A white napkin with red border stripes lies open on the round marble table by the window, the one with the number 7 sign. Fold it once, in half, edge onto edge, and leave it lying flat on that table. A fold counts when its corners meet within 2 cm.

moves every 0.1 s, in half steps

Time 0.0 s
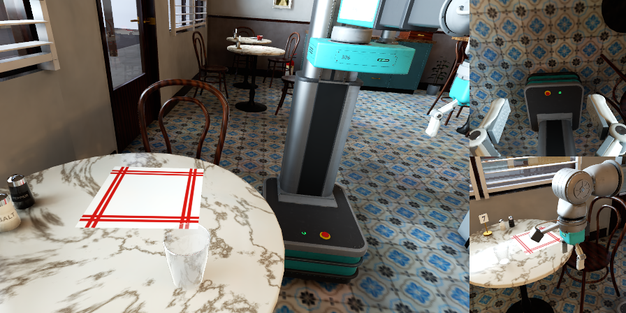C528 R599543365500600500400500510070e600495390

R500500500500500500460
R485500506498504498460
R460500515495510495460
R435498525493516493500
R421498528491520491500
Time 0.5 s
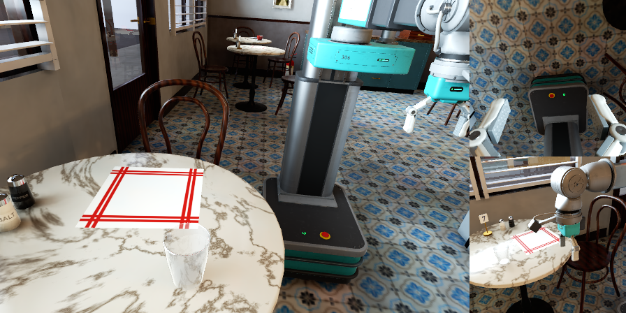C528 R589543368504600496402505518070e592495394

R413498531489522491500
R404496537489524489460
R394496540489528489460
R388494541486530488460
R380492542484530488460
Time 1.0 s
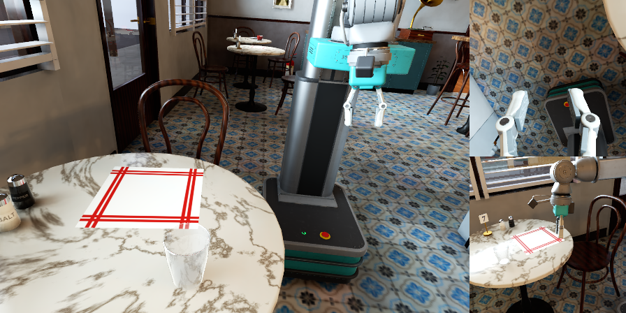C528 R561542379513597482411519541033e566495410

R375492544486530488462
R371490547486532486500
R367488548484534486500
R367486549484534486500
R365486548484534486500
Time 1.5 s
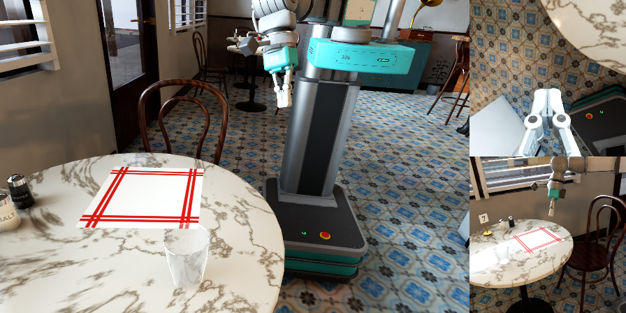C528 R524539392517591463431538562000e533495429

R363486548484536486500
R365484548484534486500
R369484547484534486500
R369484545486534486500
R375484544486532488500
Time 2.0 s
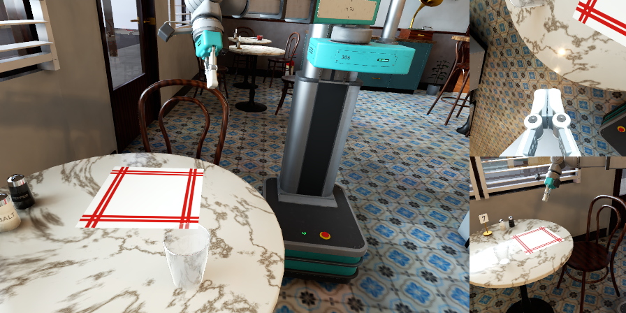C528 R488535405515582445460556573000e502495447

R380482542486530488500
R386482541486530488500
R392484538487528490500
R402486535489524489500
R409486532491522489500
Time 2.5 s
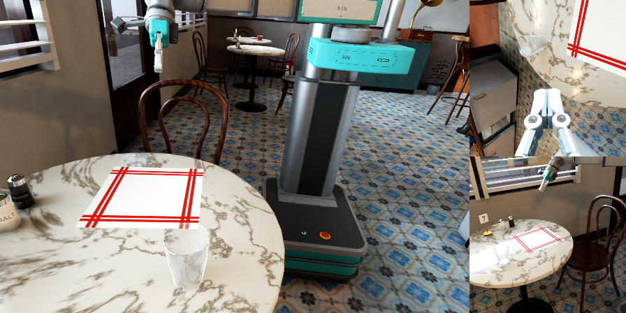C528 R458530416508573432486568572000e477495461

R421488526491520491500
R432490523491518495500
R454492516496512497500
R481496507498506498500
hold
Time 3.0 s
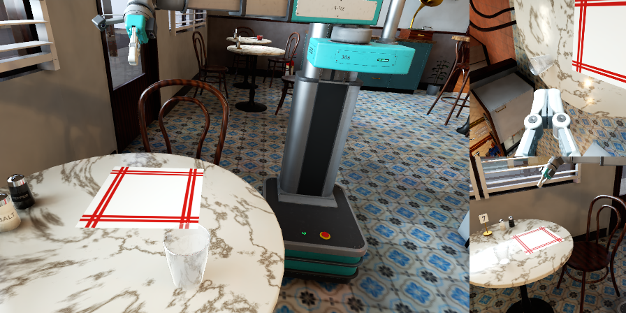C528 R445528420503569428497572569000e466495467

R502500500
hold
R500502500
R502508500e500508500
R500518500e500518500
R500526500e498526500
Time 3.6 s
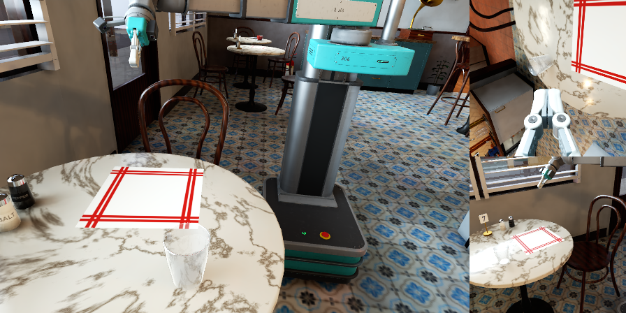C528 R445530420503569428497572569000e466496467

R500534500e498534500
R500542500e500540500
R500550500e500544498
R500556500e499544496
R500556500e499544496
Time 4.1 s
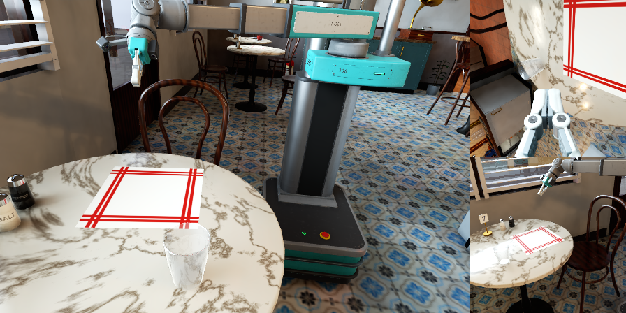C528 R445542420503570429497571570000e466508467

R500552500e500544498
R500552500e500544500
R500550502e500544500
R500550500e500544500
R500554500e500544498
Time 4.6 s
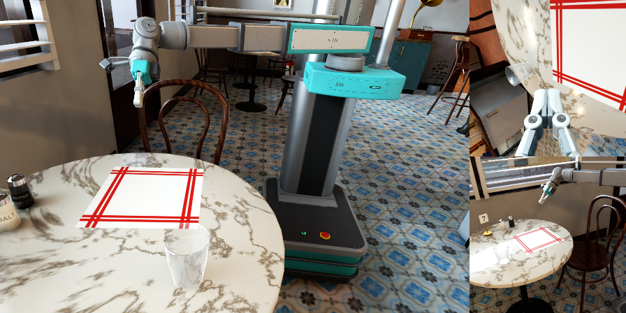C528 R445555420503571429497571571000e466520467

R500554500e500544498
R500552500e500544498
R500552500e498544500
R500552500e498544500
R500552500e500544500
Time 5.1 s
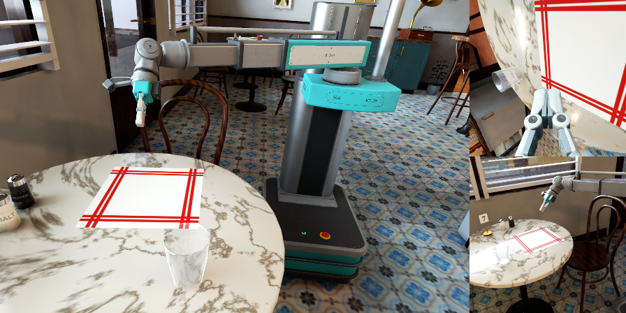C528 R445566420503571430497570571000e466533467

R500552500e500544500
R500550500e500544500
R500550500e500544500
R500552500e500544500
R500552500e500544500
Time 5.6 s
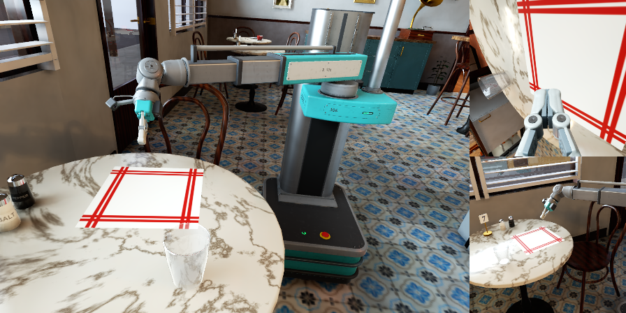C528 R445580420503571429497571571000e466545467

R500550500e500544500
R500550502e500544500
R500552502e500544500
R500552500e500544498
R500548500e498544500
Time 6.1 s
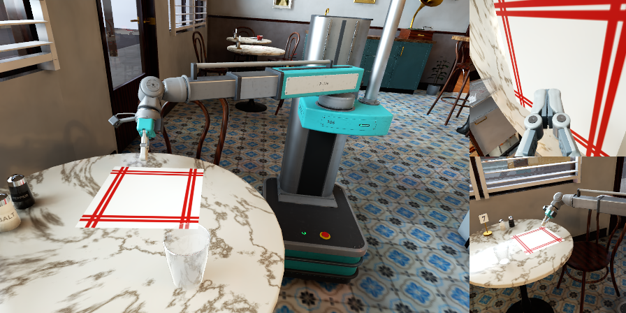C528 R445592420503571429497571571000e466558467

R500542500e498544502
R500532500e499538504
R500522500e498524500
hold
hold
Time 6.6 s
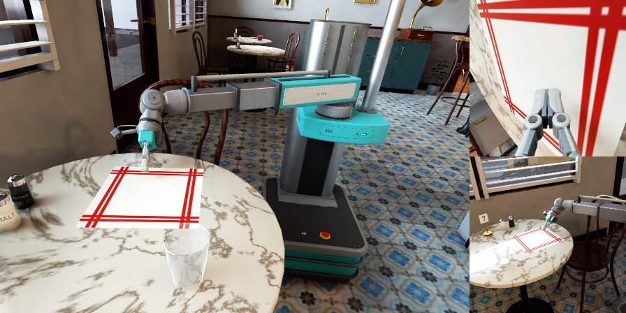C528 R445600420503569428497572569000e466566467

hold
R500500500
R500502500
R500504500
R500504500
R500504500
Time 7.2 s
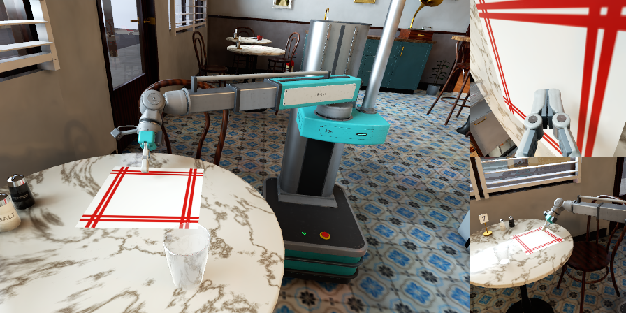C528 R445600420503569428497572569000e466566467

R500506500
R500508500
R500508500
R500508500
R500508500
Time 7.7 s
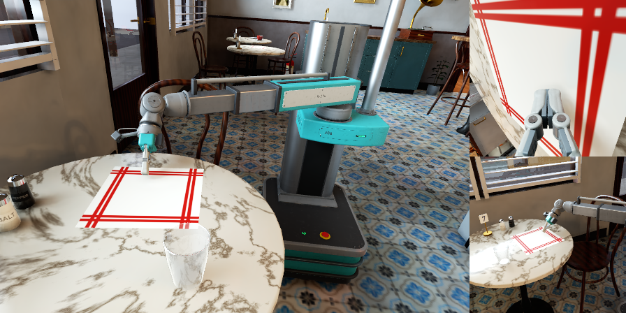C528 R445602420503569428497572569000e466568467

R500508500
R500510500
R500510500
R500510500
R500500500e500498500
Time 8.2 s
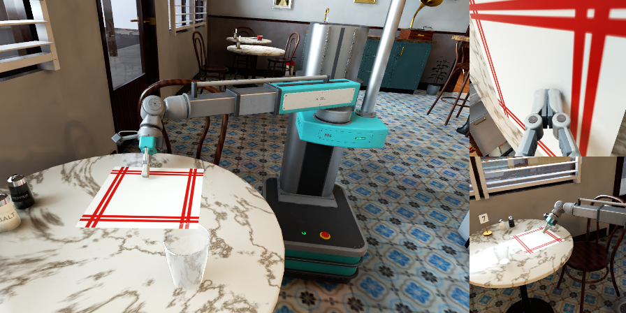C528 R445604420503569427497573569000e466571468

hold
R500500498
hold
hold
R492500515
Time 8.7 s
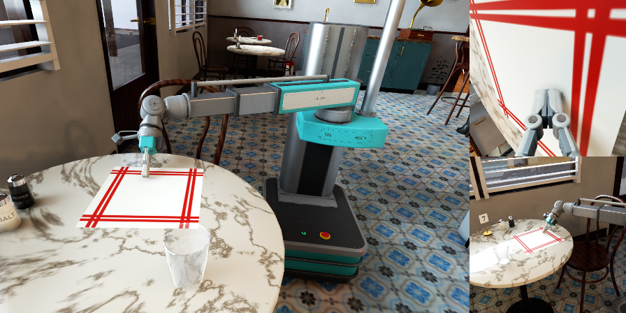C528 R445604421503569428497572569000e466570467

R484500532
R480500547
R477502555
R474502562
R472502562
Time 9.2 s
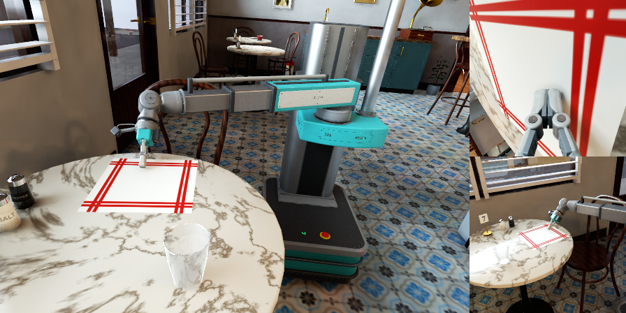C528 R439604435503569428497572569000e461570479

R472500562
R473502558
R480502547
R483498539498500500510
R490488519490500499509
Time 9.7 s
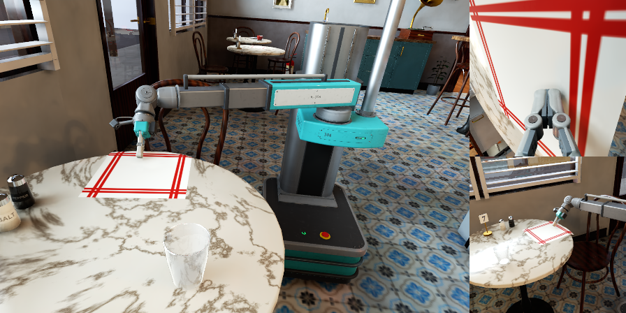C528 R433603448503568427497573568000e456570491

R499474510480500499523
R512472533480500499500
R523478566484500500531
R527488581
R525498571500500500534
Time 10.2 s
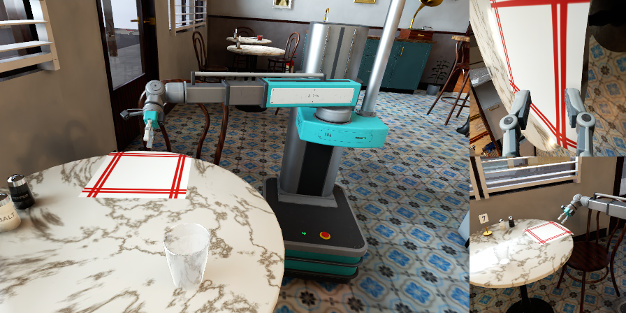C528 R438598462503558419497582558037e460570506

R517516536512500500500
R506532501524500501517
R500536486528500500500
R498530488524500501500
R500526488522500501500
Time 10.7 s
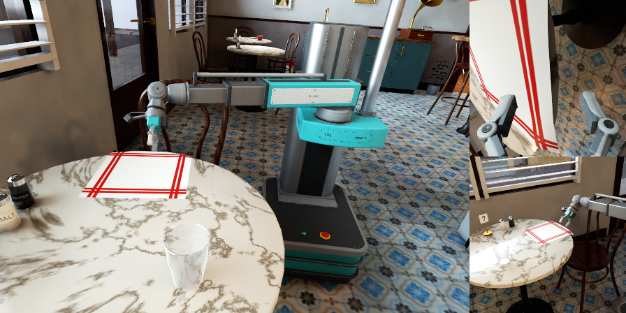C528 R439606463503573432497568573059e462570504

R500524488520500501500
R499514494512500500500
R500504498504500499500
hold
hold
R503508494508498501500
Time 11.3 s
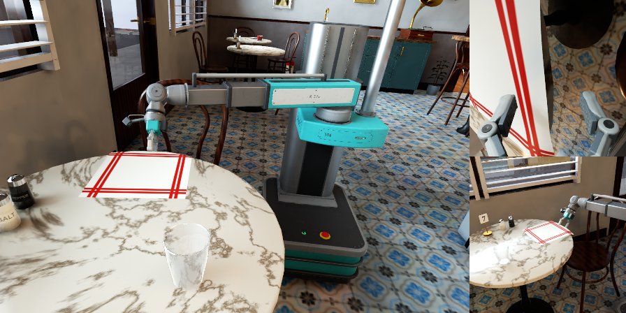C528 R439608461503578438497562578059e462570499

R505516489516498500500
R503514492514500500500
R502510500510500501500
R501506506
R499502508
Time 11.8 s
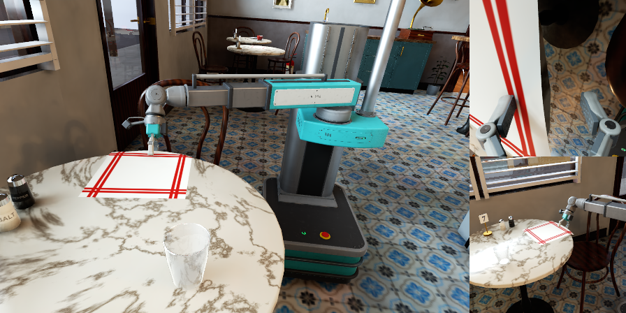C528 R440611460503584446496555584060e462570495

R500502512
R500502512
R499498506496500501500
R500494500492500499500
R501490490492500499500
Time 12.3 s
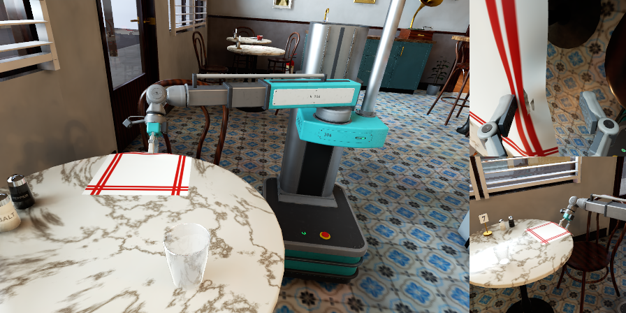C528 R440610462503582443496557582059e462570498

R502492482492500499500
R500496484
hold
R500498500
hold
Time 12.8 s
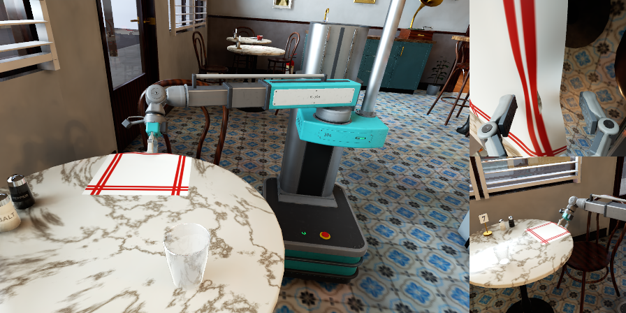C528 R440609459503580440496560580059e462570497

hold
R503498492500498500500
R504496483498496500495
R502494486494498501500
R501490492490500499481
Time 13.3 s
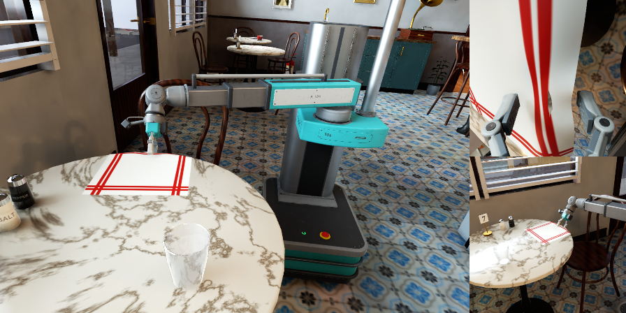C528 R441609457504579439495562579054e462570495

R501482504484500498500
R500478514480500499474
R498480518482500500500
R498484514486500500476
R499488510490500499500
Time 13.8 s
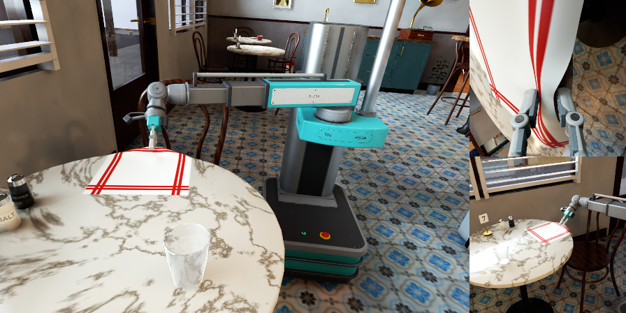C528 R440603460505568427495573568013e462570502

R499492508494500499500
R501496506496500501497
hold
R500500500500500500500
R500502498500500498495
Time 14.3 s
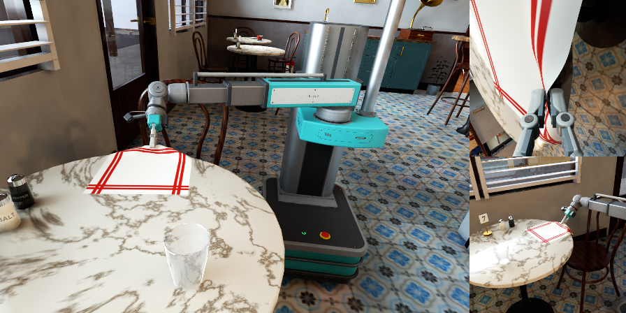C528 R440603461505566425496575566003e462570504

hold
R500500500
hold
hold
hold
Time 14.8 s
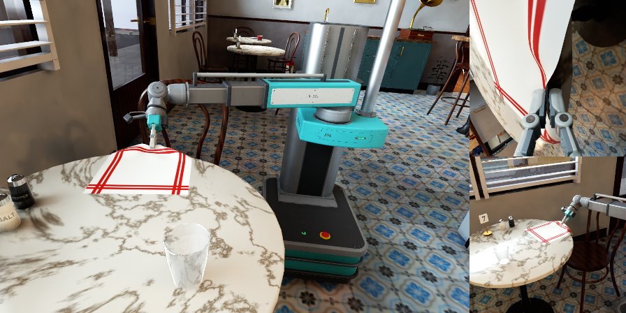C528 R440603461505566425496575566002e462570504

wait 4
R501498490
R501498478
R502498466
R501498458
R502500451
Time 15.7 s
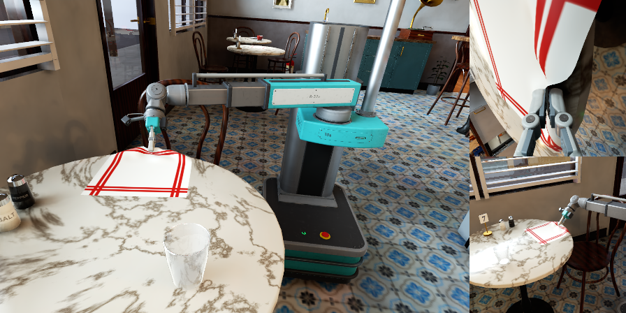C528 R441602454505566425496575566002e462570498

R504502453500500502500
R503502461500500502500
R502502469
R500502484500500500500
hold
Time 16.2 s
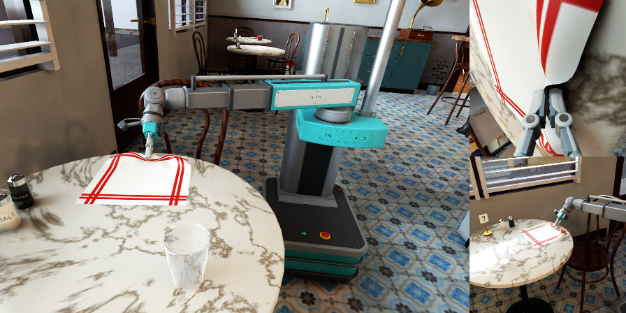C528 R441603445504567426495574567002e462570490

hold
hold
R502498500
R502488500e500488500
R500472500e500472500
R500462500e498460500
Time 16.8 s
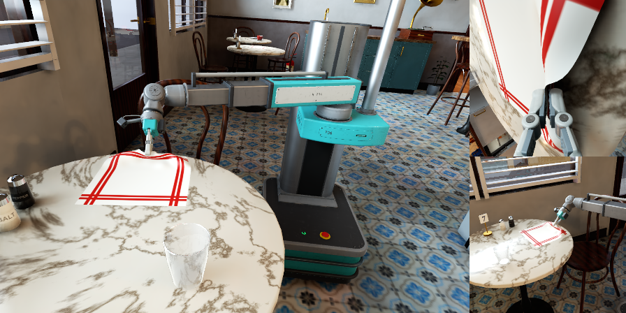C528 R441599445504567426495574567002e463568490

R500464500e500462500
R500476500e500474500
Re500490500
hold
R500500500
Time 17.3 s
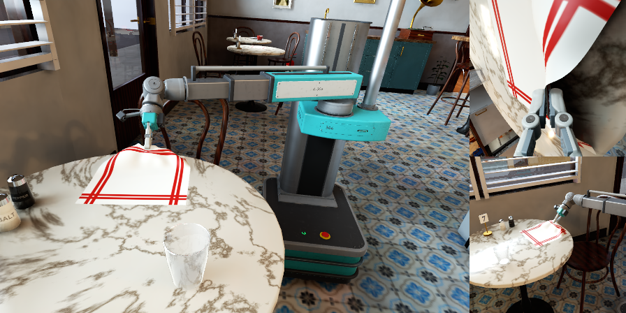C528 R441595445504567426495574567002e463562490

hold
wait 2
R498514500514500500500
R498530502526500499500
R500534500530500500500
R500530502529502502500
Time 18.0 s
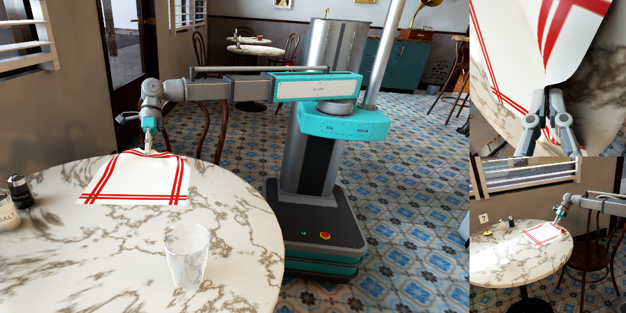C528 R441600445505577437495564577002e462562485

R500518500518500502500
hold
R498500500502500500500
hold
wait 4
R500488502e502488500
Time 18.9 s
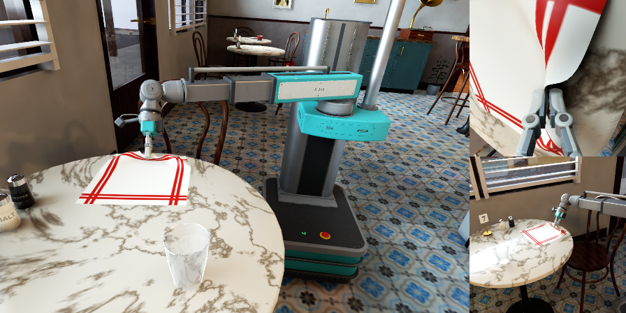C528 R441603445504582443495557582002e462562483

R500472500e502472500
R500460500e502462500
R500460500e502460500
R500470500e502470500
R500486500e502486500
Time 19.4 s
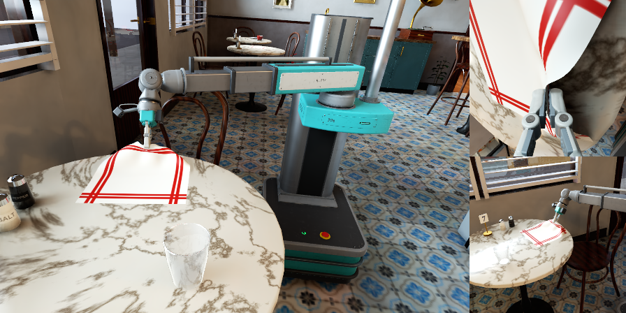C528 R441594445504582443495557582002e462554482

hold
hold
hold
hold
R502512500514500502500
R502524500529500502500
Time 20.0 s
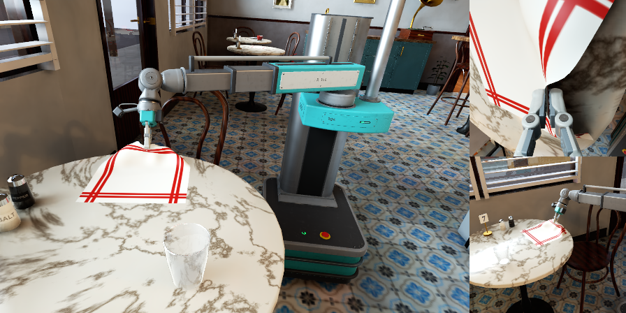C528 R441595445503586449495551586002e462553481

R500526498534500502500
R500524498534500502500
R500522498535500504500
R502518498535500504500
R499512496534500502500
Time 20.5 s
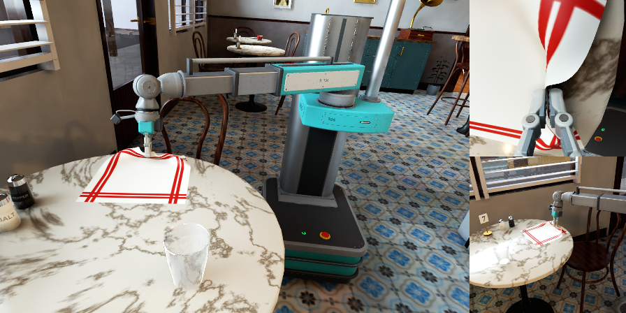C528 R441601444501598479494521598002e463553468

R499508496533500502500
R500504498520500501500
hold
hold
hold
R500488500e500490500
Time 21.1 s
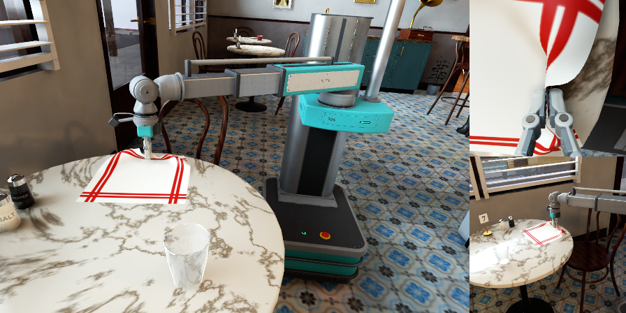C528 R441602444500600491494509599002e463553461

R500472500e500472500
R500458500e500460500
R500456500e500456500
R500464500e500464500
R500480500e500480500
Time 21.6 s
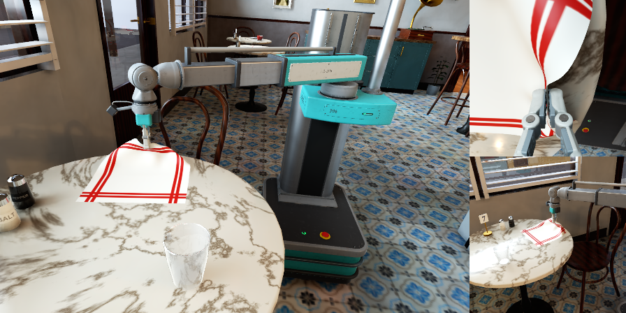C528 R441593444500600491494509599002e463544461

hold
hold
hold
hold
hold
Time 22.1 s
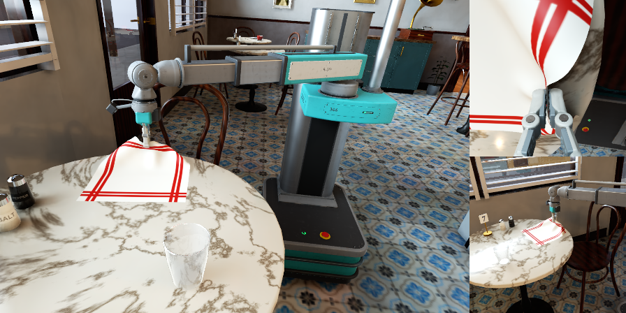C528 R441592444500600491494509599002e463543461

hold
hold
hold
hold
hold
R500508500e500508500
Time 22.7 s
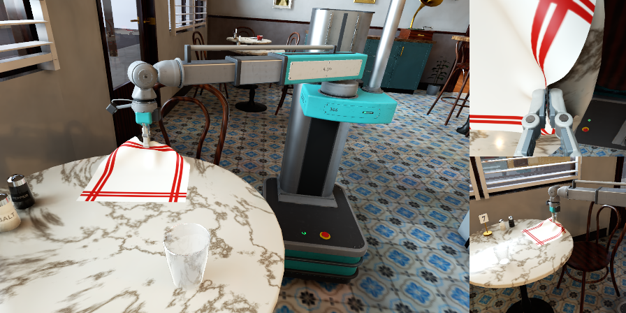C528 R441592444500600491494509599002e463543461

R500524500e500524500
R500538500e502538500
R500544500e502542500
R500540500e502540500
R500526500e500526500
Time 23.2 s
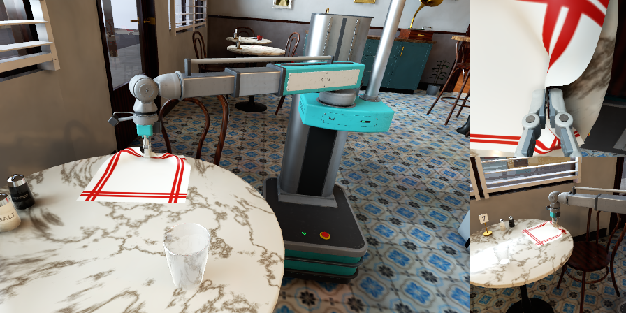C528 R441602444500600491494509599002e463553461

hold
hold
hold
hold
R500500518504500501500
R498500534510500501500
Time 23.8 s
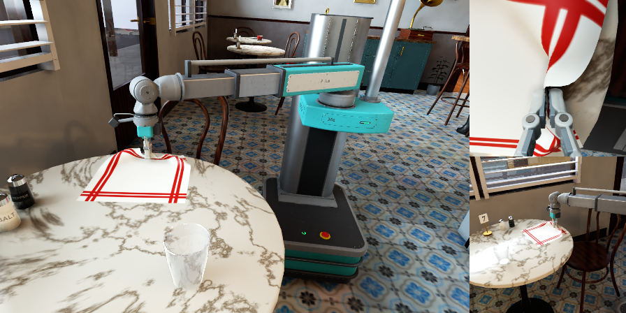C528 R441602445500600492494508599002e463554462

R499500540512500500500
R499500536512500500500
R499500522508500501500
R499500508
hold
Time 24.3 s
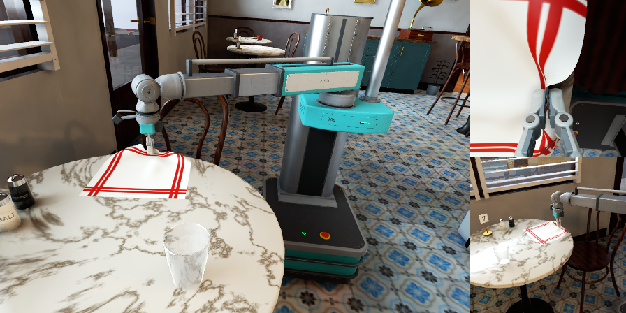C528 R441603453500600500494500600002e463554465

hold
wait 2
R499500494
R500500488500502498518
R501500492496502499500
R500498498492502499538
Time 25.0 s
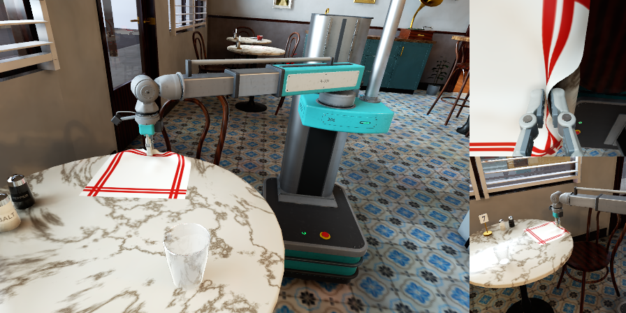C528 R441603451500600498495502600009e463554464

R501498504482500498500
R499496508472500500540
R500492514466500498533
R500486518464500499500
R497482525464500499500
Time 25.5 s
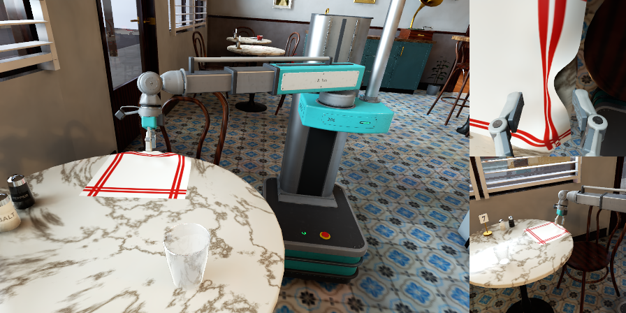C528 R441600455502595470495530595051e463554478

R498478529466500498500
R499478524467500498500
R498478518471500498500
R498478516473500497500
R500476516476500499500
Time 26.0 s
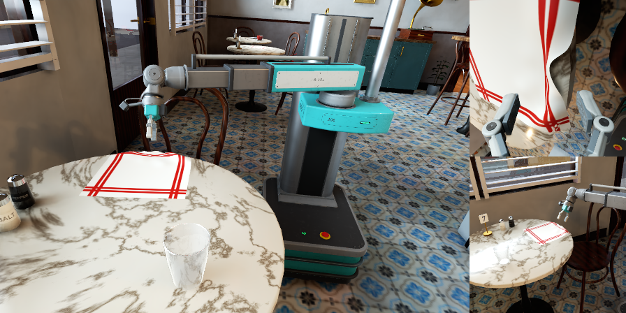C528 R440595460503584446496554584054e462554495

R499484510484500500500
hold
hold
hold
R500512486513502504486
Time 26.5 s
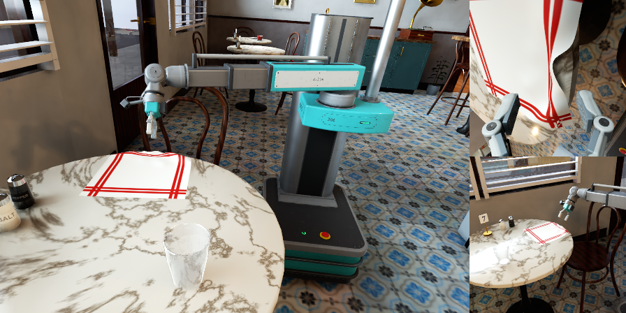C528 R440593461503581441496559581054e462554498

R500524472526506511472
R502526467532506514500
R502524471534506514464
R501520476534504514500
R502516482534504514478
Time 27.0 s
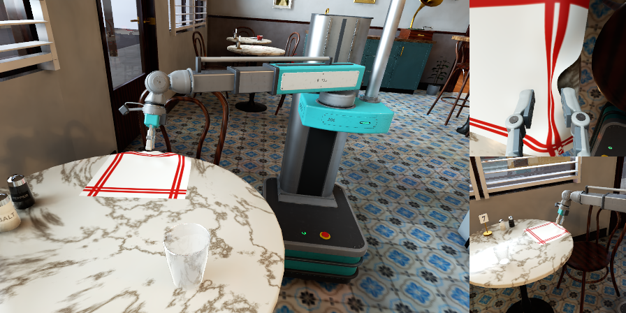C528 R440600453489594468494531595021e468554481

R503512490534504514500
R503508494534502512500
R501504496535502508500
R499502496533502504500
R500500498520500501500
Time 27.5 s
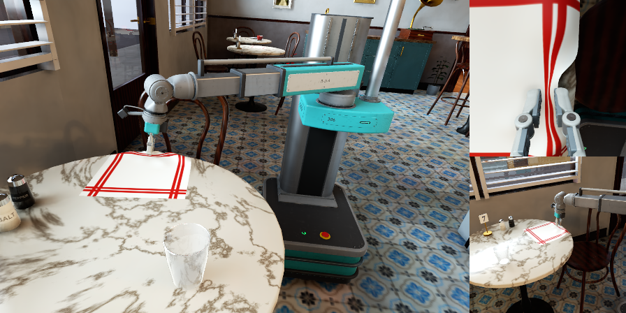C528 R441602452481598498495501600012e471554466

hold
hold
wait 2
R500502500
hold
R500504500
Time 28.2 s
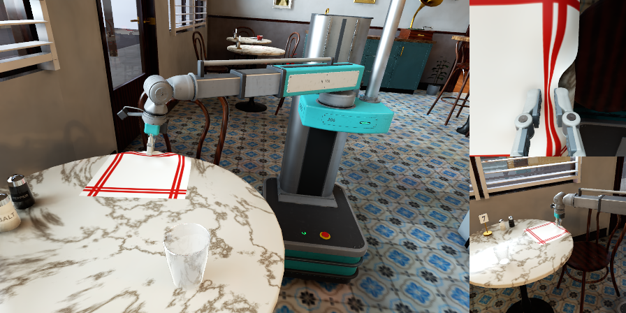C528 R441602452482598499495499600012e471554465

R500506500
R500508500
R500508500
R500508500
R500508500
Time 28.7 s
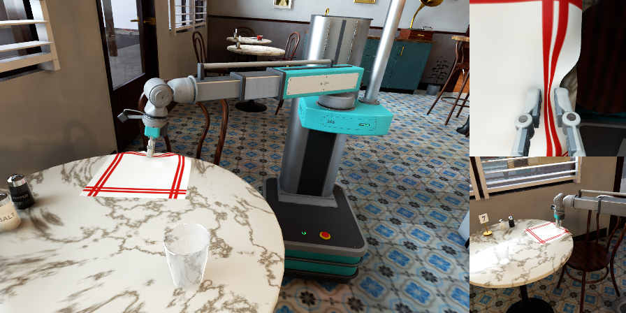C528 R441604452482598499495500600012e471556465

R500508500
R500508500
R500500500e500498500
hold
hold
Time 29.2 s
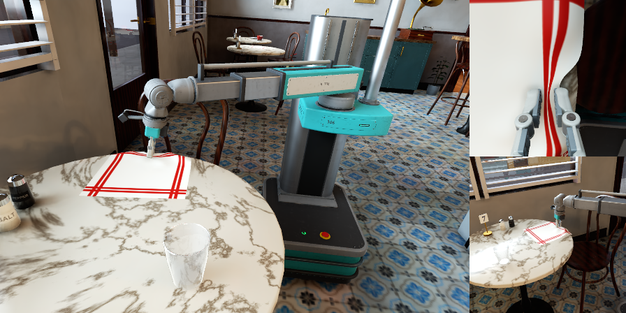C528 R441604452481598499495500600012e472556465

hold
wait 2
R498500502500500500508
R497500506500500500516
R497500508502500498500
R497502508501500496520
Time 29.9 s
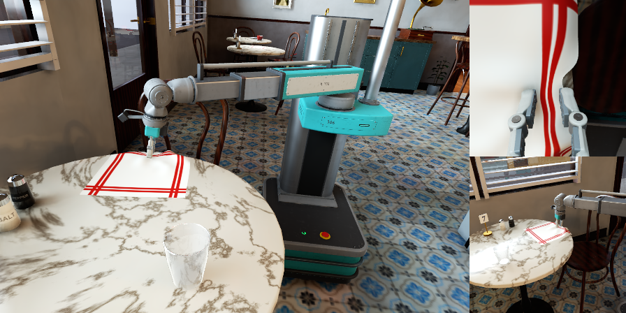C528 R441604453482598499495500600022e471556466

R497502508501500494500
R497502508501500492512
R497502508500500484500
R497502508501500478500
R499502506502500486500
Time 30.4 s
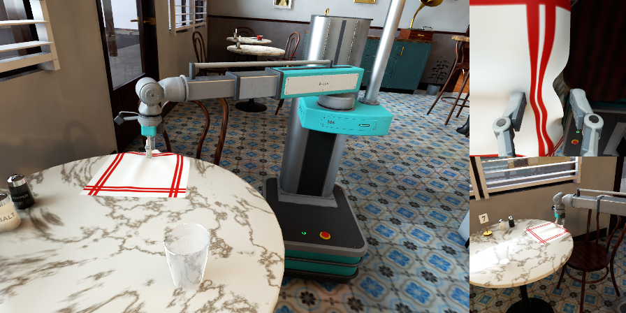C528 R440605455496600500495500600042e465556467

R500500502
R500500500
hold
R500500500500500500500
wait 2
R500490500e500490500
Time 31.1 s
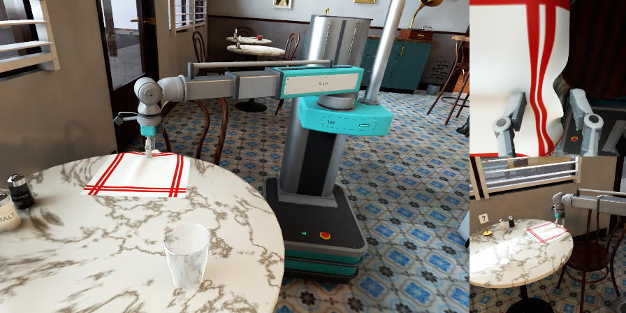C528 R440605455496600500495500600042e464556467

R500476500e500476500
R500468500e500470500
R500476500e500476500
R500488500
R500498500
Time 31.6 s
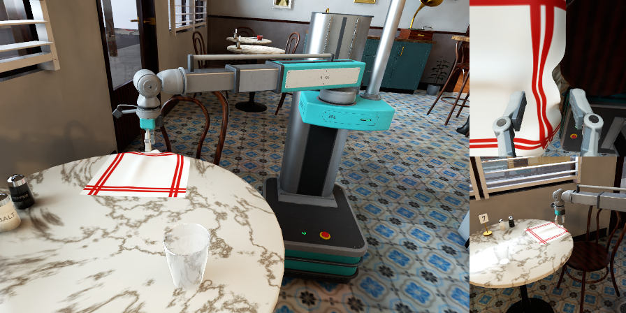C528 R440599456496600500495500600042e464551467

hold
hold
R501498492500504514512
R504496481500514528520
R506492467500532530500
R504494453501550522500
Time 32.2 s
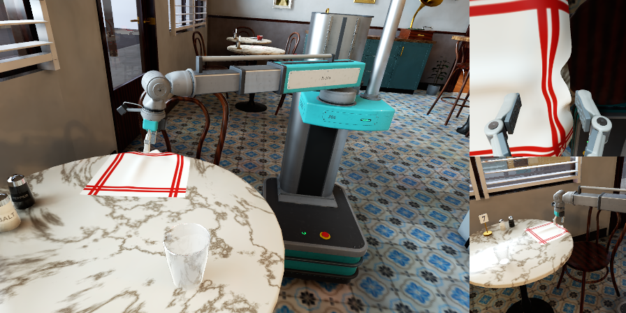C528 R440599452481598502507500600055e471551464

R503496447501568508500
R503500447498580498500
R503502449495588493500
R504504453490592487500
R503504457484594488500
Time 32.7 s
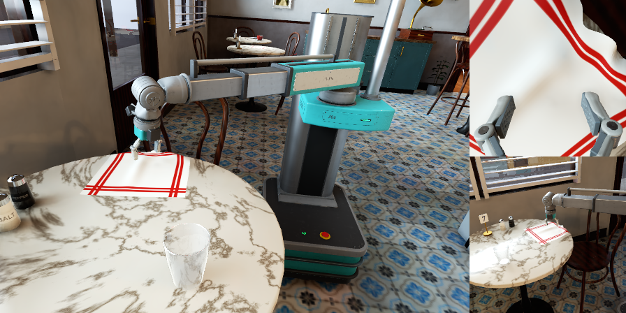C528 R441599438489599512573500568062e467551446

R504504465485592492500
R505502473487584494500
R502500482487568496500
R501500490492548499500
R499500496496524501500
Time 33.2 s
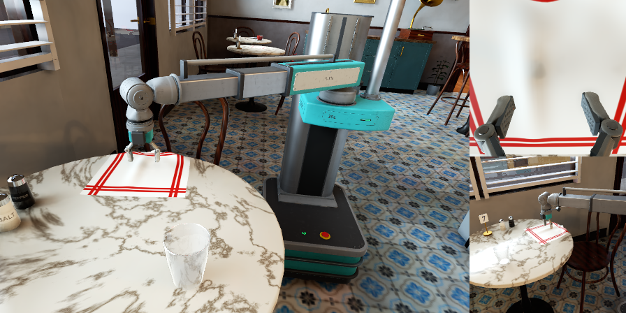C528 R442600431500600504600500505062e463551443

hold
hold
hold
hold
R500502500
hold
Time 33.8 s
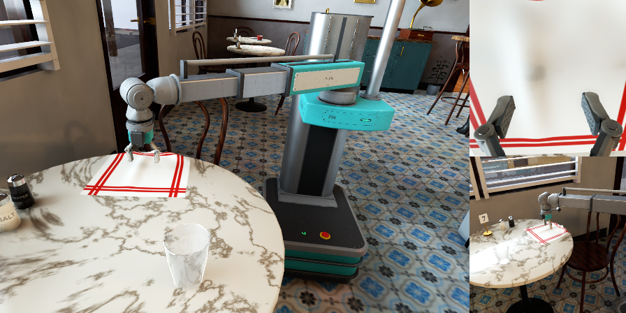C528 R442600431500600504600500502062e463551443

R500504500
R500504500
R500506500
R500506500
R500506500
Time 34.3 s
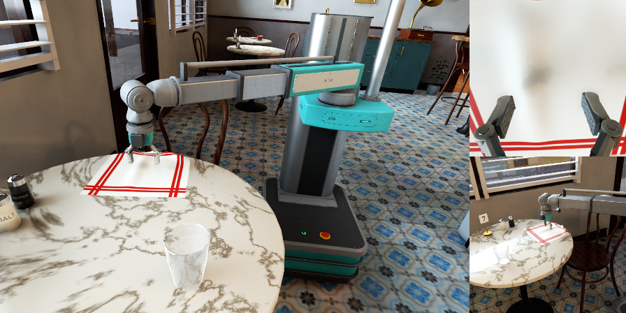C528 R442601431500600504600500502062e463552443

R500508500
R502510500
R500510500
R500508500
R500508500
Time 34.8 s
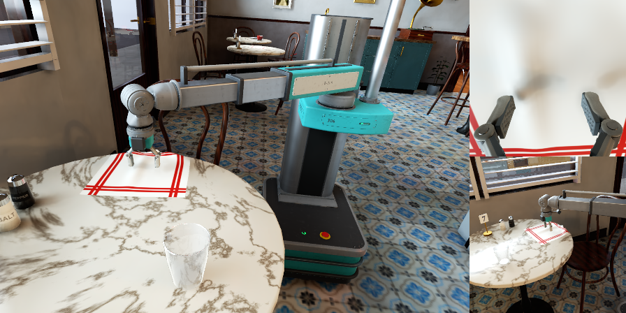C528 R442604431500600504600500502062e463555443

R500510500
R500510500
R500510500
R500508500
R500508500
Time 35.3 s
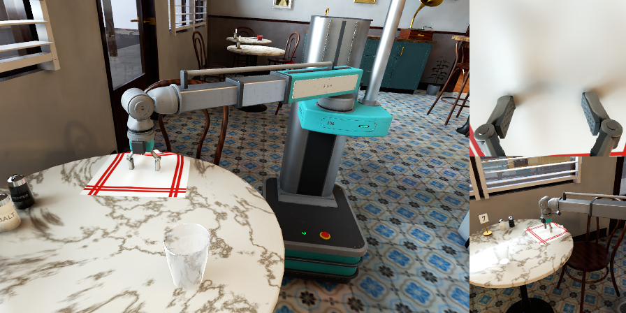C528 R442607431500600504600500502062e463558443

R500506500
R500500500
hold
hold
hold
hold
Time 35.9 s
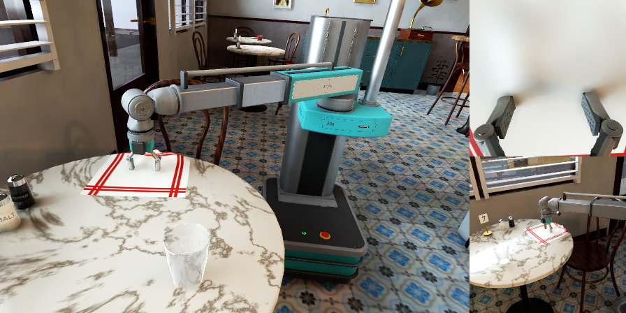C528 R442607431500600504600500502062e463558443

R500500498
R499500492
R500500484
R502500469500498500500
R505500459500494500500
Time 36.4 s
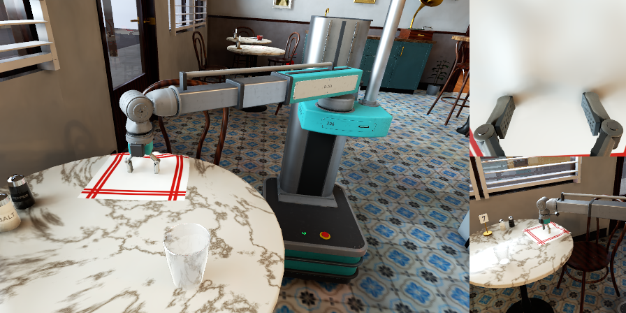C528 R442607426500600504600500504062e462558440

R506500455500488500500
R506500457500482500500
R509500462500476500500
R510500470500470500500
R513500476500466500500
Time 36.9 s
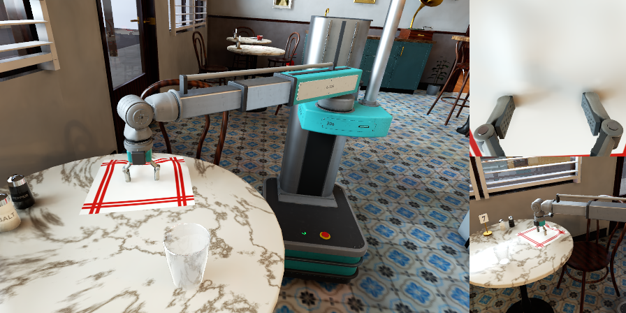C528 R445607416499600504597500525062e464558431

R514500482500464500500
R513500488500464500500
R513500494500462500500
R514500496500462498500
R514500498500462498500
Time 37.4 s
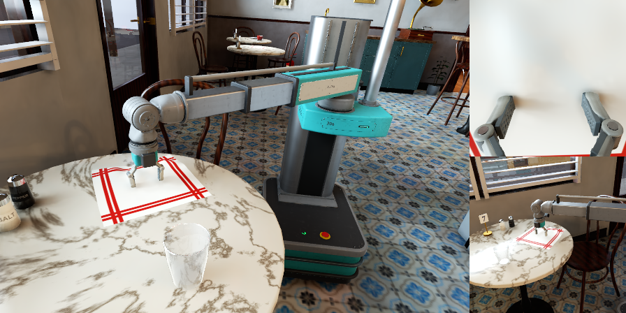C528 R448607414498600503583500556063e468558428

R512500500500462500500
R515500504500462500500
R515500508500462500500
R516500512500464500500
R518500516500464500500
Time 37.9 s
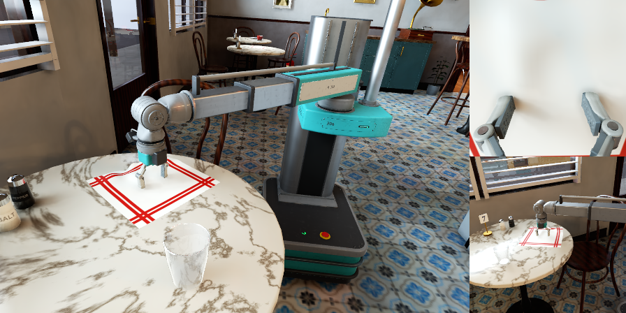C528 R452607416497600502559500581062e472558430

R519500520500464500500
R519500524500468500500
R520500528500470498500
R518500530500474500500
R516500530500478500500
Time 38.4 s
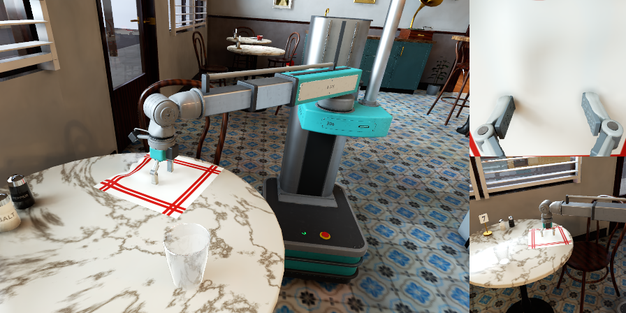C528 R457607422496600501535500594062e478558437

R516500528500482500500
R512500527500488500500
R509500519
R504500512502498500500
R501500506
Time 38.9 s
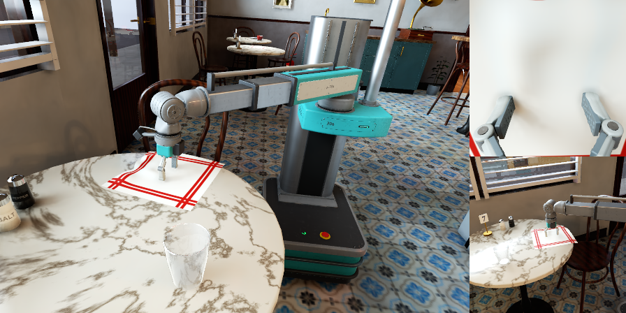C528 R460607427496600501528500596063e481558442

R500500502500500500500
hold
hold
R500496500
R500488500e500488500
R500480500e500482500
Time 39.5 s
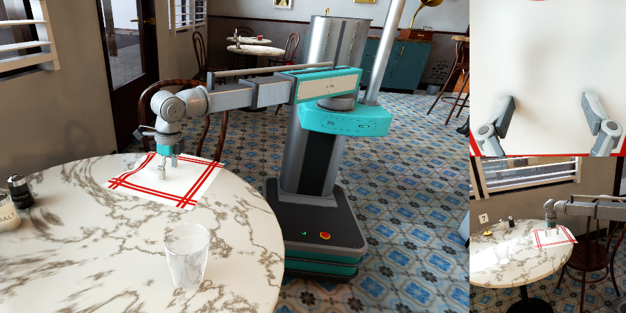C528 R460606427496600501528500596062e481557443

R500484500e500484500
hold
hold
hold
hold
R507500521490500501494
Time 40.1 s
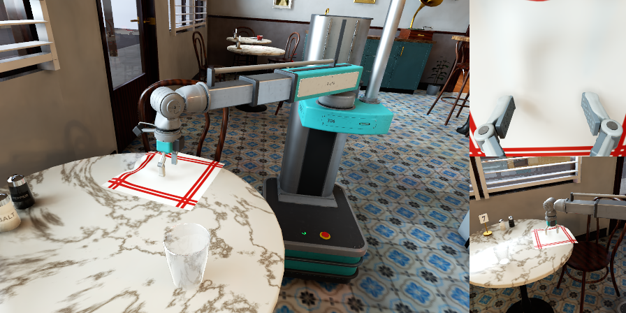C528 R460604427496600501528500596062e481555443

R514498547480500505500
R521494566474500505500
R522492574471500506500
R524488578469500506500
R524486576469500506500
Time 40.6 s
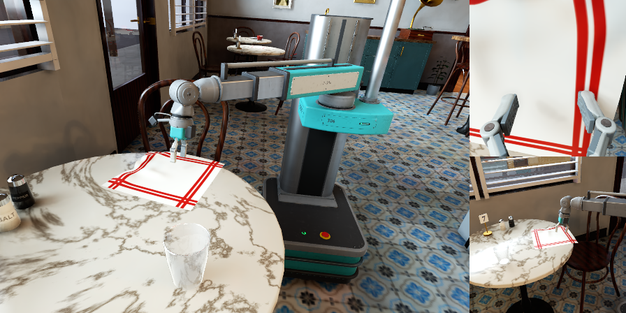C528 R465602444492597477527524593056e490555469

R521486566472500506500
R515486553478502505500
R508492527488502504500
R503498508496500501500
hold
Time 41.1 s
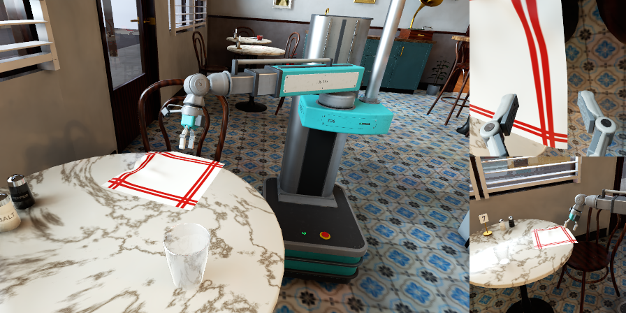C528 R469600456488591461527540587056e497555486

hold
hold
R500510500e500510500
R500524500e500526500
R500536500e500536500
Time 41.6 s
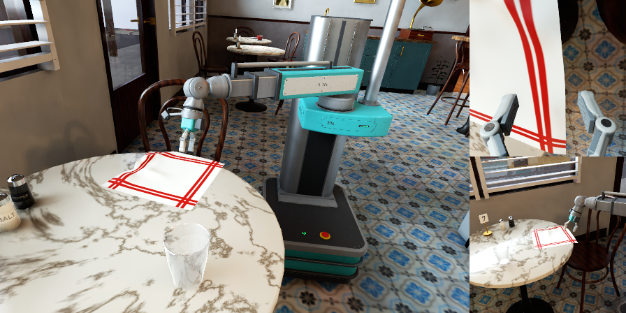C528 R468603456489592461527540588056e496557486

R500536500e500536502
R500524500e500526502
hold
R500500500
hold
hold
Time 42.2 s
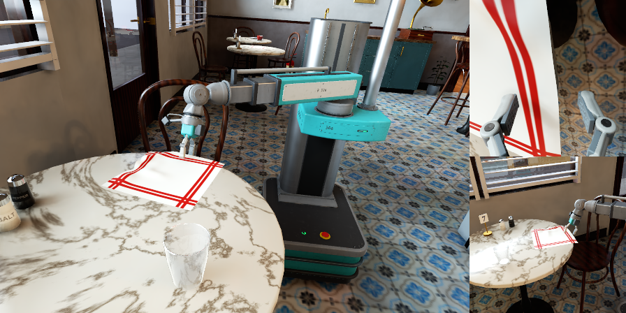C528 R468607456489592461527540588056e496563486

R498502488502500500497
R495504478504500499494
R495502478
R496498486496500502483
R500488500486500504500
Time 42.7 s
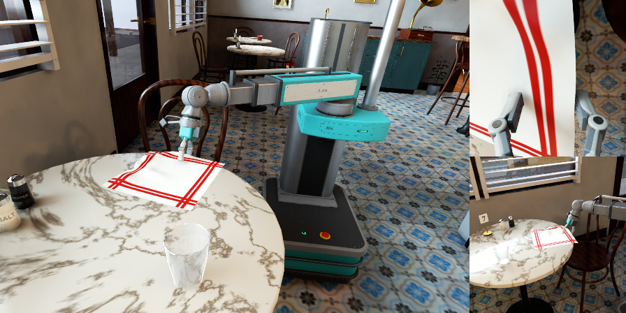C528 R468607451488591461526541587044e495563482

R504482512479500507475
R504480518477500507500
R504484516481500507477
R503486510484500504500
R503488506488500504500
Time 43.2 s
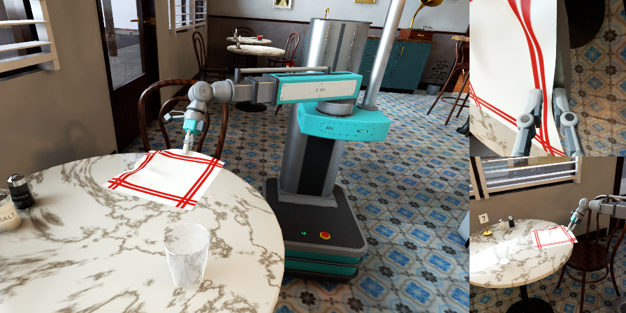C528 R469603455483582445524557578010e499563492

hold
hold
hold
R500500500500500500490
hold
hold
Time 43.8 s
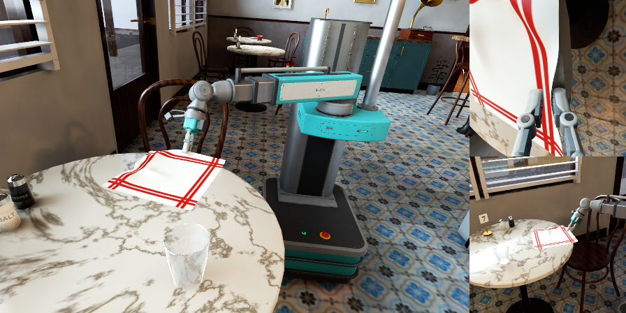C528 R469602455483581444524558578007e500563493

hold
hold
hold
hold
hold
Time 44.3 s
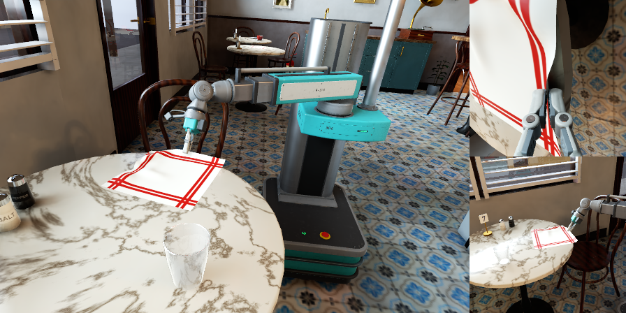C528 R469602455483581444524558578002e500563493

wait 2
R499490494490500501500
R496480484482498504500
R493480477483498506500
R490484471486500504500
R489488465490500503500
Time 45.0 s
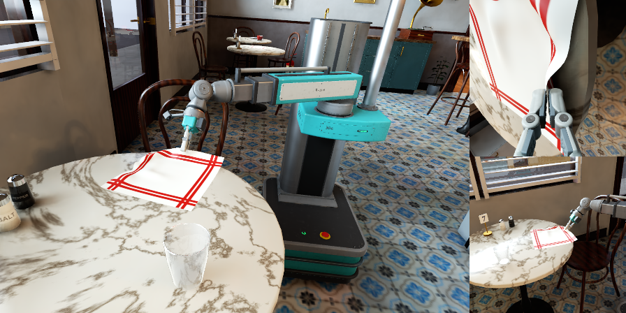C528 R467599451481574435521568571002e499563493

R489494463
R493498477
hold
R502498500
hold
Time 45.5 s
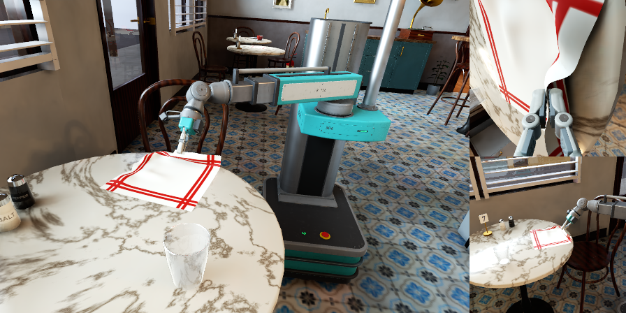C528 R466598446480572434520569569002e498563489

hold
hold
hold
hold
hold
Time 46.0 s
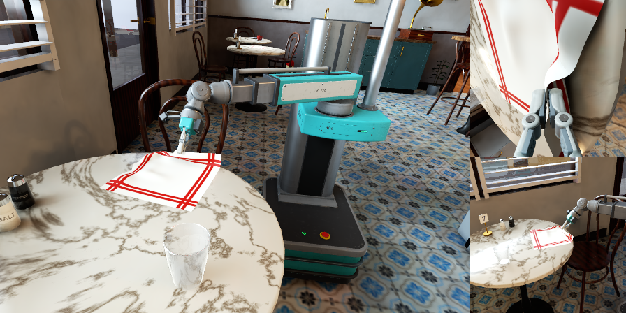C528 R466598445480572434520569569002e498563489

hold
hold
R496490484492502501500
R492482469486502504500
R489486461488502504500
R489492461
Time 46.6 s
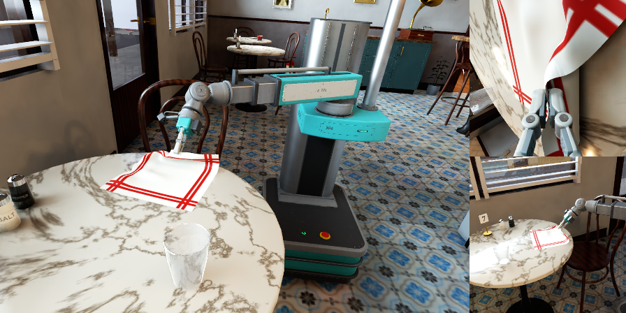C528 R464595439478567429520574564002e497563486

R489498461
R489500463
R493500479
R499500494
R502500500500498500500
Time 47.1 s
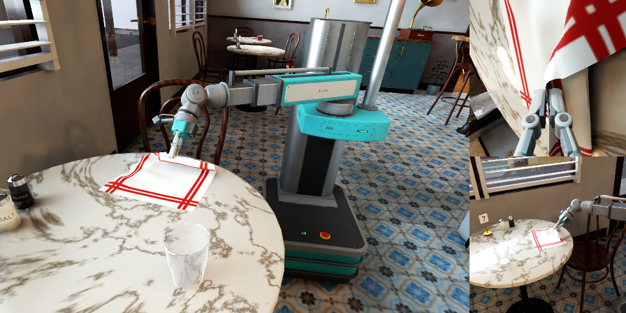C528 R462595433478567429520574564002e495563480

hold
R500500500500500500500
hold
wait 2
R500502518502500500500
R503504536504500499500
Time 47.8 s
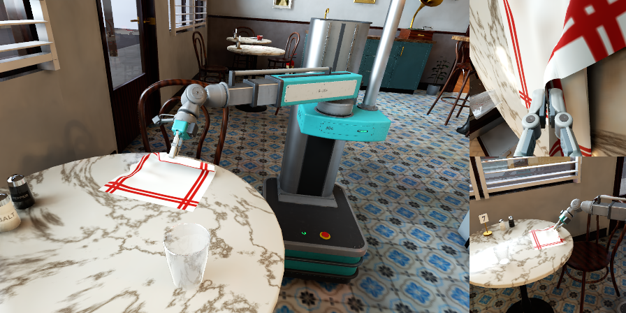C528 R462596434478568430520574565002e495563481

R504506546506500497500
R504510546508500497500
R506512544510500497500
R510514543512500496500
R513516541514500496500
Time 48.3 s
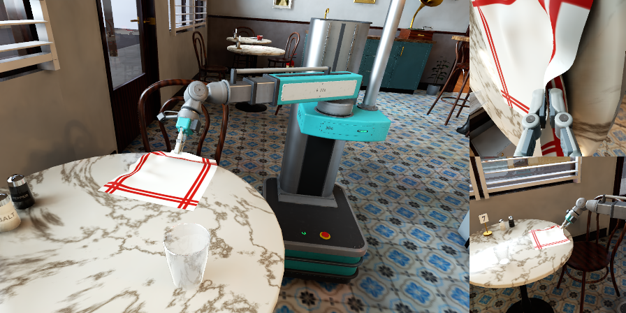C528 R464599446480573435522568570002e496563489

R515514536514500496500
R511508521
R503502506
hold
hold
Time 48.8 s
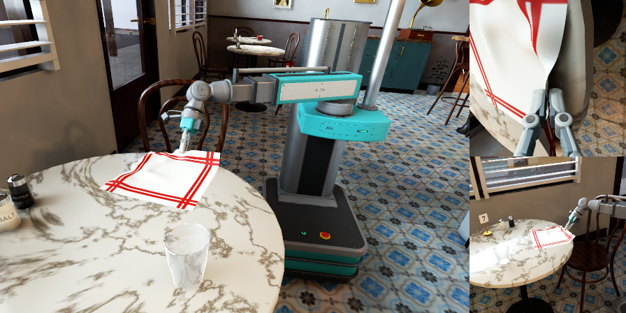C528 R466601451482577439523563574002e498563492

R500500500
hold
hold
hold
hold
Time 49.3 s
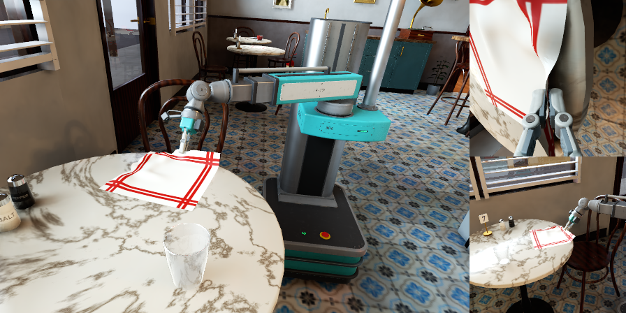C528 R466601451482577439523563574002e498563492

R504502514502500500500
R509504525504500499500
R512510527510500499500
R509516521516500496500
R506512511
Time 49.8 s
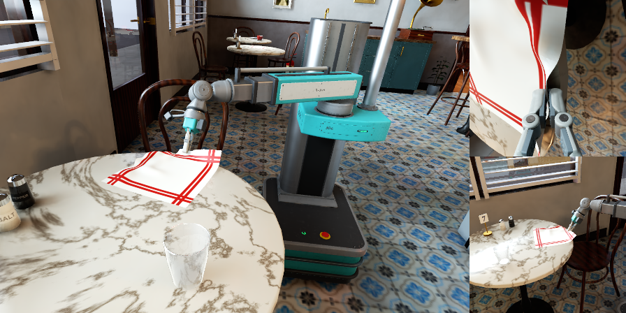C528 R468603456483582445524558578002e499563494

R502504504
R500500502502500500500
hold
hold
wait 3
R499502496502500500524
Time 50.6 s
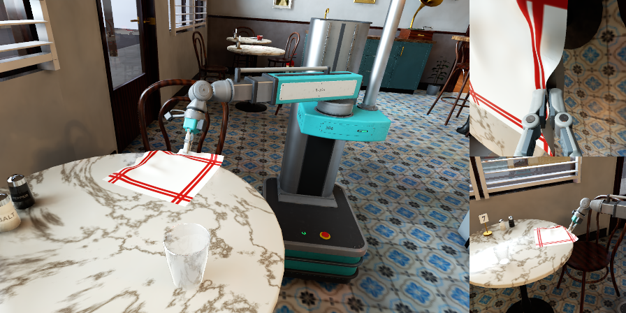C528 R468603457483583447524556579002e499563494

R497504492504500498540
R496506499506500497540
R489506509506498497540
R466492517490494503540
R436474520475490507540
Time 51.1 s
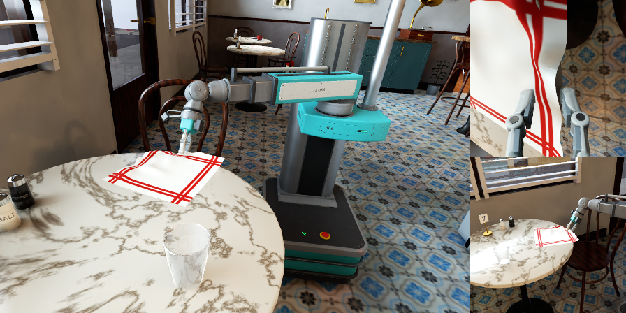C528 R465603458485583447523556580029e495563494

R422466520469484508534
R421466516471482506500
R451478508480490505500
R484492502
hold
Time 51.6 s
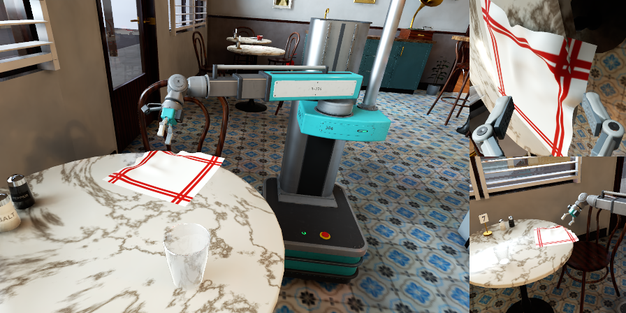C528 R450597462488570430512571569063e480563504

hold
R502502500
R500512500e500512500
R500526500e498526500
R500540500e498538498
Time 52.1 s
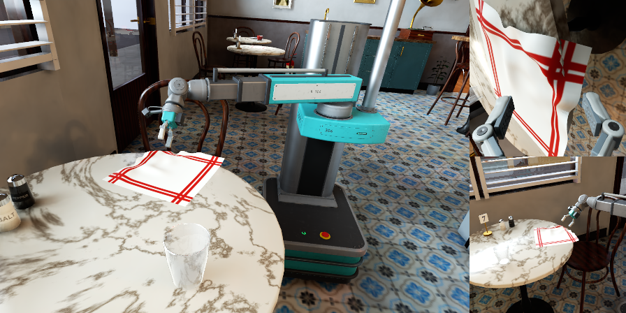C528 R450601462487570430512571569063e480565504

R500548500e500544498
R500546500e498544500
R500534500e500534500
R500516500
hold
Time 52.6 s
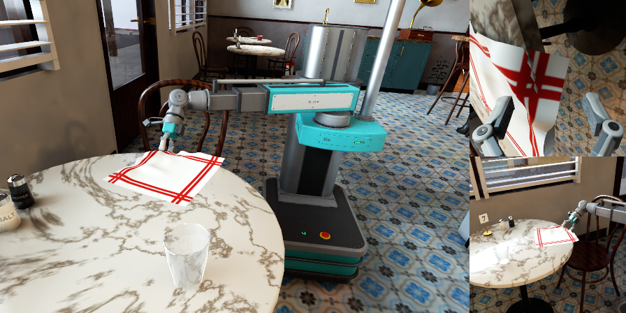C528 R450609462487570430512571569063e480575504

hold
hold
hold
R500502482504500499505
R498506466506498499500
R496504466
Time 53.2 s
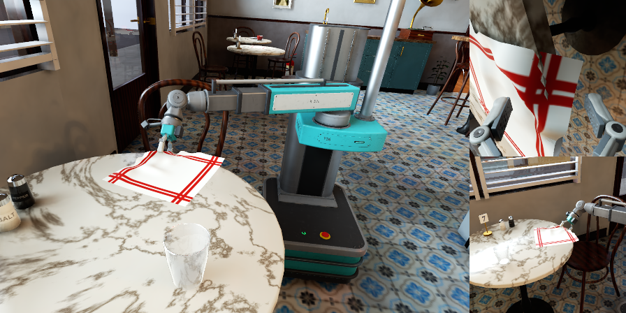C528 R450610458488572431512570571067e479575500

R495500474500500500497
R497494490494500501500
R501488506488500502484
R503482520484500502500
R503480526484500502478
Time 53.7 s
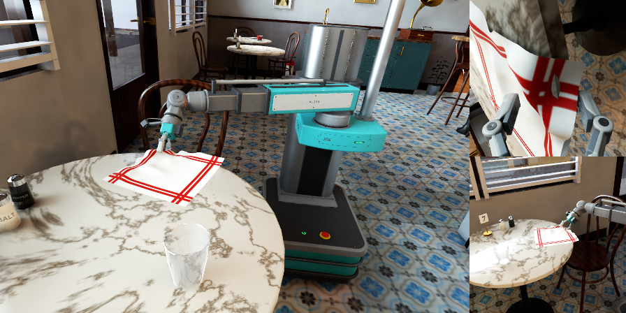C528 R449607458488566426511576565050e479575501

R501480524486500502500
R501482522488500502476
R500486516490500501500
R500488512492500501476
R499492508
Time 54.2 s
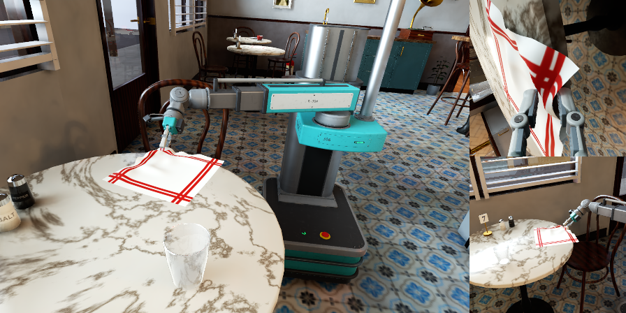C528 R449603462487558420510582557014e480575508

hold
hold
R500500500500500500490
hold
hold
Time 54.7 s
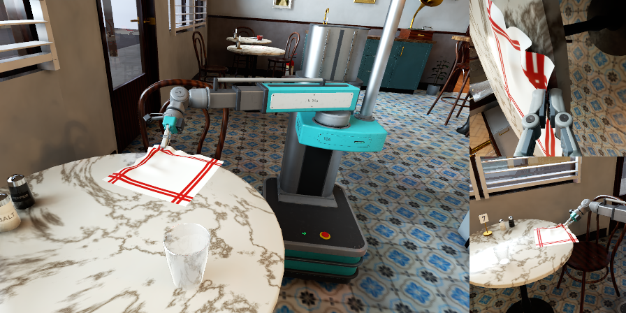C528 R449603463487558419510582557002e480575509

hold
hold
hold
hold
hold
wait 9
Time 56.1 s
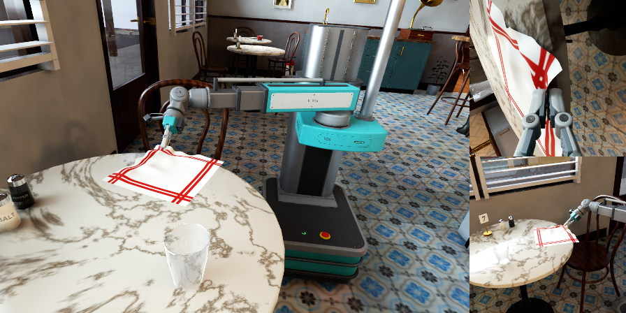C528 R449603463487558419510582557002e480575509

R500492500
R500478500e502480500
R500462500e502464502
R500452500e502458502
R500450500e502456502
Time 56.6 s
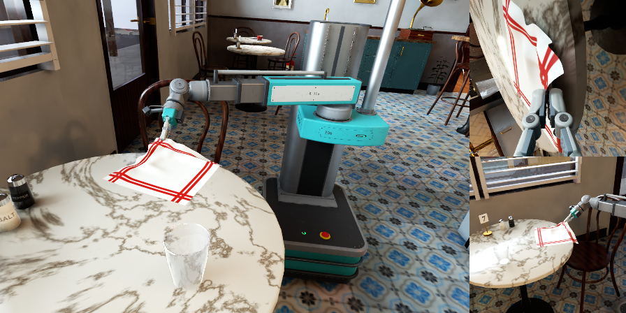C528 R449595463487557419510582557002e480568509

R500458500e502458500
R500474500e502474500
hold
hold
hold
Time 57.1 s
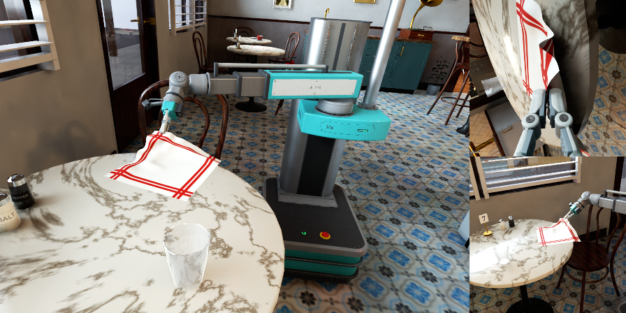C528 R449590463487558419510582557002e480562509

hold
hold
R498508488506508501500
R495518476514518500500
R494524471518522498500
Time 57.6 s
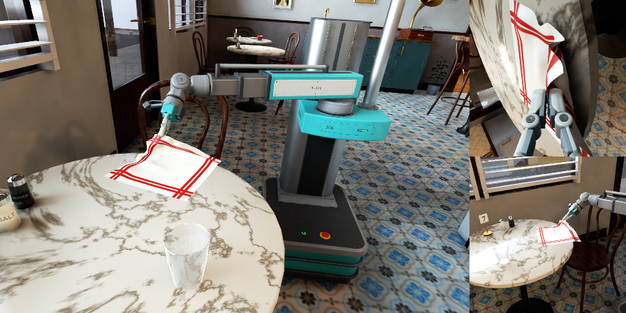C528 R449593459480563425515578561002e482562505

R494522472516520496500
R496512484510514497500
hold
hold
R500500500
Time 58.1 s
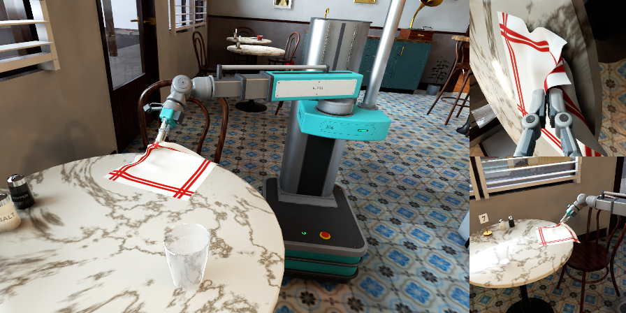C528 R448595456475568431522574564002e483562499

hold
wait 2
R500490500e500492500
R500476500e500476500
R500460500e500464502
R500448500e501456504
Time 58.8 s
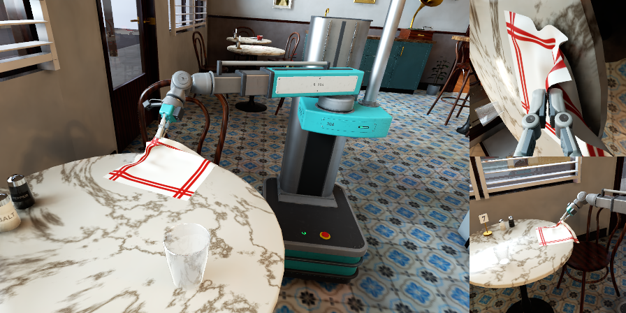C528 R448592456476568431522574564002e483557499

R500444500e501456504
R500446500e501456504
R500448500e500456502
R500452500e500456500
R500466500e498462496
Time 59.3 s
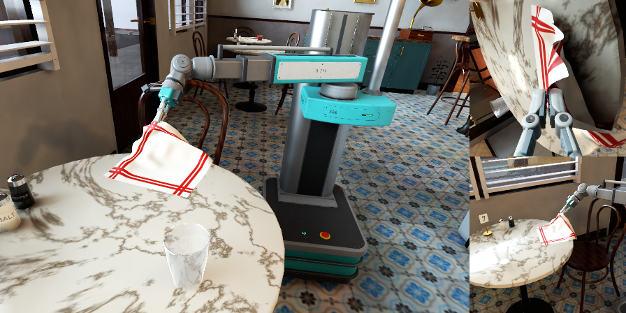C528 R448577456475567430521575563002e484545499

R500484500
hold
hold
hold
hold
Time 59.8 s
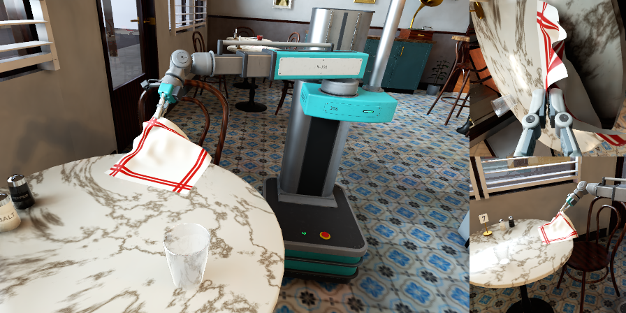C528 R448575456476568431522574564002e483542499

hold
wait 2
R500502500502500500500
R497518494515500494500
R494534487529500488500
R491540481535500487500
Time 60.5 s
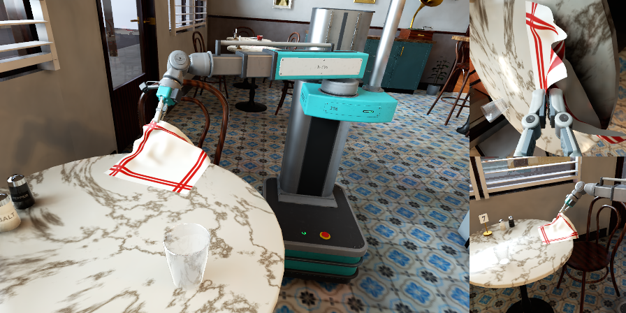C528 R447579455479576438525565571002e481542494

R492538483535500487500
R492534485535502487500
R492530483535502487500
R492524483535500487500
R492520483535500487500
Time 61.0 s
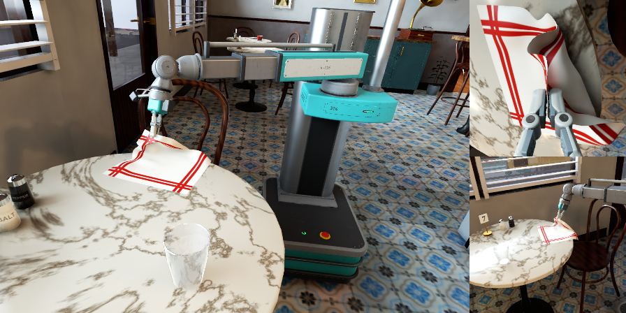C528 R445588450488593466531536588002e473542478

R492516483535500487500
R492512483535500489500
R492510483535500487500
R494506485531502488500
R497502490519502493500
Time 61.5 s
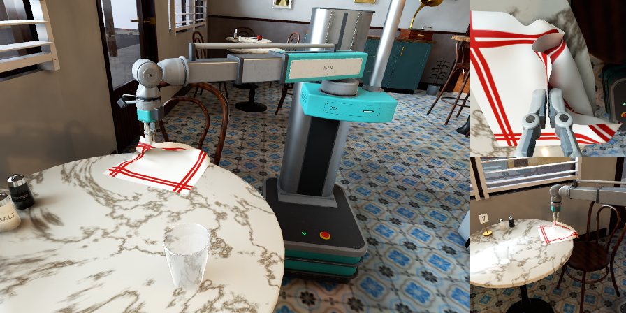C528 R443591446499600497534503594002e465542460

hold
R500498500
hold
R499498496502500498500
R498498486507500489500
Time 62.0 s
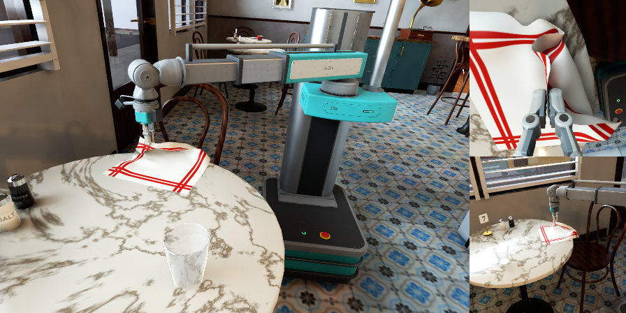C528 R443591445501600501534498594002e464542458

R497498474514502480500
R494496467517504476500
R496492466519506475500
R496488466519508475500
R496486466517508476500
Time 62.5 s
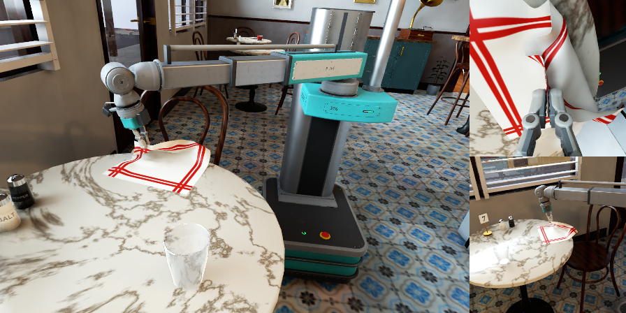C528 R441589436524596516536476590002e452542443

R496482466517506478500
R496484470516506480500
R498490482509506489500
hold
hold
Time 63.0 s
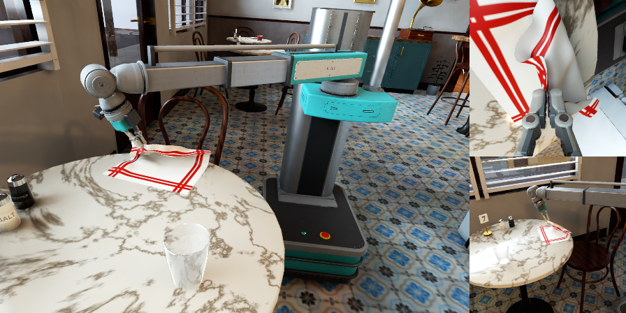C528 R441586431535591523537464586002e444542434

hold
hold
hold
hold
hold
hold
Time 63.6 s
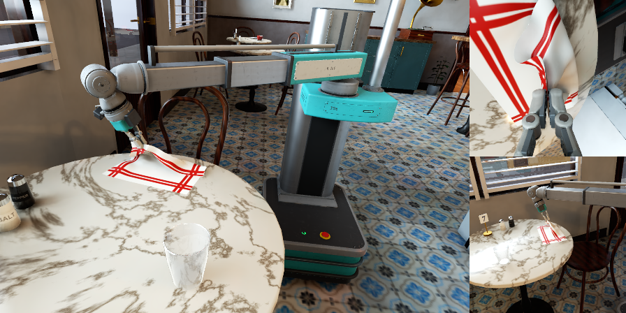C528 R441586431535591523537464586002e444542434

R500498500502500498500
R498498498502498500500
R481500492509494505500
R464498487518488512500
R455498480518484514500
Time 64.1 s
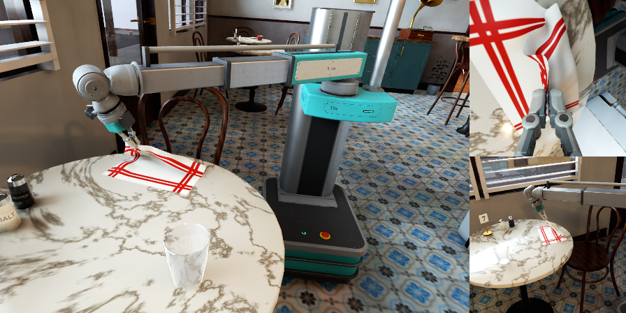C528 R436586429529590533533459585002e442542429

R455498480514482516500
R459500483510484515500
R468500488506488513500
R483500492503492508500
hold
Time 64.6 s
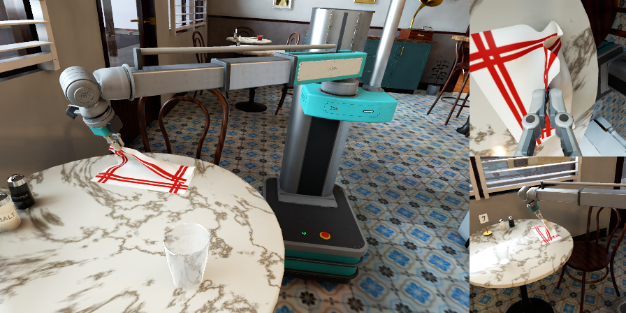C528 R427586425515590541528456585002e440542421

R500500500
hold
hold
R500510500e500510500
R500526500e500526500
R500540500e500538500
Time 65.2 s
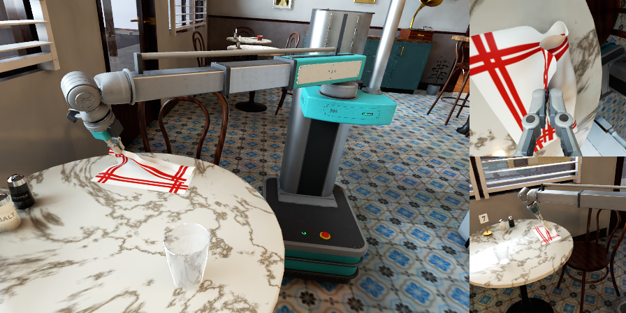C528 R427590425515590541528456586002e440545421

R500546500e500544502
R500542500e500544500
R500530500e500532500
R500512500
hold
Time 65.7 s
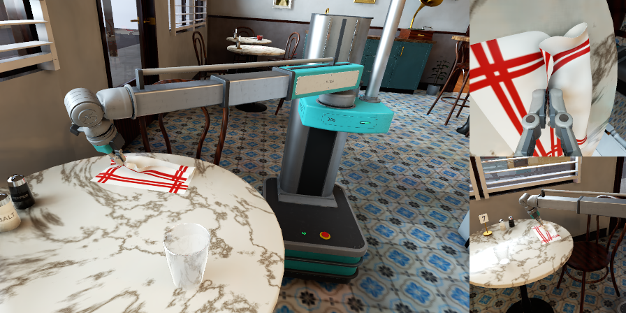C528 R427598425515590541528456585002e440554421

hold
hold
R500500498
R496500484500494502500
R492500469502486504500
R487498461504482501500
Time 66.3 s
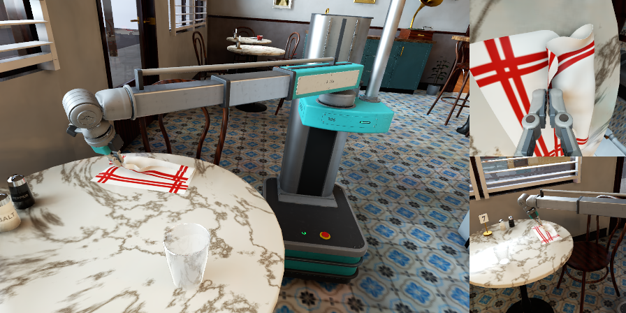C528 R427597422512590542524456587002e440553417

R485498462504482499500
R483500464502482500500
R488500467500482500500
R493498481
R497498494500496500500
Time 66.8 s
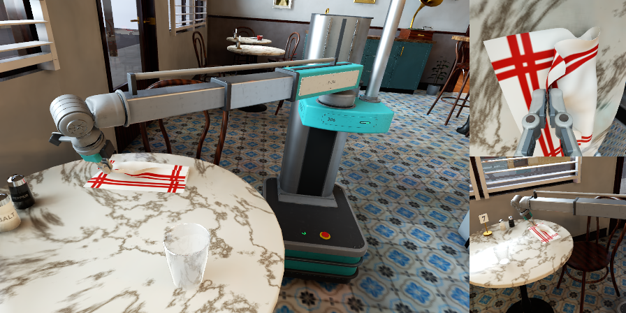C528 R423597413506589545511455588002e439554407

hold
R500500502
hold
hold
hold
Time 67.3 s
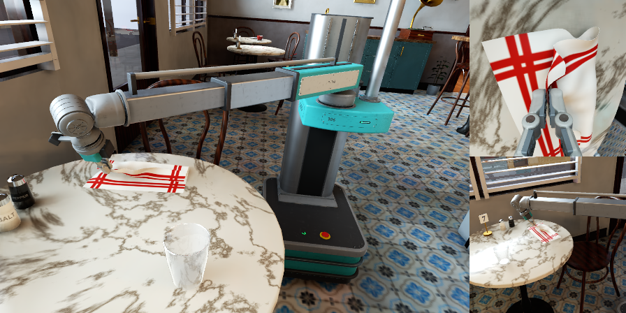C528 R423597413505589545511455589002e440553408

hold
R499504494494490501500
R496508488490482499524
hold
R498502496498496500500
hold
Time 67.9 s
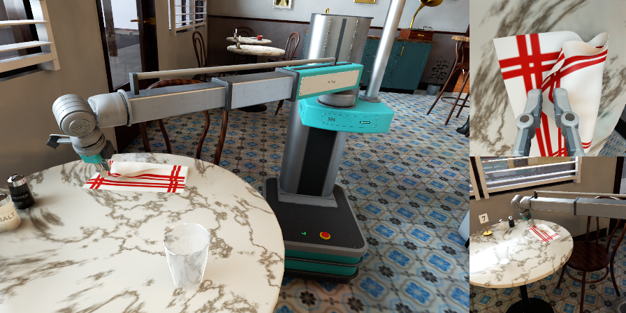C528 R422598412502591541503459591014e441553408

hold
hold
hold
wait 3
R500496500
R500482500e500484500
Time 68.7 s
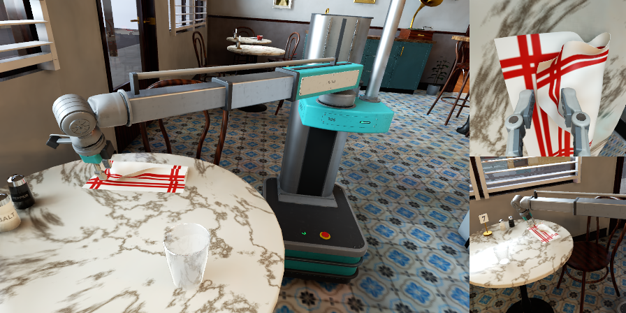C528 R422598411502591541503459591026e441553408

R500468500e500468500
R500460500e500460502
R500466500e502466502
R500482500e502482502
hold
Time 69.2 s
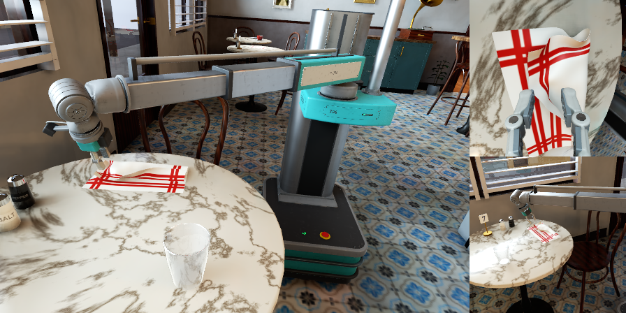C528 R422590411502591541503459591026e441545408

hold
R513508506486500500518
R526516515472498500500
R537518521460498501500
R543518521452498500500
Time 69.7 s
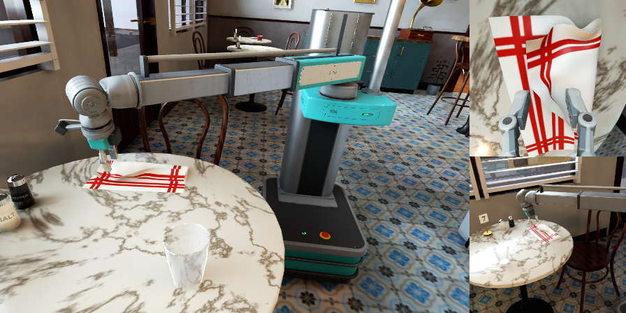C528 R427593414501597523502476597038e446545418

R547512522446498501500
R550502526441498500500
R554490525437498500500
R554476527437498500500
R554464527439496500500
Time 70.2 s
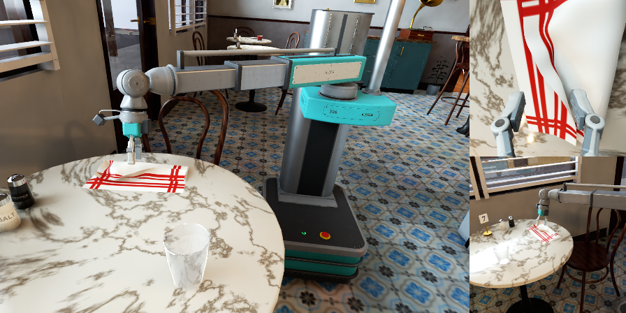C528 R441592421501595469501531595044e462546450

R552456526439496500500
R549450524444498501500
R545448522450498500500
R537450519458498499500
R528458515466498498500
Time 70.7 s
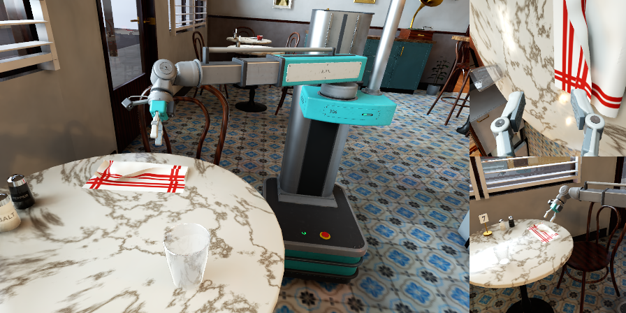C528 R454579427502569428498573569044e475545474

R517474508480500501500
hold
hold
hold
hold
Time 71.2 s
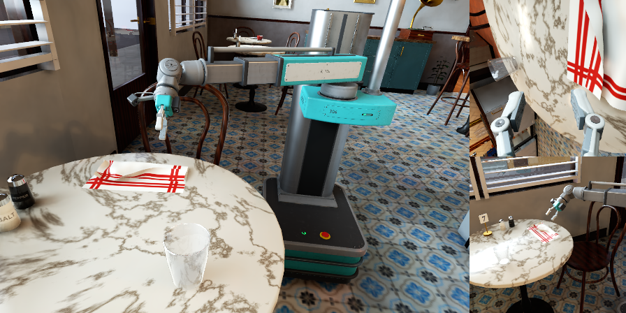C528 R456576428501562422498578562044e478545478

R500510500e498510500
R500526500e498526500
R500542500e498538498
R500550500e498544496
R500556500e498544496
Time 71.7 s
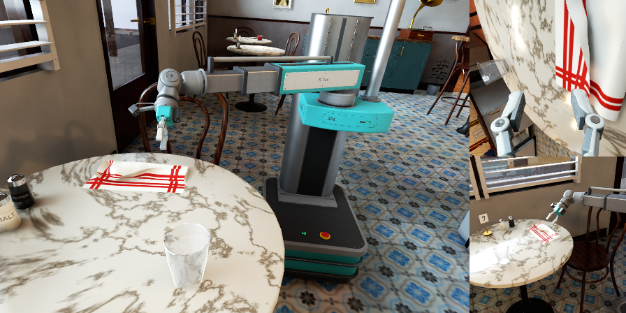C528 R456585428501563422498578563044e478553478

R500554500e498544496
R500548500e498544498
R500536500e499542504
R500518500
hold
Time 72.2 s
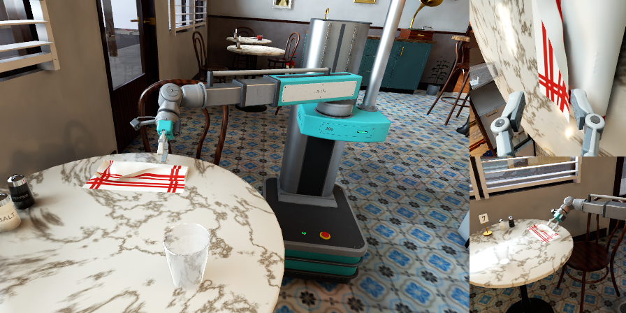C528 R456594428502562422498578562044e477564478

hold
R501514494512498498500
R504528485522498499500
R507524479518500500500
R511512476510500501500
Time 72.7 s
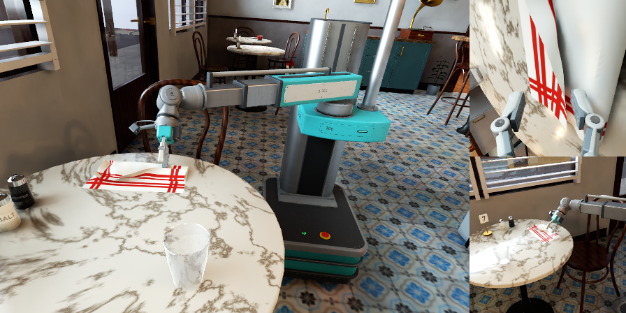C528 R457598425502571430498570571044e478563472

R513504474
R515498472498500500500
R515486472488500500500
R513476474482500498500
R512480470484500498500
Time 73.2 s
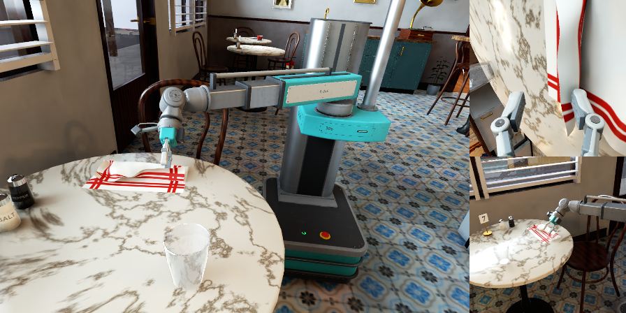C528 R461595417503565424498576565044e481563468

R512488466490500499500
R507498463498500500500
R503508459504500501500
R501514460510500501500
R501516464514500500500
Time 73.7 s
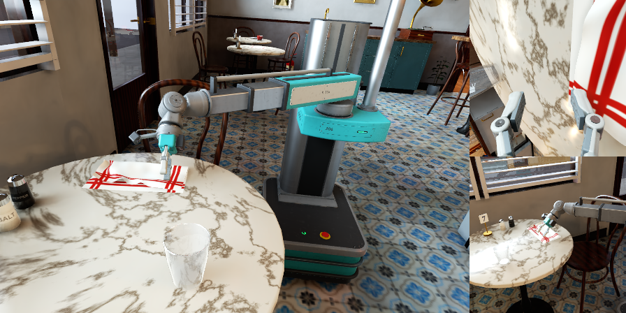C528 R462596407503567426498574567044e482564458

R499510480
hold
R500500500
hold
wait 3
R492490503492502501500
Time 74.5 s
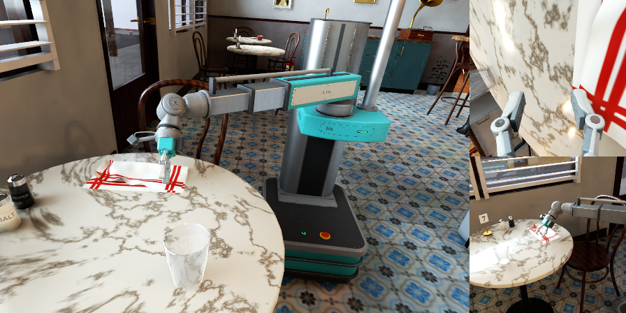C528 R462597405502569427498573569044e481563455

R483478506484504500500
R479474509480506501500
R473474510482506500500
R444476515484516500500
R412482518488526500500
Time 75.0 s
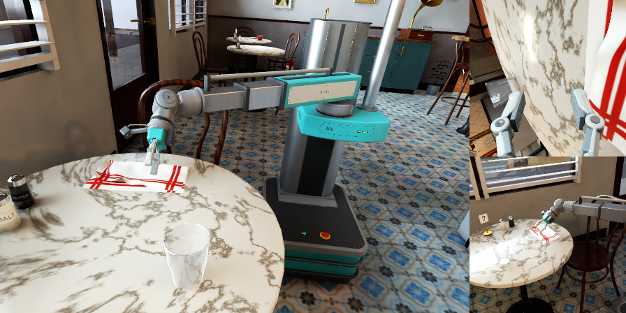C528 R451591408494556417504583556044e477563461

R396490520494532501500
R394498520498532500500
R398502519504532499500
R403508517506528499500
R423516510510522499500
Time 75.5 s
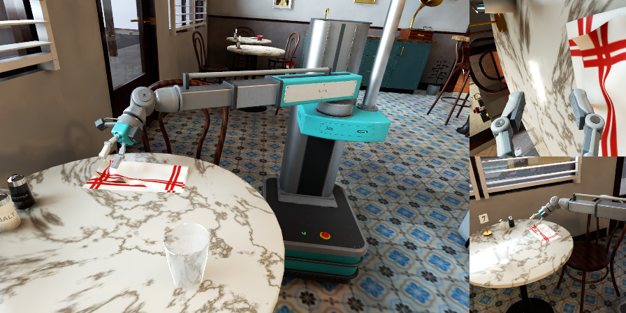C528 R424591413472557423520582554044e461563463

R440522504516516496500
R460526499519512493500
R477528497521508491500
R492518497513504494500
hold
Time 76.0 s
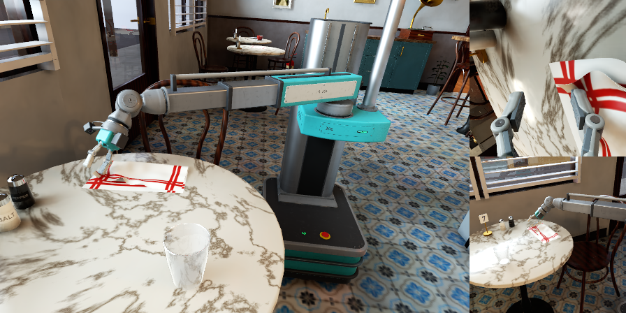C528 R416597413470569434529573563044e452563458

hold
hold
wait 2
R500502498502500498500
R500506498506498497500
R498510496508498497500
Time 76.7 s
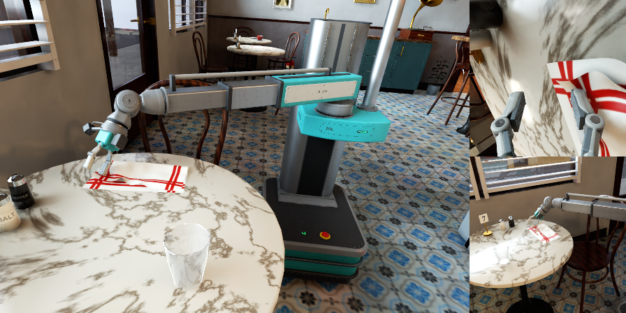C528 R416598413471571436529571565044e452563457

R498510496510500497500
R498510496507500495500
R498508498508500497500
R498506498506500497500
R500504498506500497500
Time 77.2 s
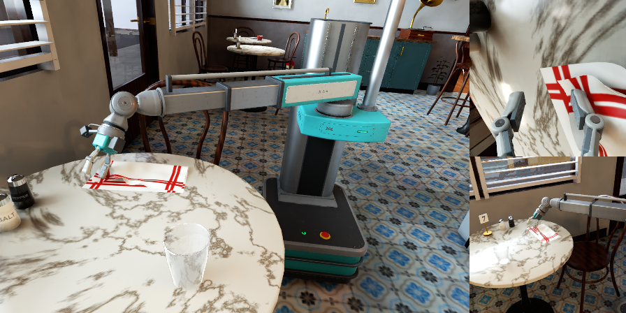C528 R415600412473576440531565569044e450563454

R500504500
R500504500504500498500
R500504500
R500498498498500500500
R500496500498500502500
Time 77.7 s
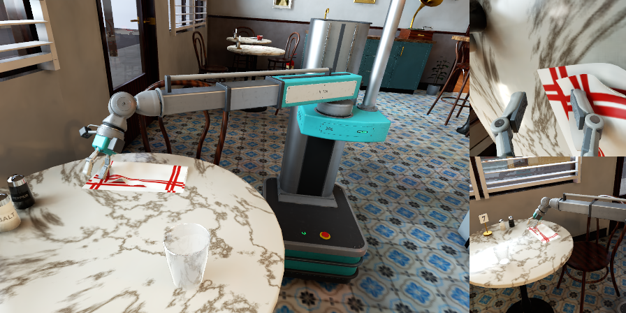C528 R415601411474577442532564570043e449563453

hold
hold
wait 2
R497500492
R494500485
R493500479
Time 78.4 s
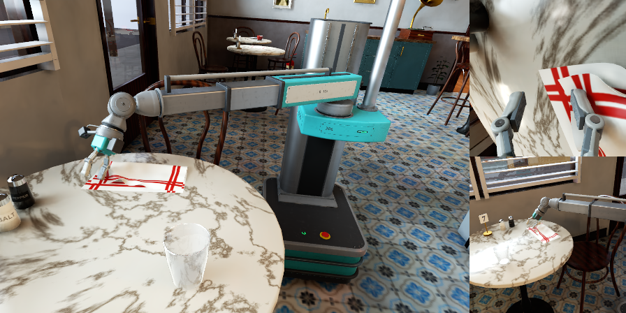C528 R415601410474577442531564570044e449563451

R493500481
hold
R498500496
hold
hold
R500498500
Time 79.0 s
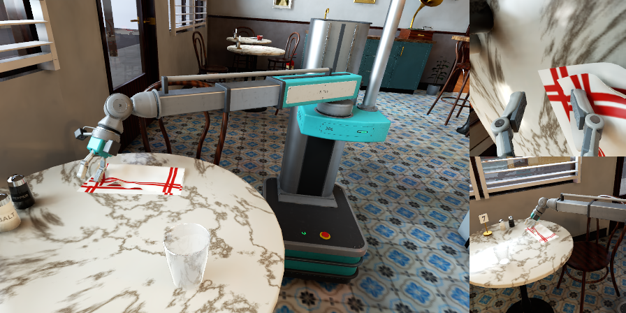C528 R414601408474577442531564570044e448563449

R500488500e500488500
R500472500e500472500
R500458500e500460502
R500454500e500456502
R500458500e500458500
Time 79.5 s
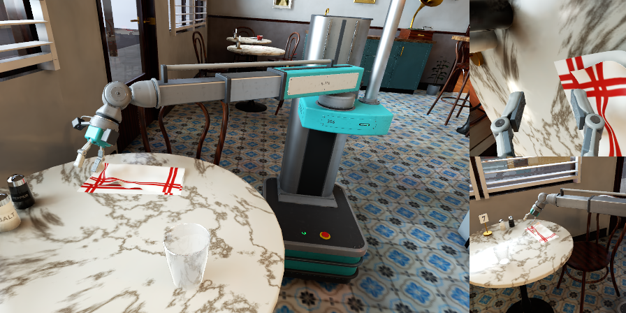C528 R414592408474577442531564570044e448556449

R500472500e500472500
hold
hold
hold
hold
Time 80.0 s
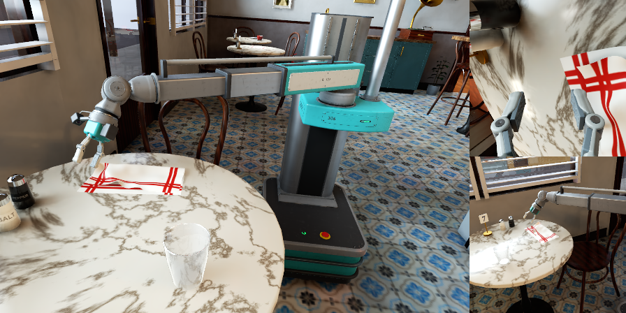C528 R414590408474577442531564570044e448552449

R498516498513502492492
R496532499528504484500
R493540495542506478500
R493540495549506475500
R492534497551506475500
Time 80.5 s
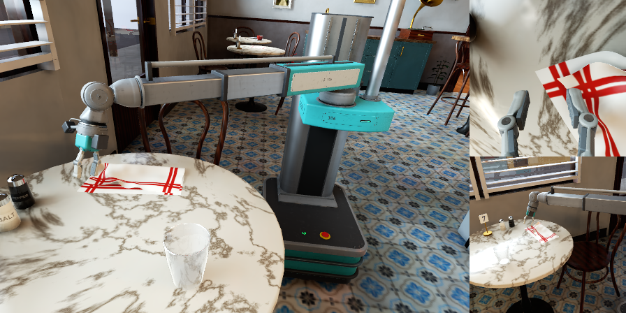C528 R412598407487595471543532585036e441552437

R492524497549508475500
R494514497544506478500
R496506499536504481500
R498500498521504489500
hold
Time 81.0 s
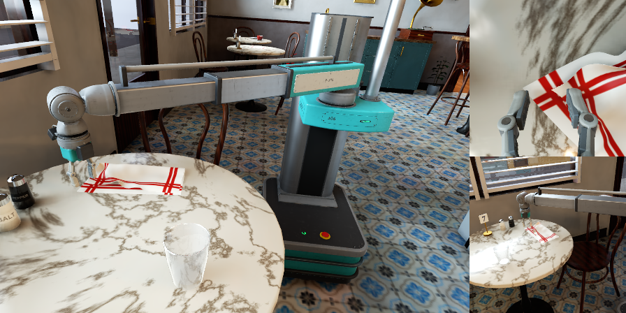C528 R411601406501600502550498587036e431552420

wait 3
R500500500
R500502500
R500504500
R500506500
R500506500
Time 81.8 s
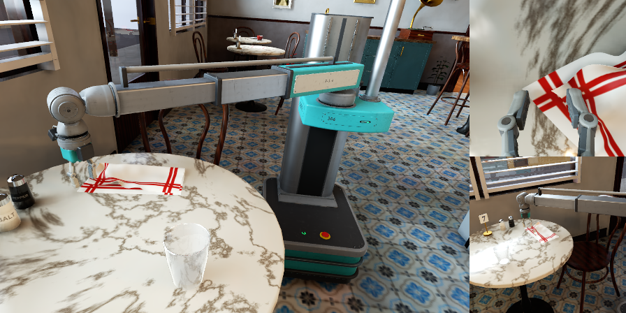C528 R411602406501600502550498587036e431553420

R500508500
R500508500
R500508500
R500508500
R500510500
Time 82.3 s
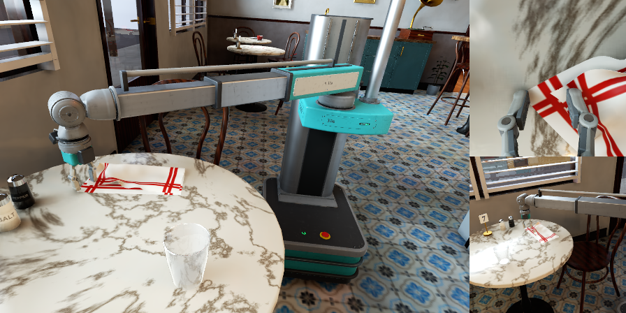C528 R411604406501600502550498587036e431555420

R500510500
R500508500
R500500500e500498500
hold
hold
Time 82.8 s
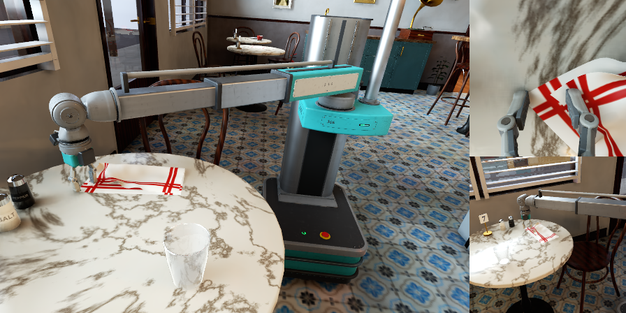C528 R411605406501600501550499587036e431556420

hold
hold
R500500500500500500500
R500500500498500500493
R498500498
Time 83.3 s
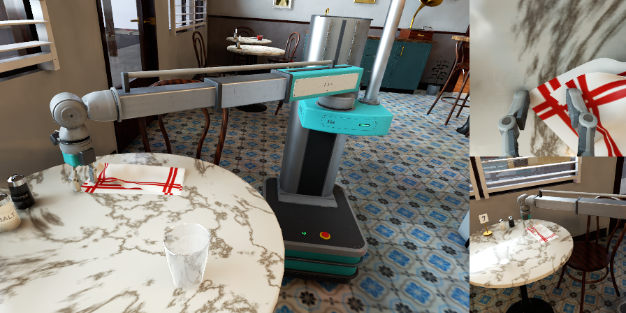C528 R411605406501600500550500587033e431556421

R498500496
hold
R498502496
hold
hold
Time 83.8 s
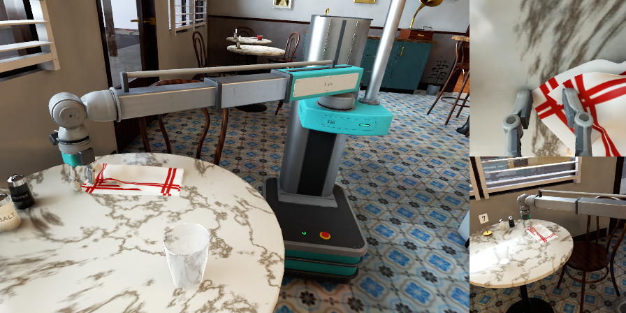C528 R411605406501600500550499587029e430556420

hold
R500502498504500499500
R498500498506500497500
hold
R500502498
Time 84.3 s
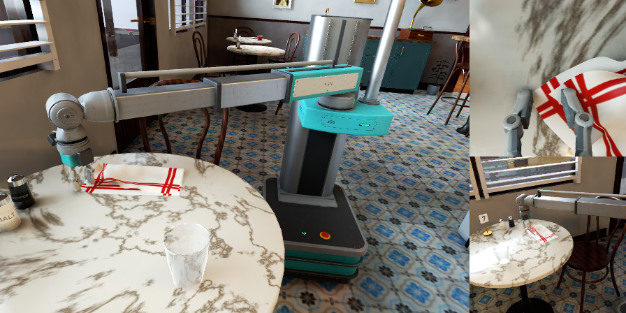C528 R411605405502600503550497587029e430556419

R500502500502500500500
hold
R500500500
R500492500e500490500
R500480500e500480500
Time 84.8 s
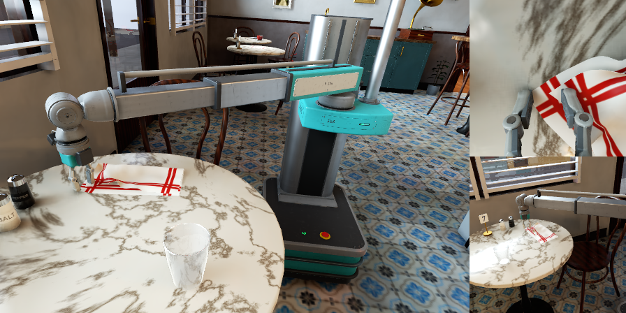C528 R410604405502600503550496587029e430556419

R500474500e500474500
R500482500e500482500
hold
hold
R500500502500498500508
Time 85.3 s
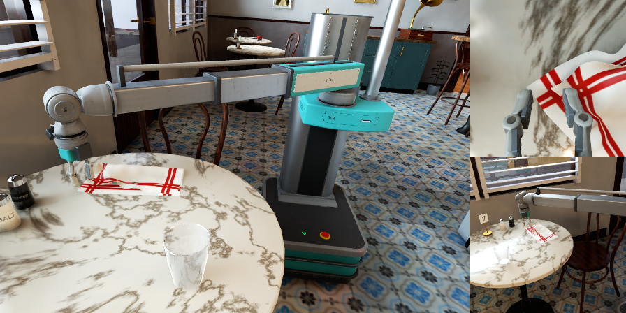C528 R411601405502600503549496587029e430552419

R499500506501488504500
R499498510499476510500
R500498514500464516500
R500498516500456518500
R498498518500452518500
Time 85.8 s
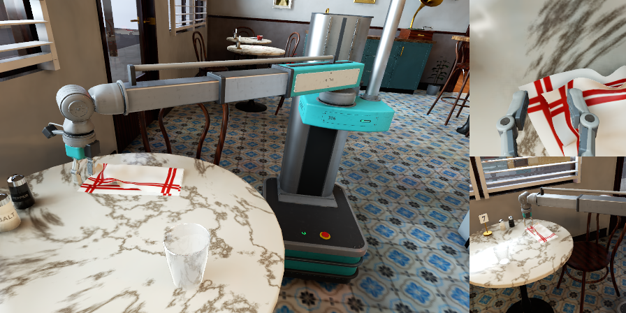C528 R410601409489599502521500598037e435552422

R498494518501450520500
R498492518501452520500
R498494516500454518500
R498494514502460516500
R499494510502470512500
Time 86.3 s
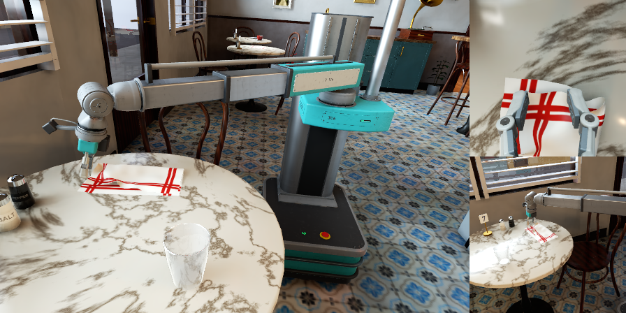C528 R410599413473596495480499598037e443552430

R501496506499482508500
hold
R500500500500500500500
hold
hold
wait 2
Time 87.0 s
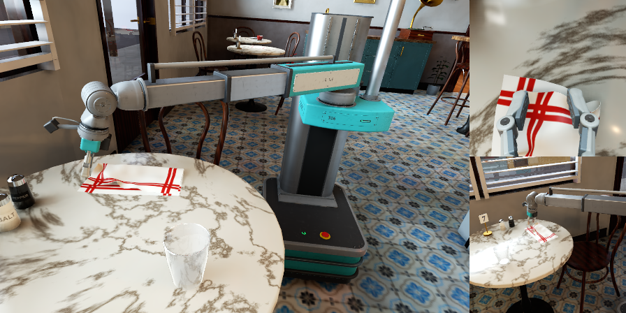C528 R410599414471596493475499597037e444552432

R500502500
R500506500
R500506500
R500506500
R500508500
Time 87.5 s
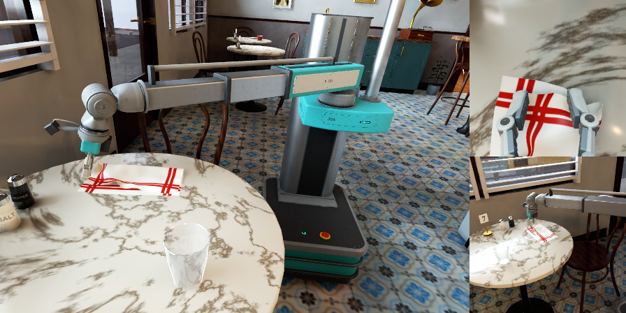C528 R410600414471596493475499597037e444553431

R500510500
R500508500
R500508500
R500510500
R500510500
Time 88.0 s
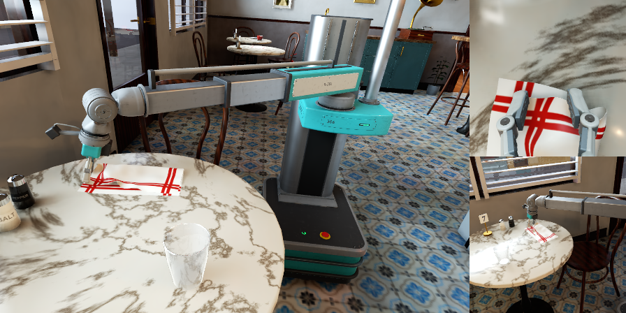C528 R410603414471596493475499597037e444556431

R500508500
R500508500
R500508500
R500506500
R500506500
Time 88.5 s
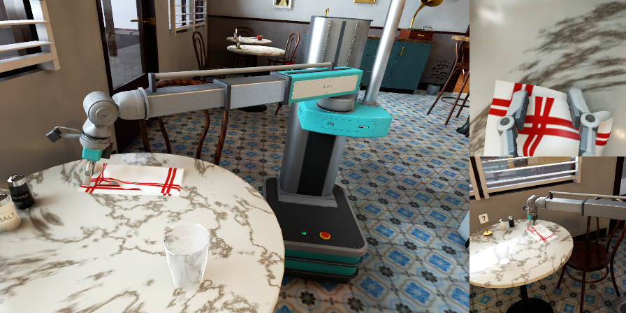C528 R410605414471596493475499597037e444558431

R500500500
hold
hold
hold
hold
R498500500500496500500
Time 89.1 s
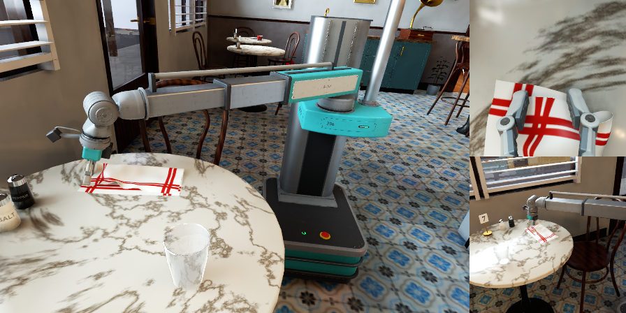C528 R410605414471596493475499597037e444558431

R498500500500494500500
R498500500500496498500
R498502500499498496500
hold
hold
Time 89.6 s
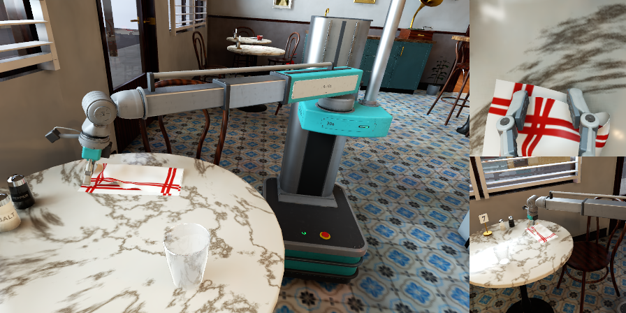C528 R410605414473596492472500596037e443558432

R499502496500500498504
R499502494500500498508
R499502494499500496500
R499500496501500496500
R500500498
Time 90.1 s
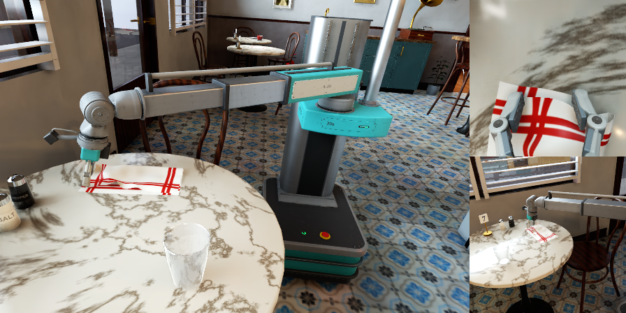C528 R410605413475597492472500596046e442558431

hold
hold
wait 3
R500502500
R500504500
R500500500
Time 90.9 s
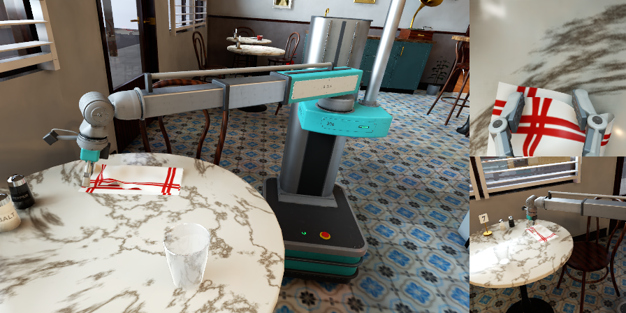C528 R410605413475597493472500596046e442558431

hold
hold
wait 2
R500500500500500498500
R500502500501500496500
hold
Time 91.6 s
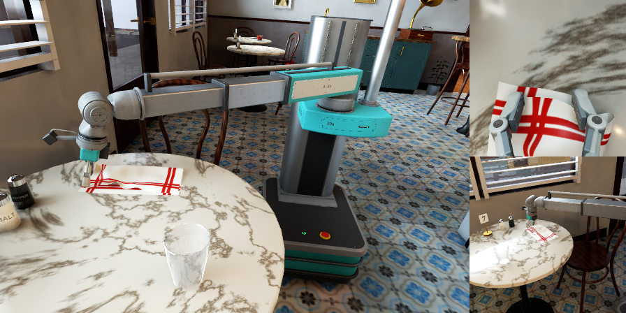C528 R410605413477597493472500596046e441558430

hold
R500502498501502496504
R499504496501504494508
R497504494503506490500
R497504494502506488506
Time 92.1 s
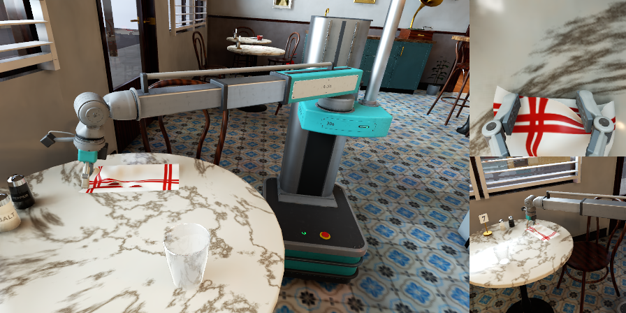C528 R409606412481598495474500597054e439558429

R497504494504506483500
R499506494505504479500
R498504496504502485500
hold
hold
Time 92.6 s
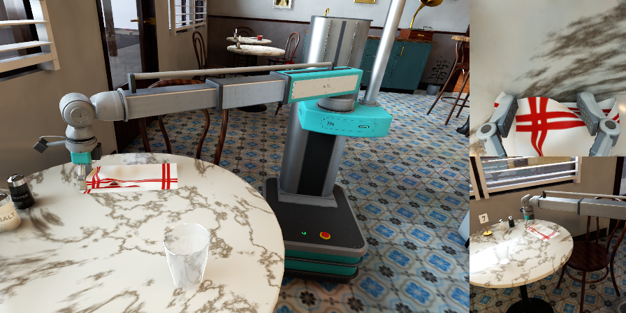C528 R409606411493600499477499597059e433558426

R500500498
R500490498e500488502
R498474498e500472502
R500458500e500462502
R500452502e500456502
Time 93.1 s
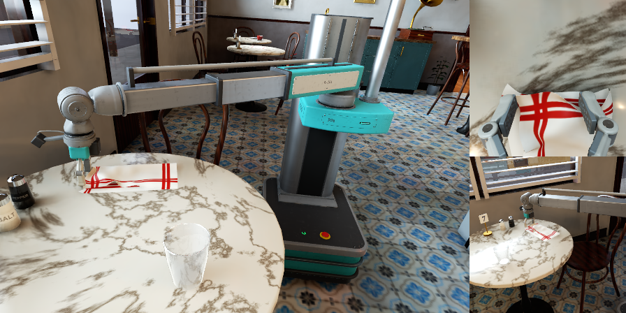C528 R409602411493600499477500597058e433553426

R500456500e500458502
R500512500e498496498
Re500532500
hold
hold
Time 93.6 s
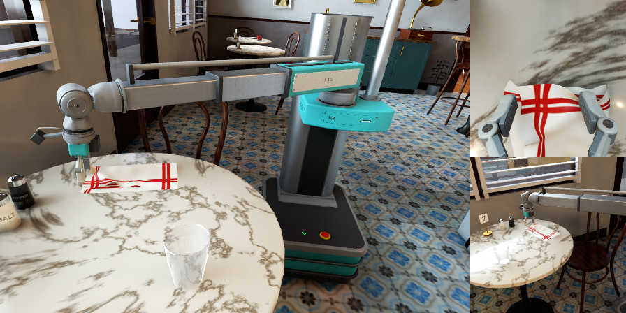C528 R409601411493600499477500597058e433552426

hold
hold
hold
R500498500
R500490500e500490500
R500474500e500476500
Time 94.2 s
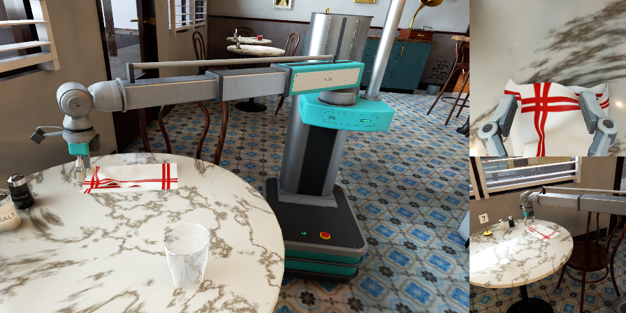C528 R409600411493600499477500597058e433551426

R500458500e500462500
R500448500e500456500
R500440500e502456500
R500442500e502456500
R500442500e500456500
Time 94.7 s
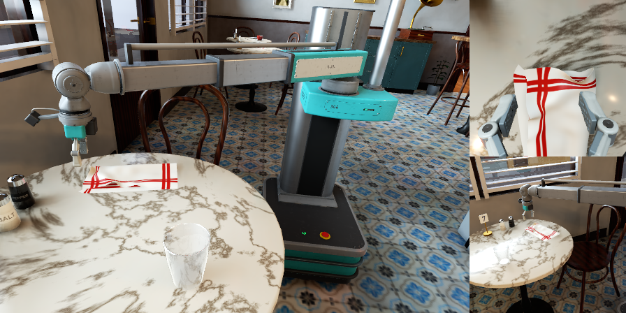C528 R409588411493600499477500597058e433539426

R500444500e500456500
R500444500e500456500
R500444500e500456500
R500450500e500456500
R500462500e500462500
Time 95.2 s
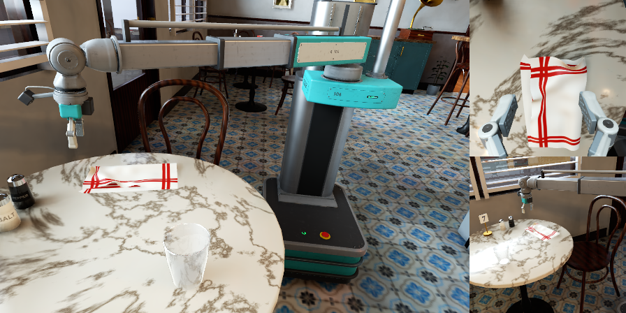C528 R409575411493600499477500597058e433527426

R500480500e500480500
hold
hold
hold
hold
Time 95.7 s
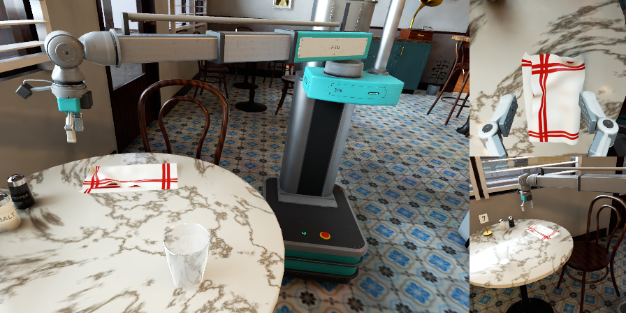C528 R409573411493600499477500597058e433524426

hold
hold
hold
hold
hold
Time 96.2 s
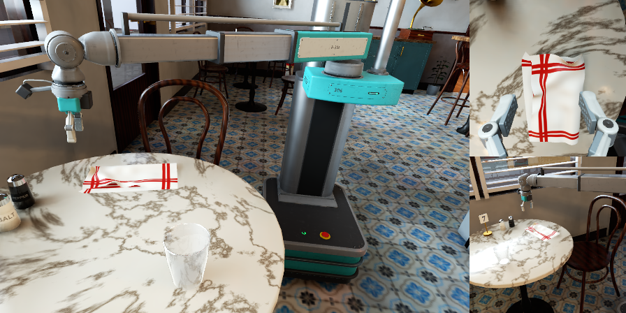C528 R409573411493600499477500597058e433524426

done
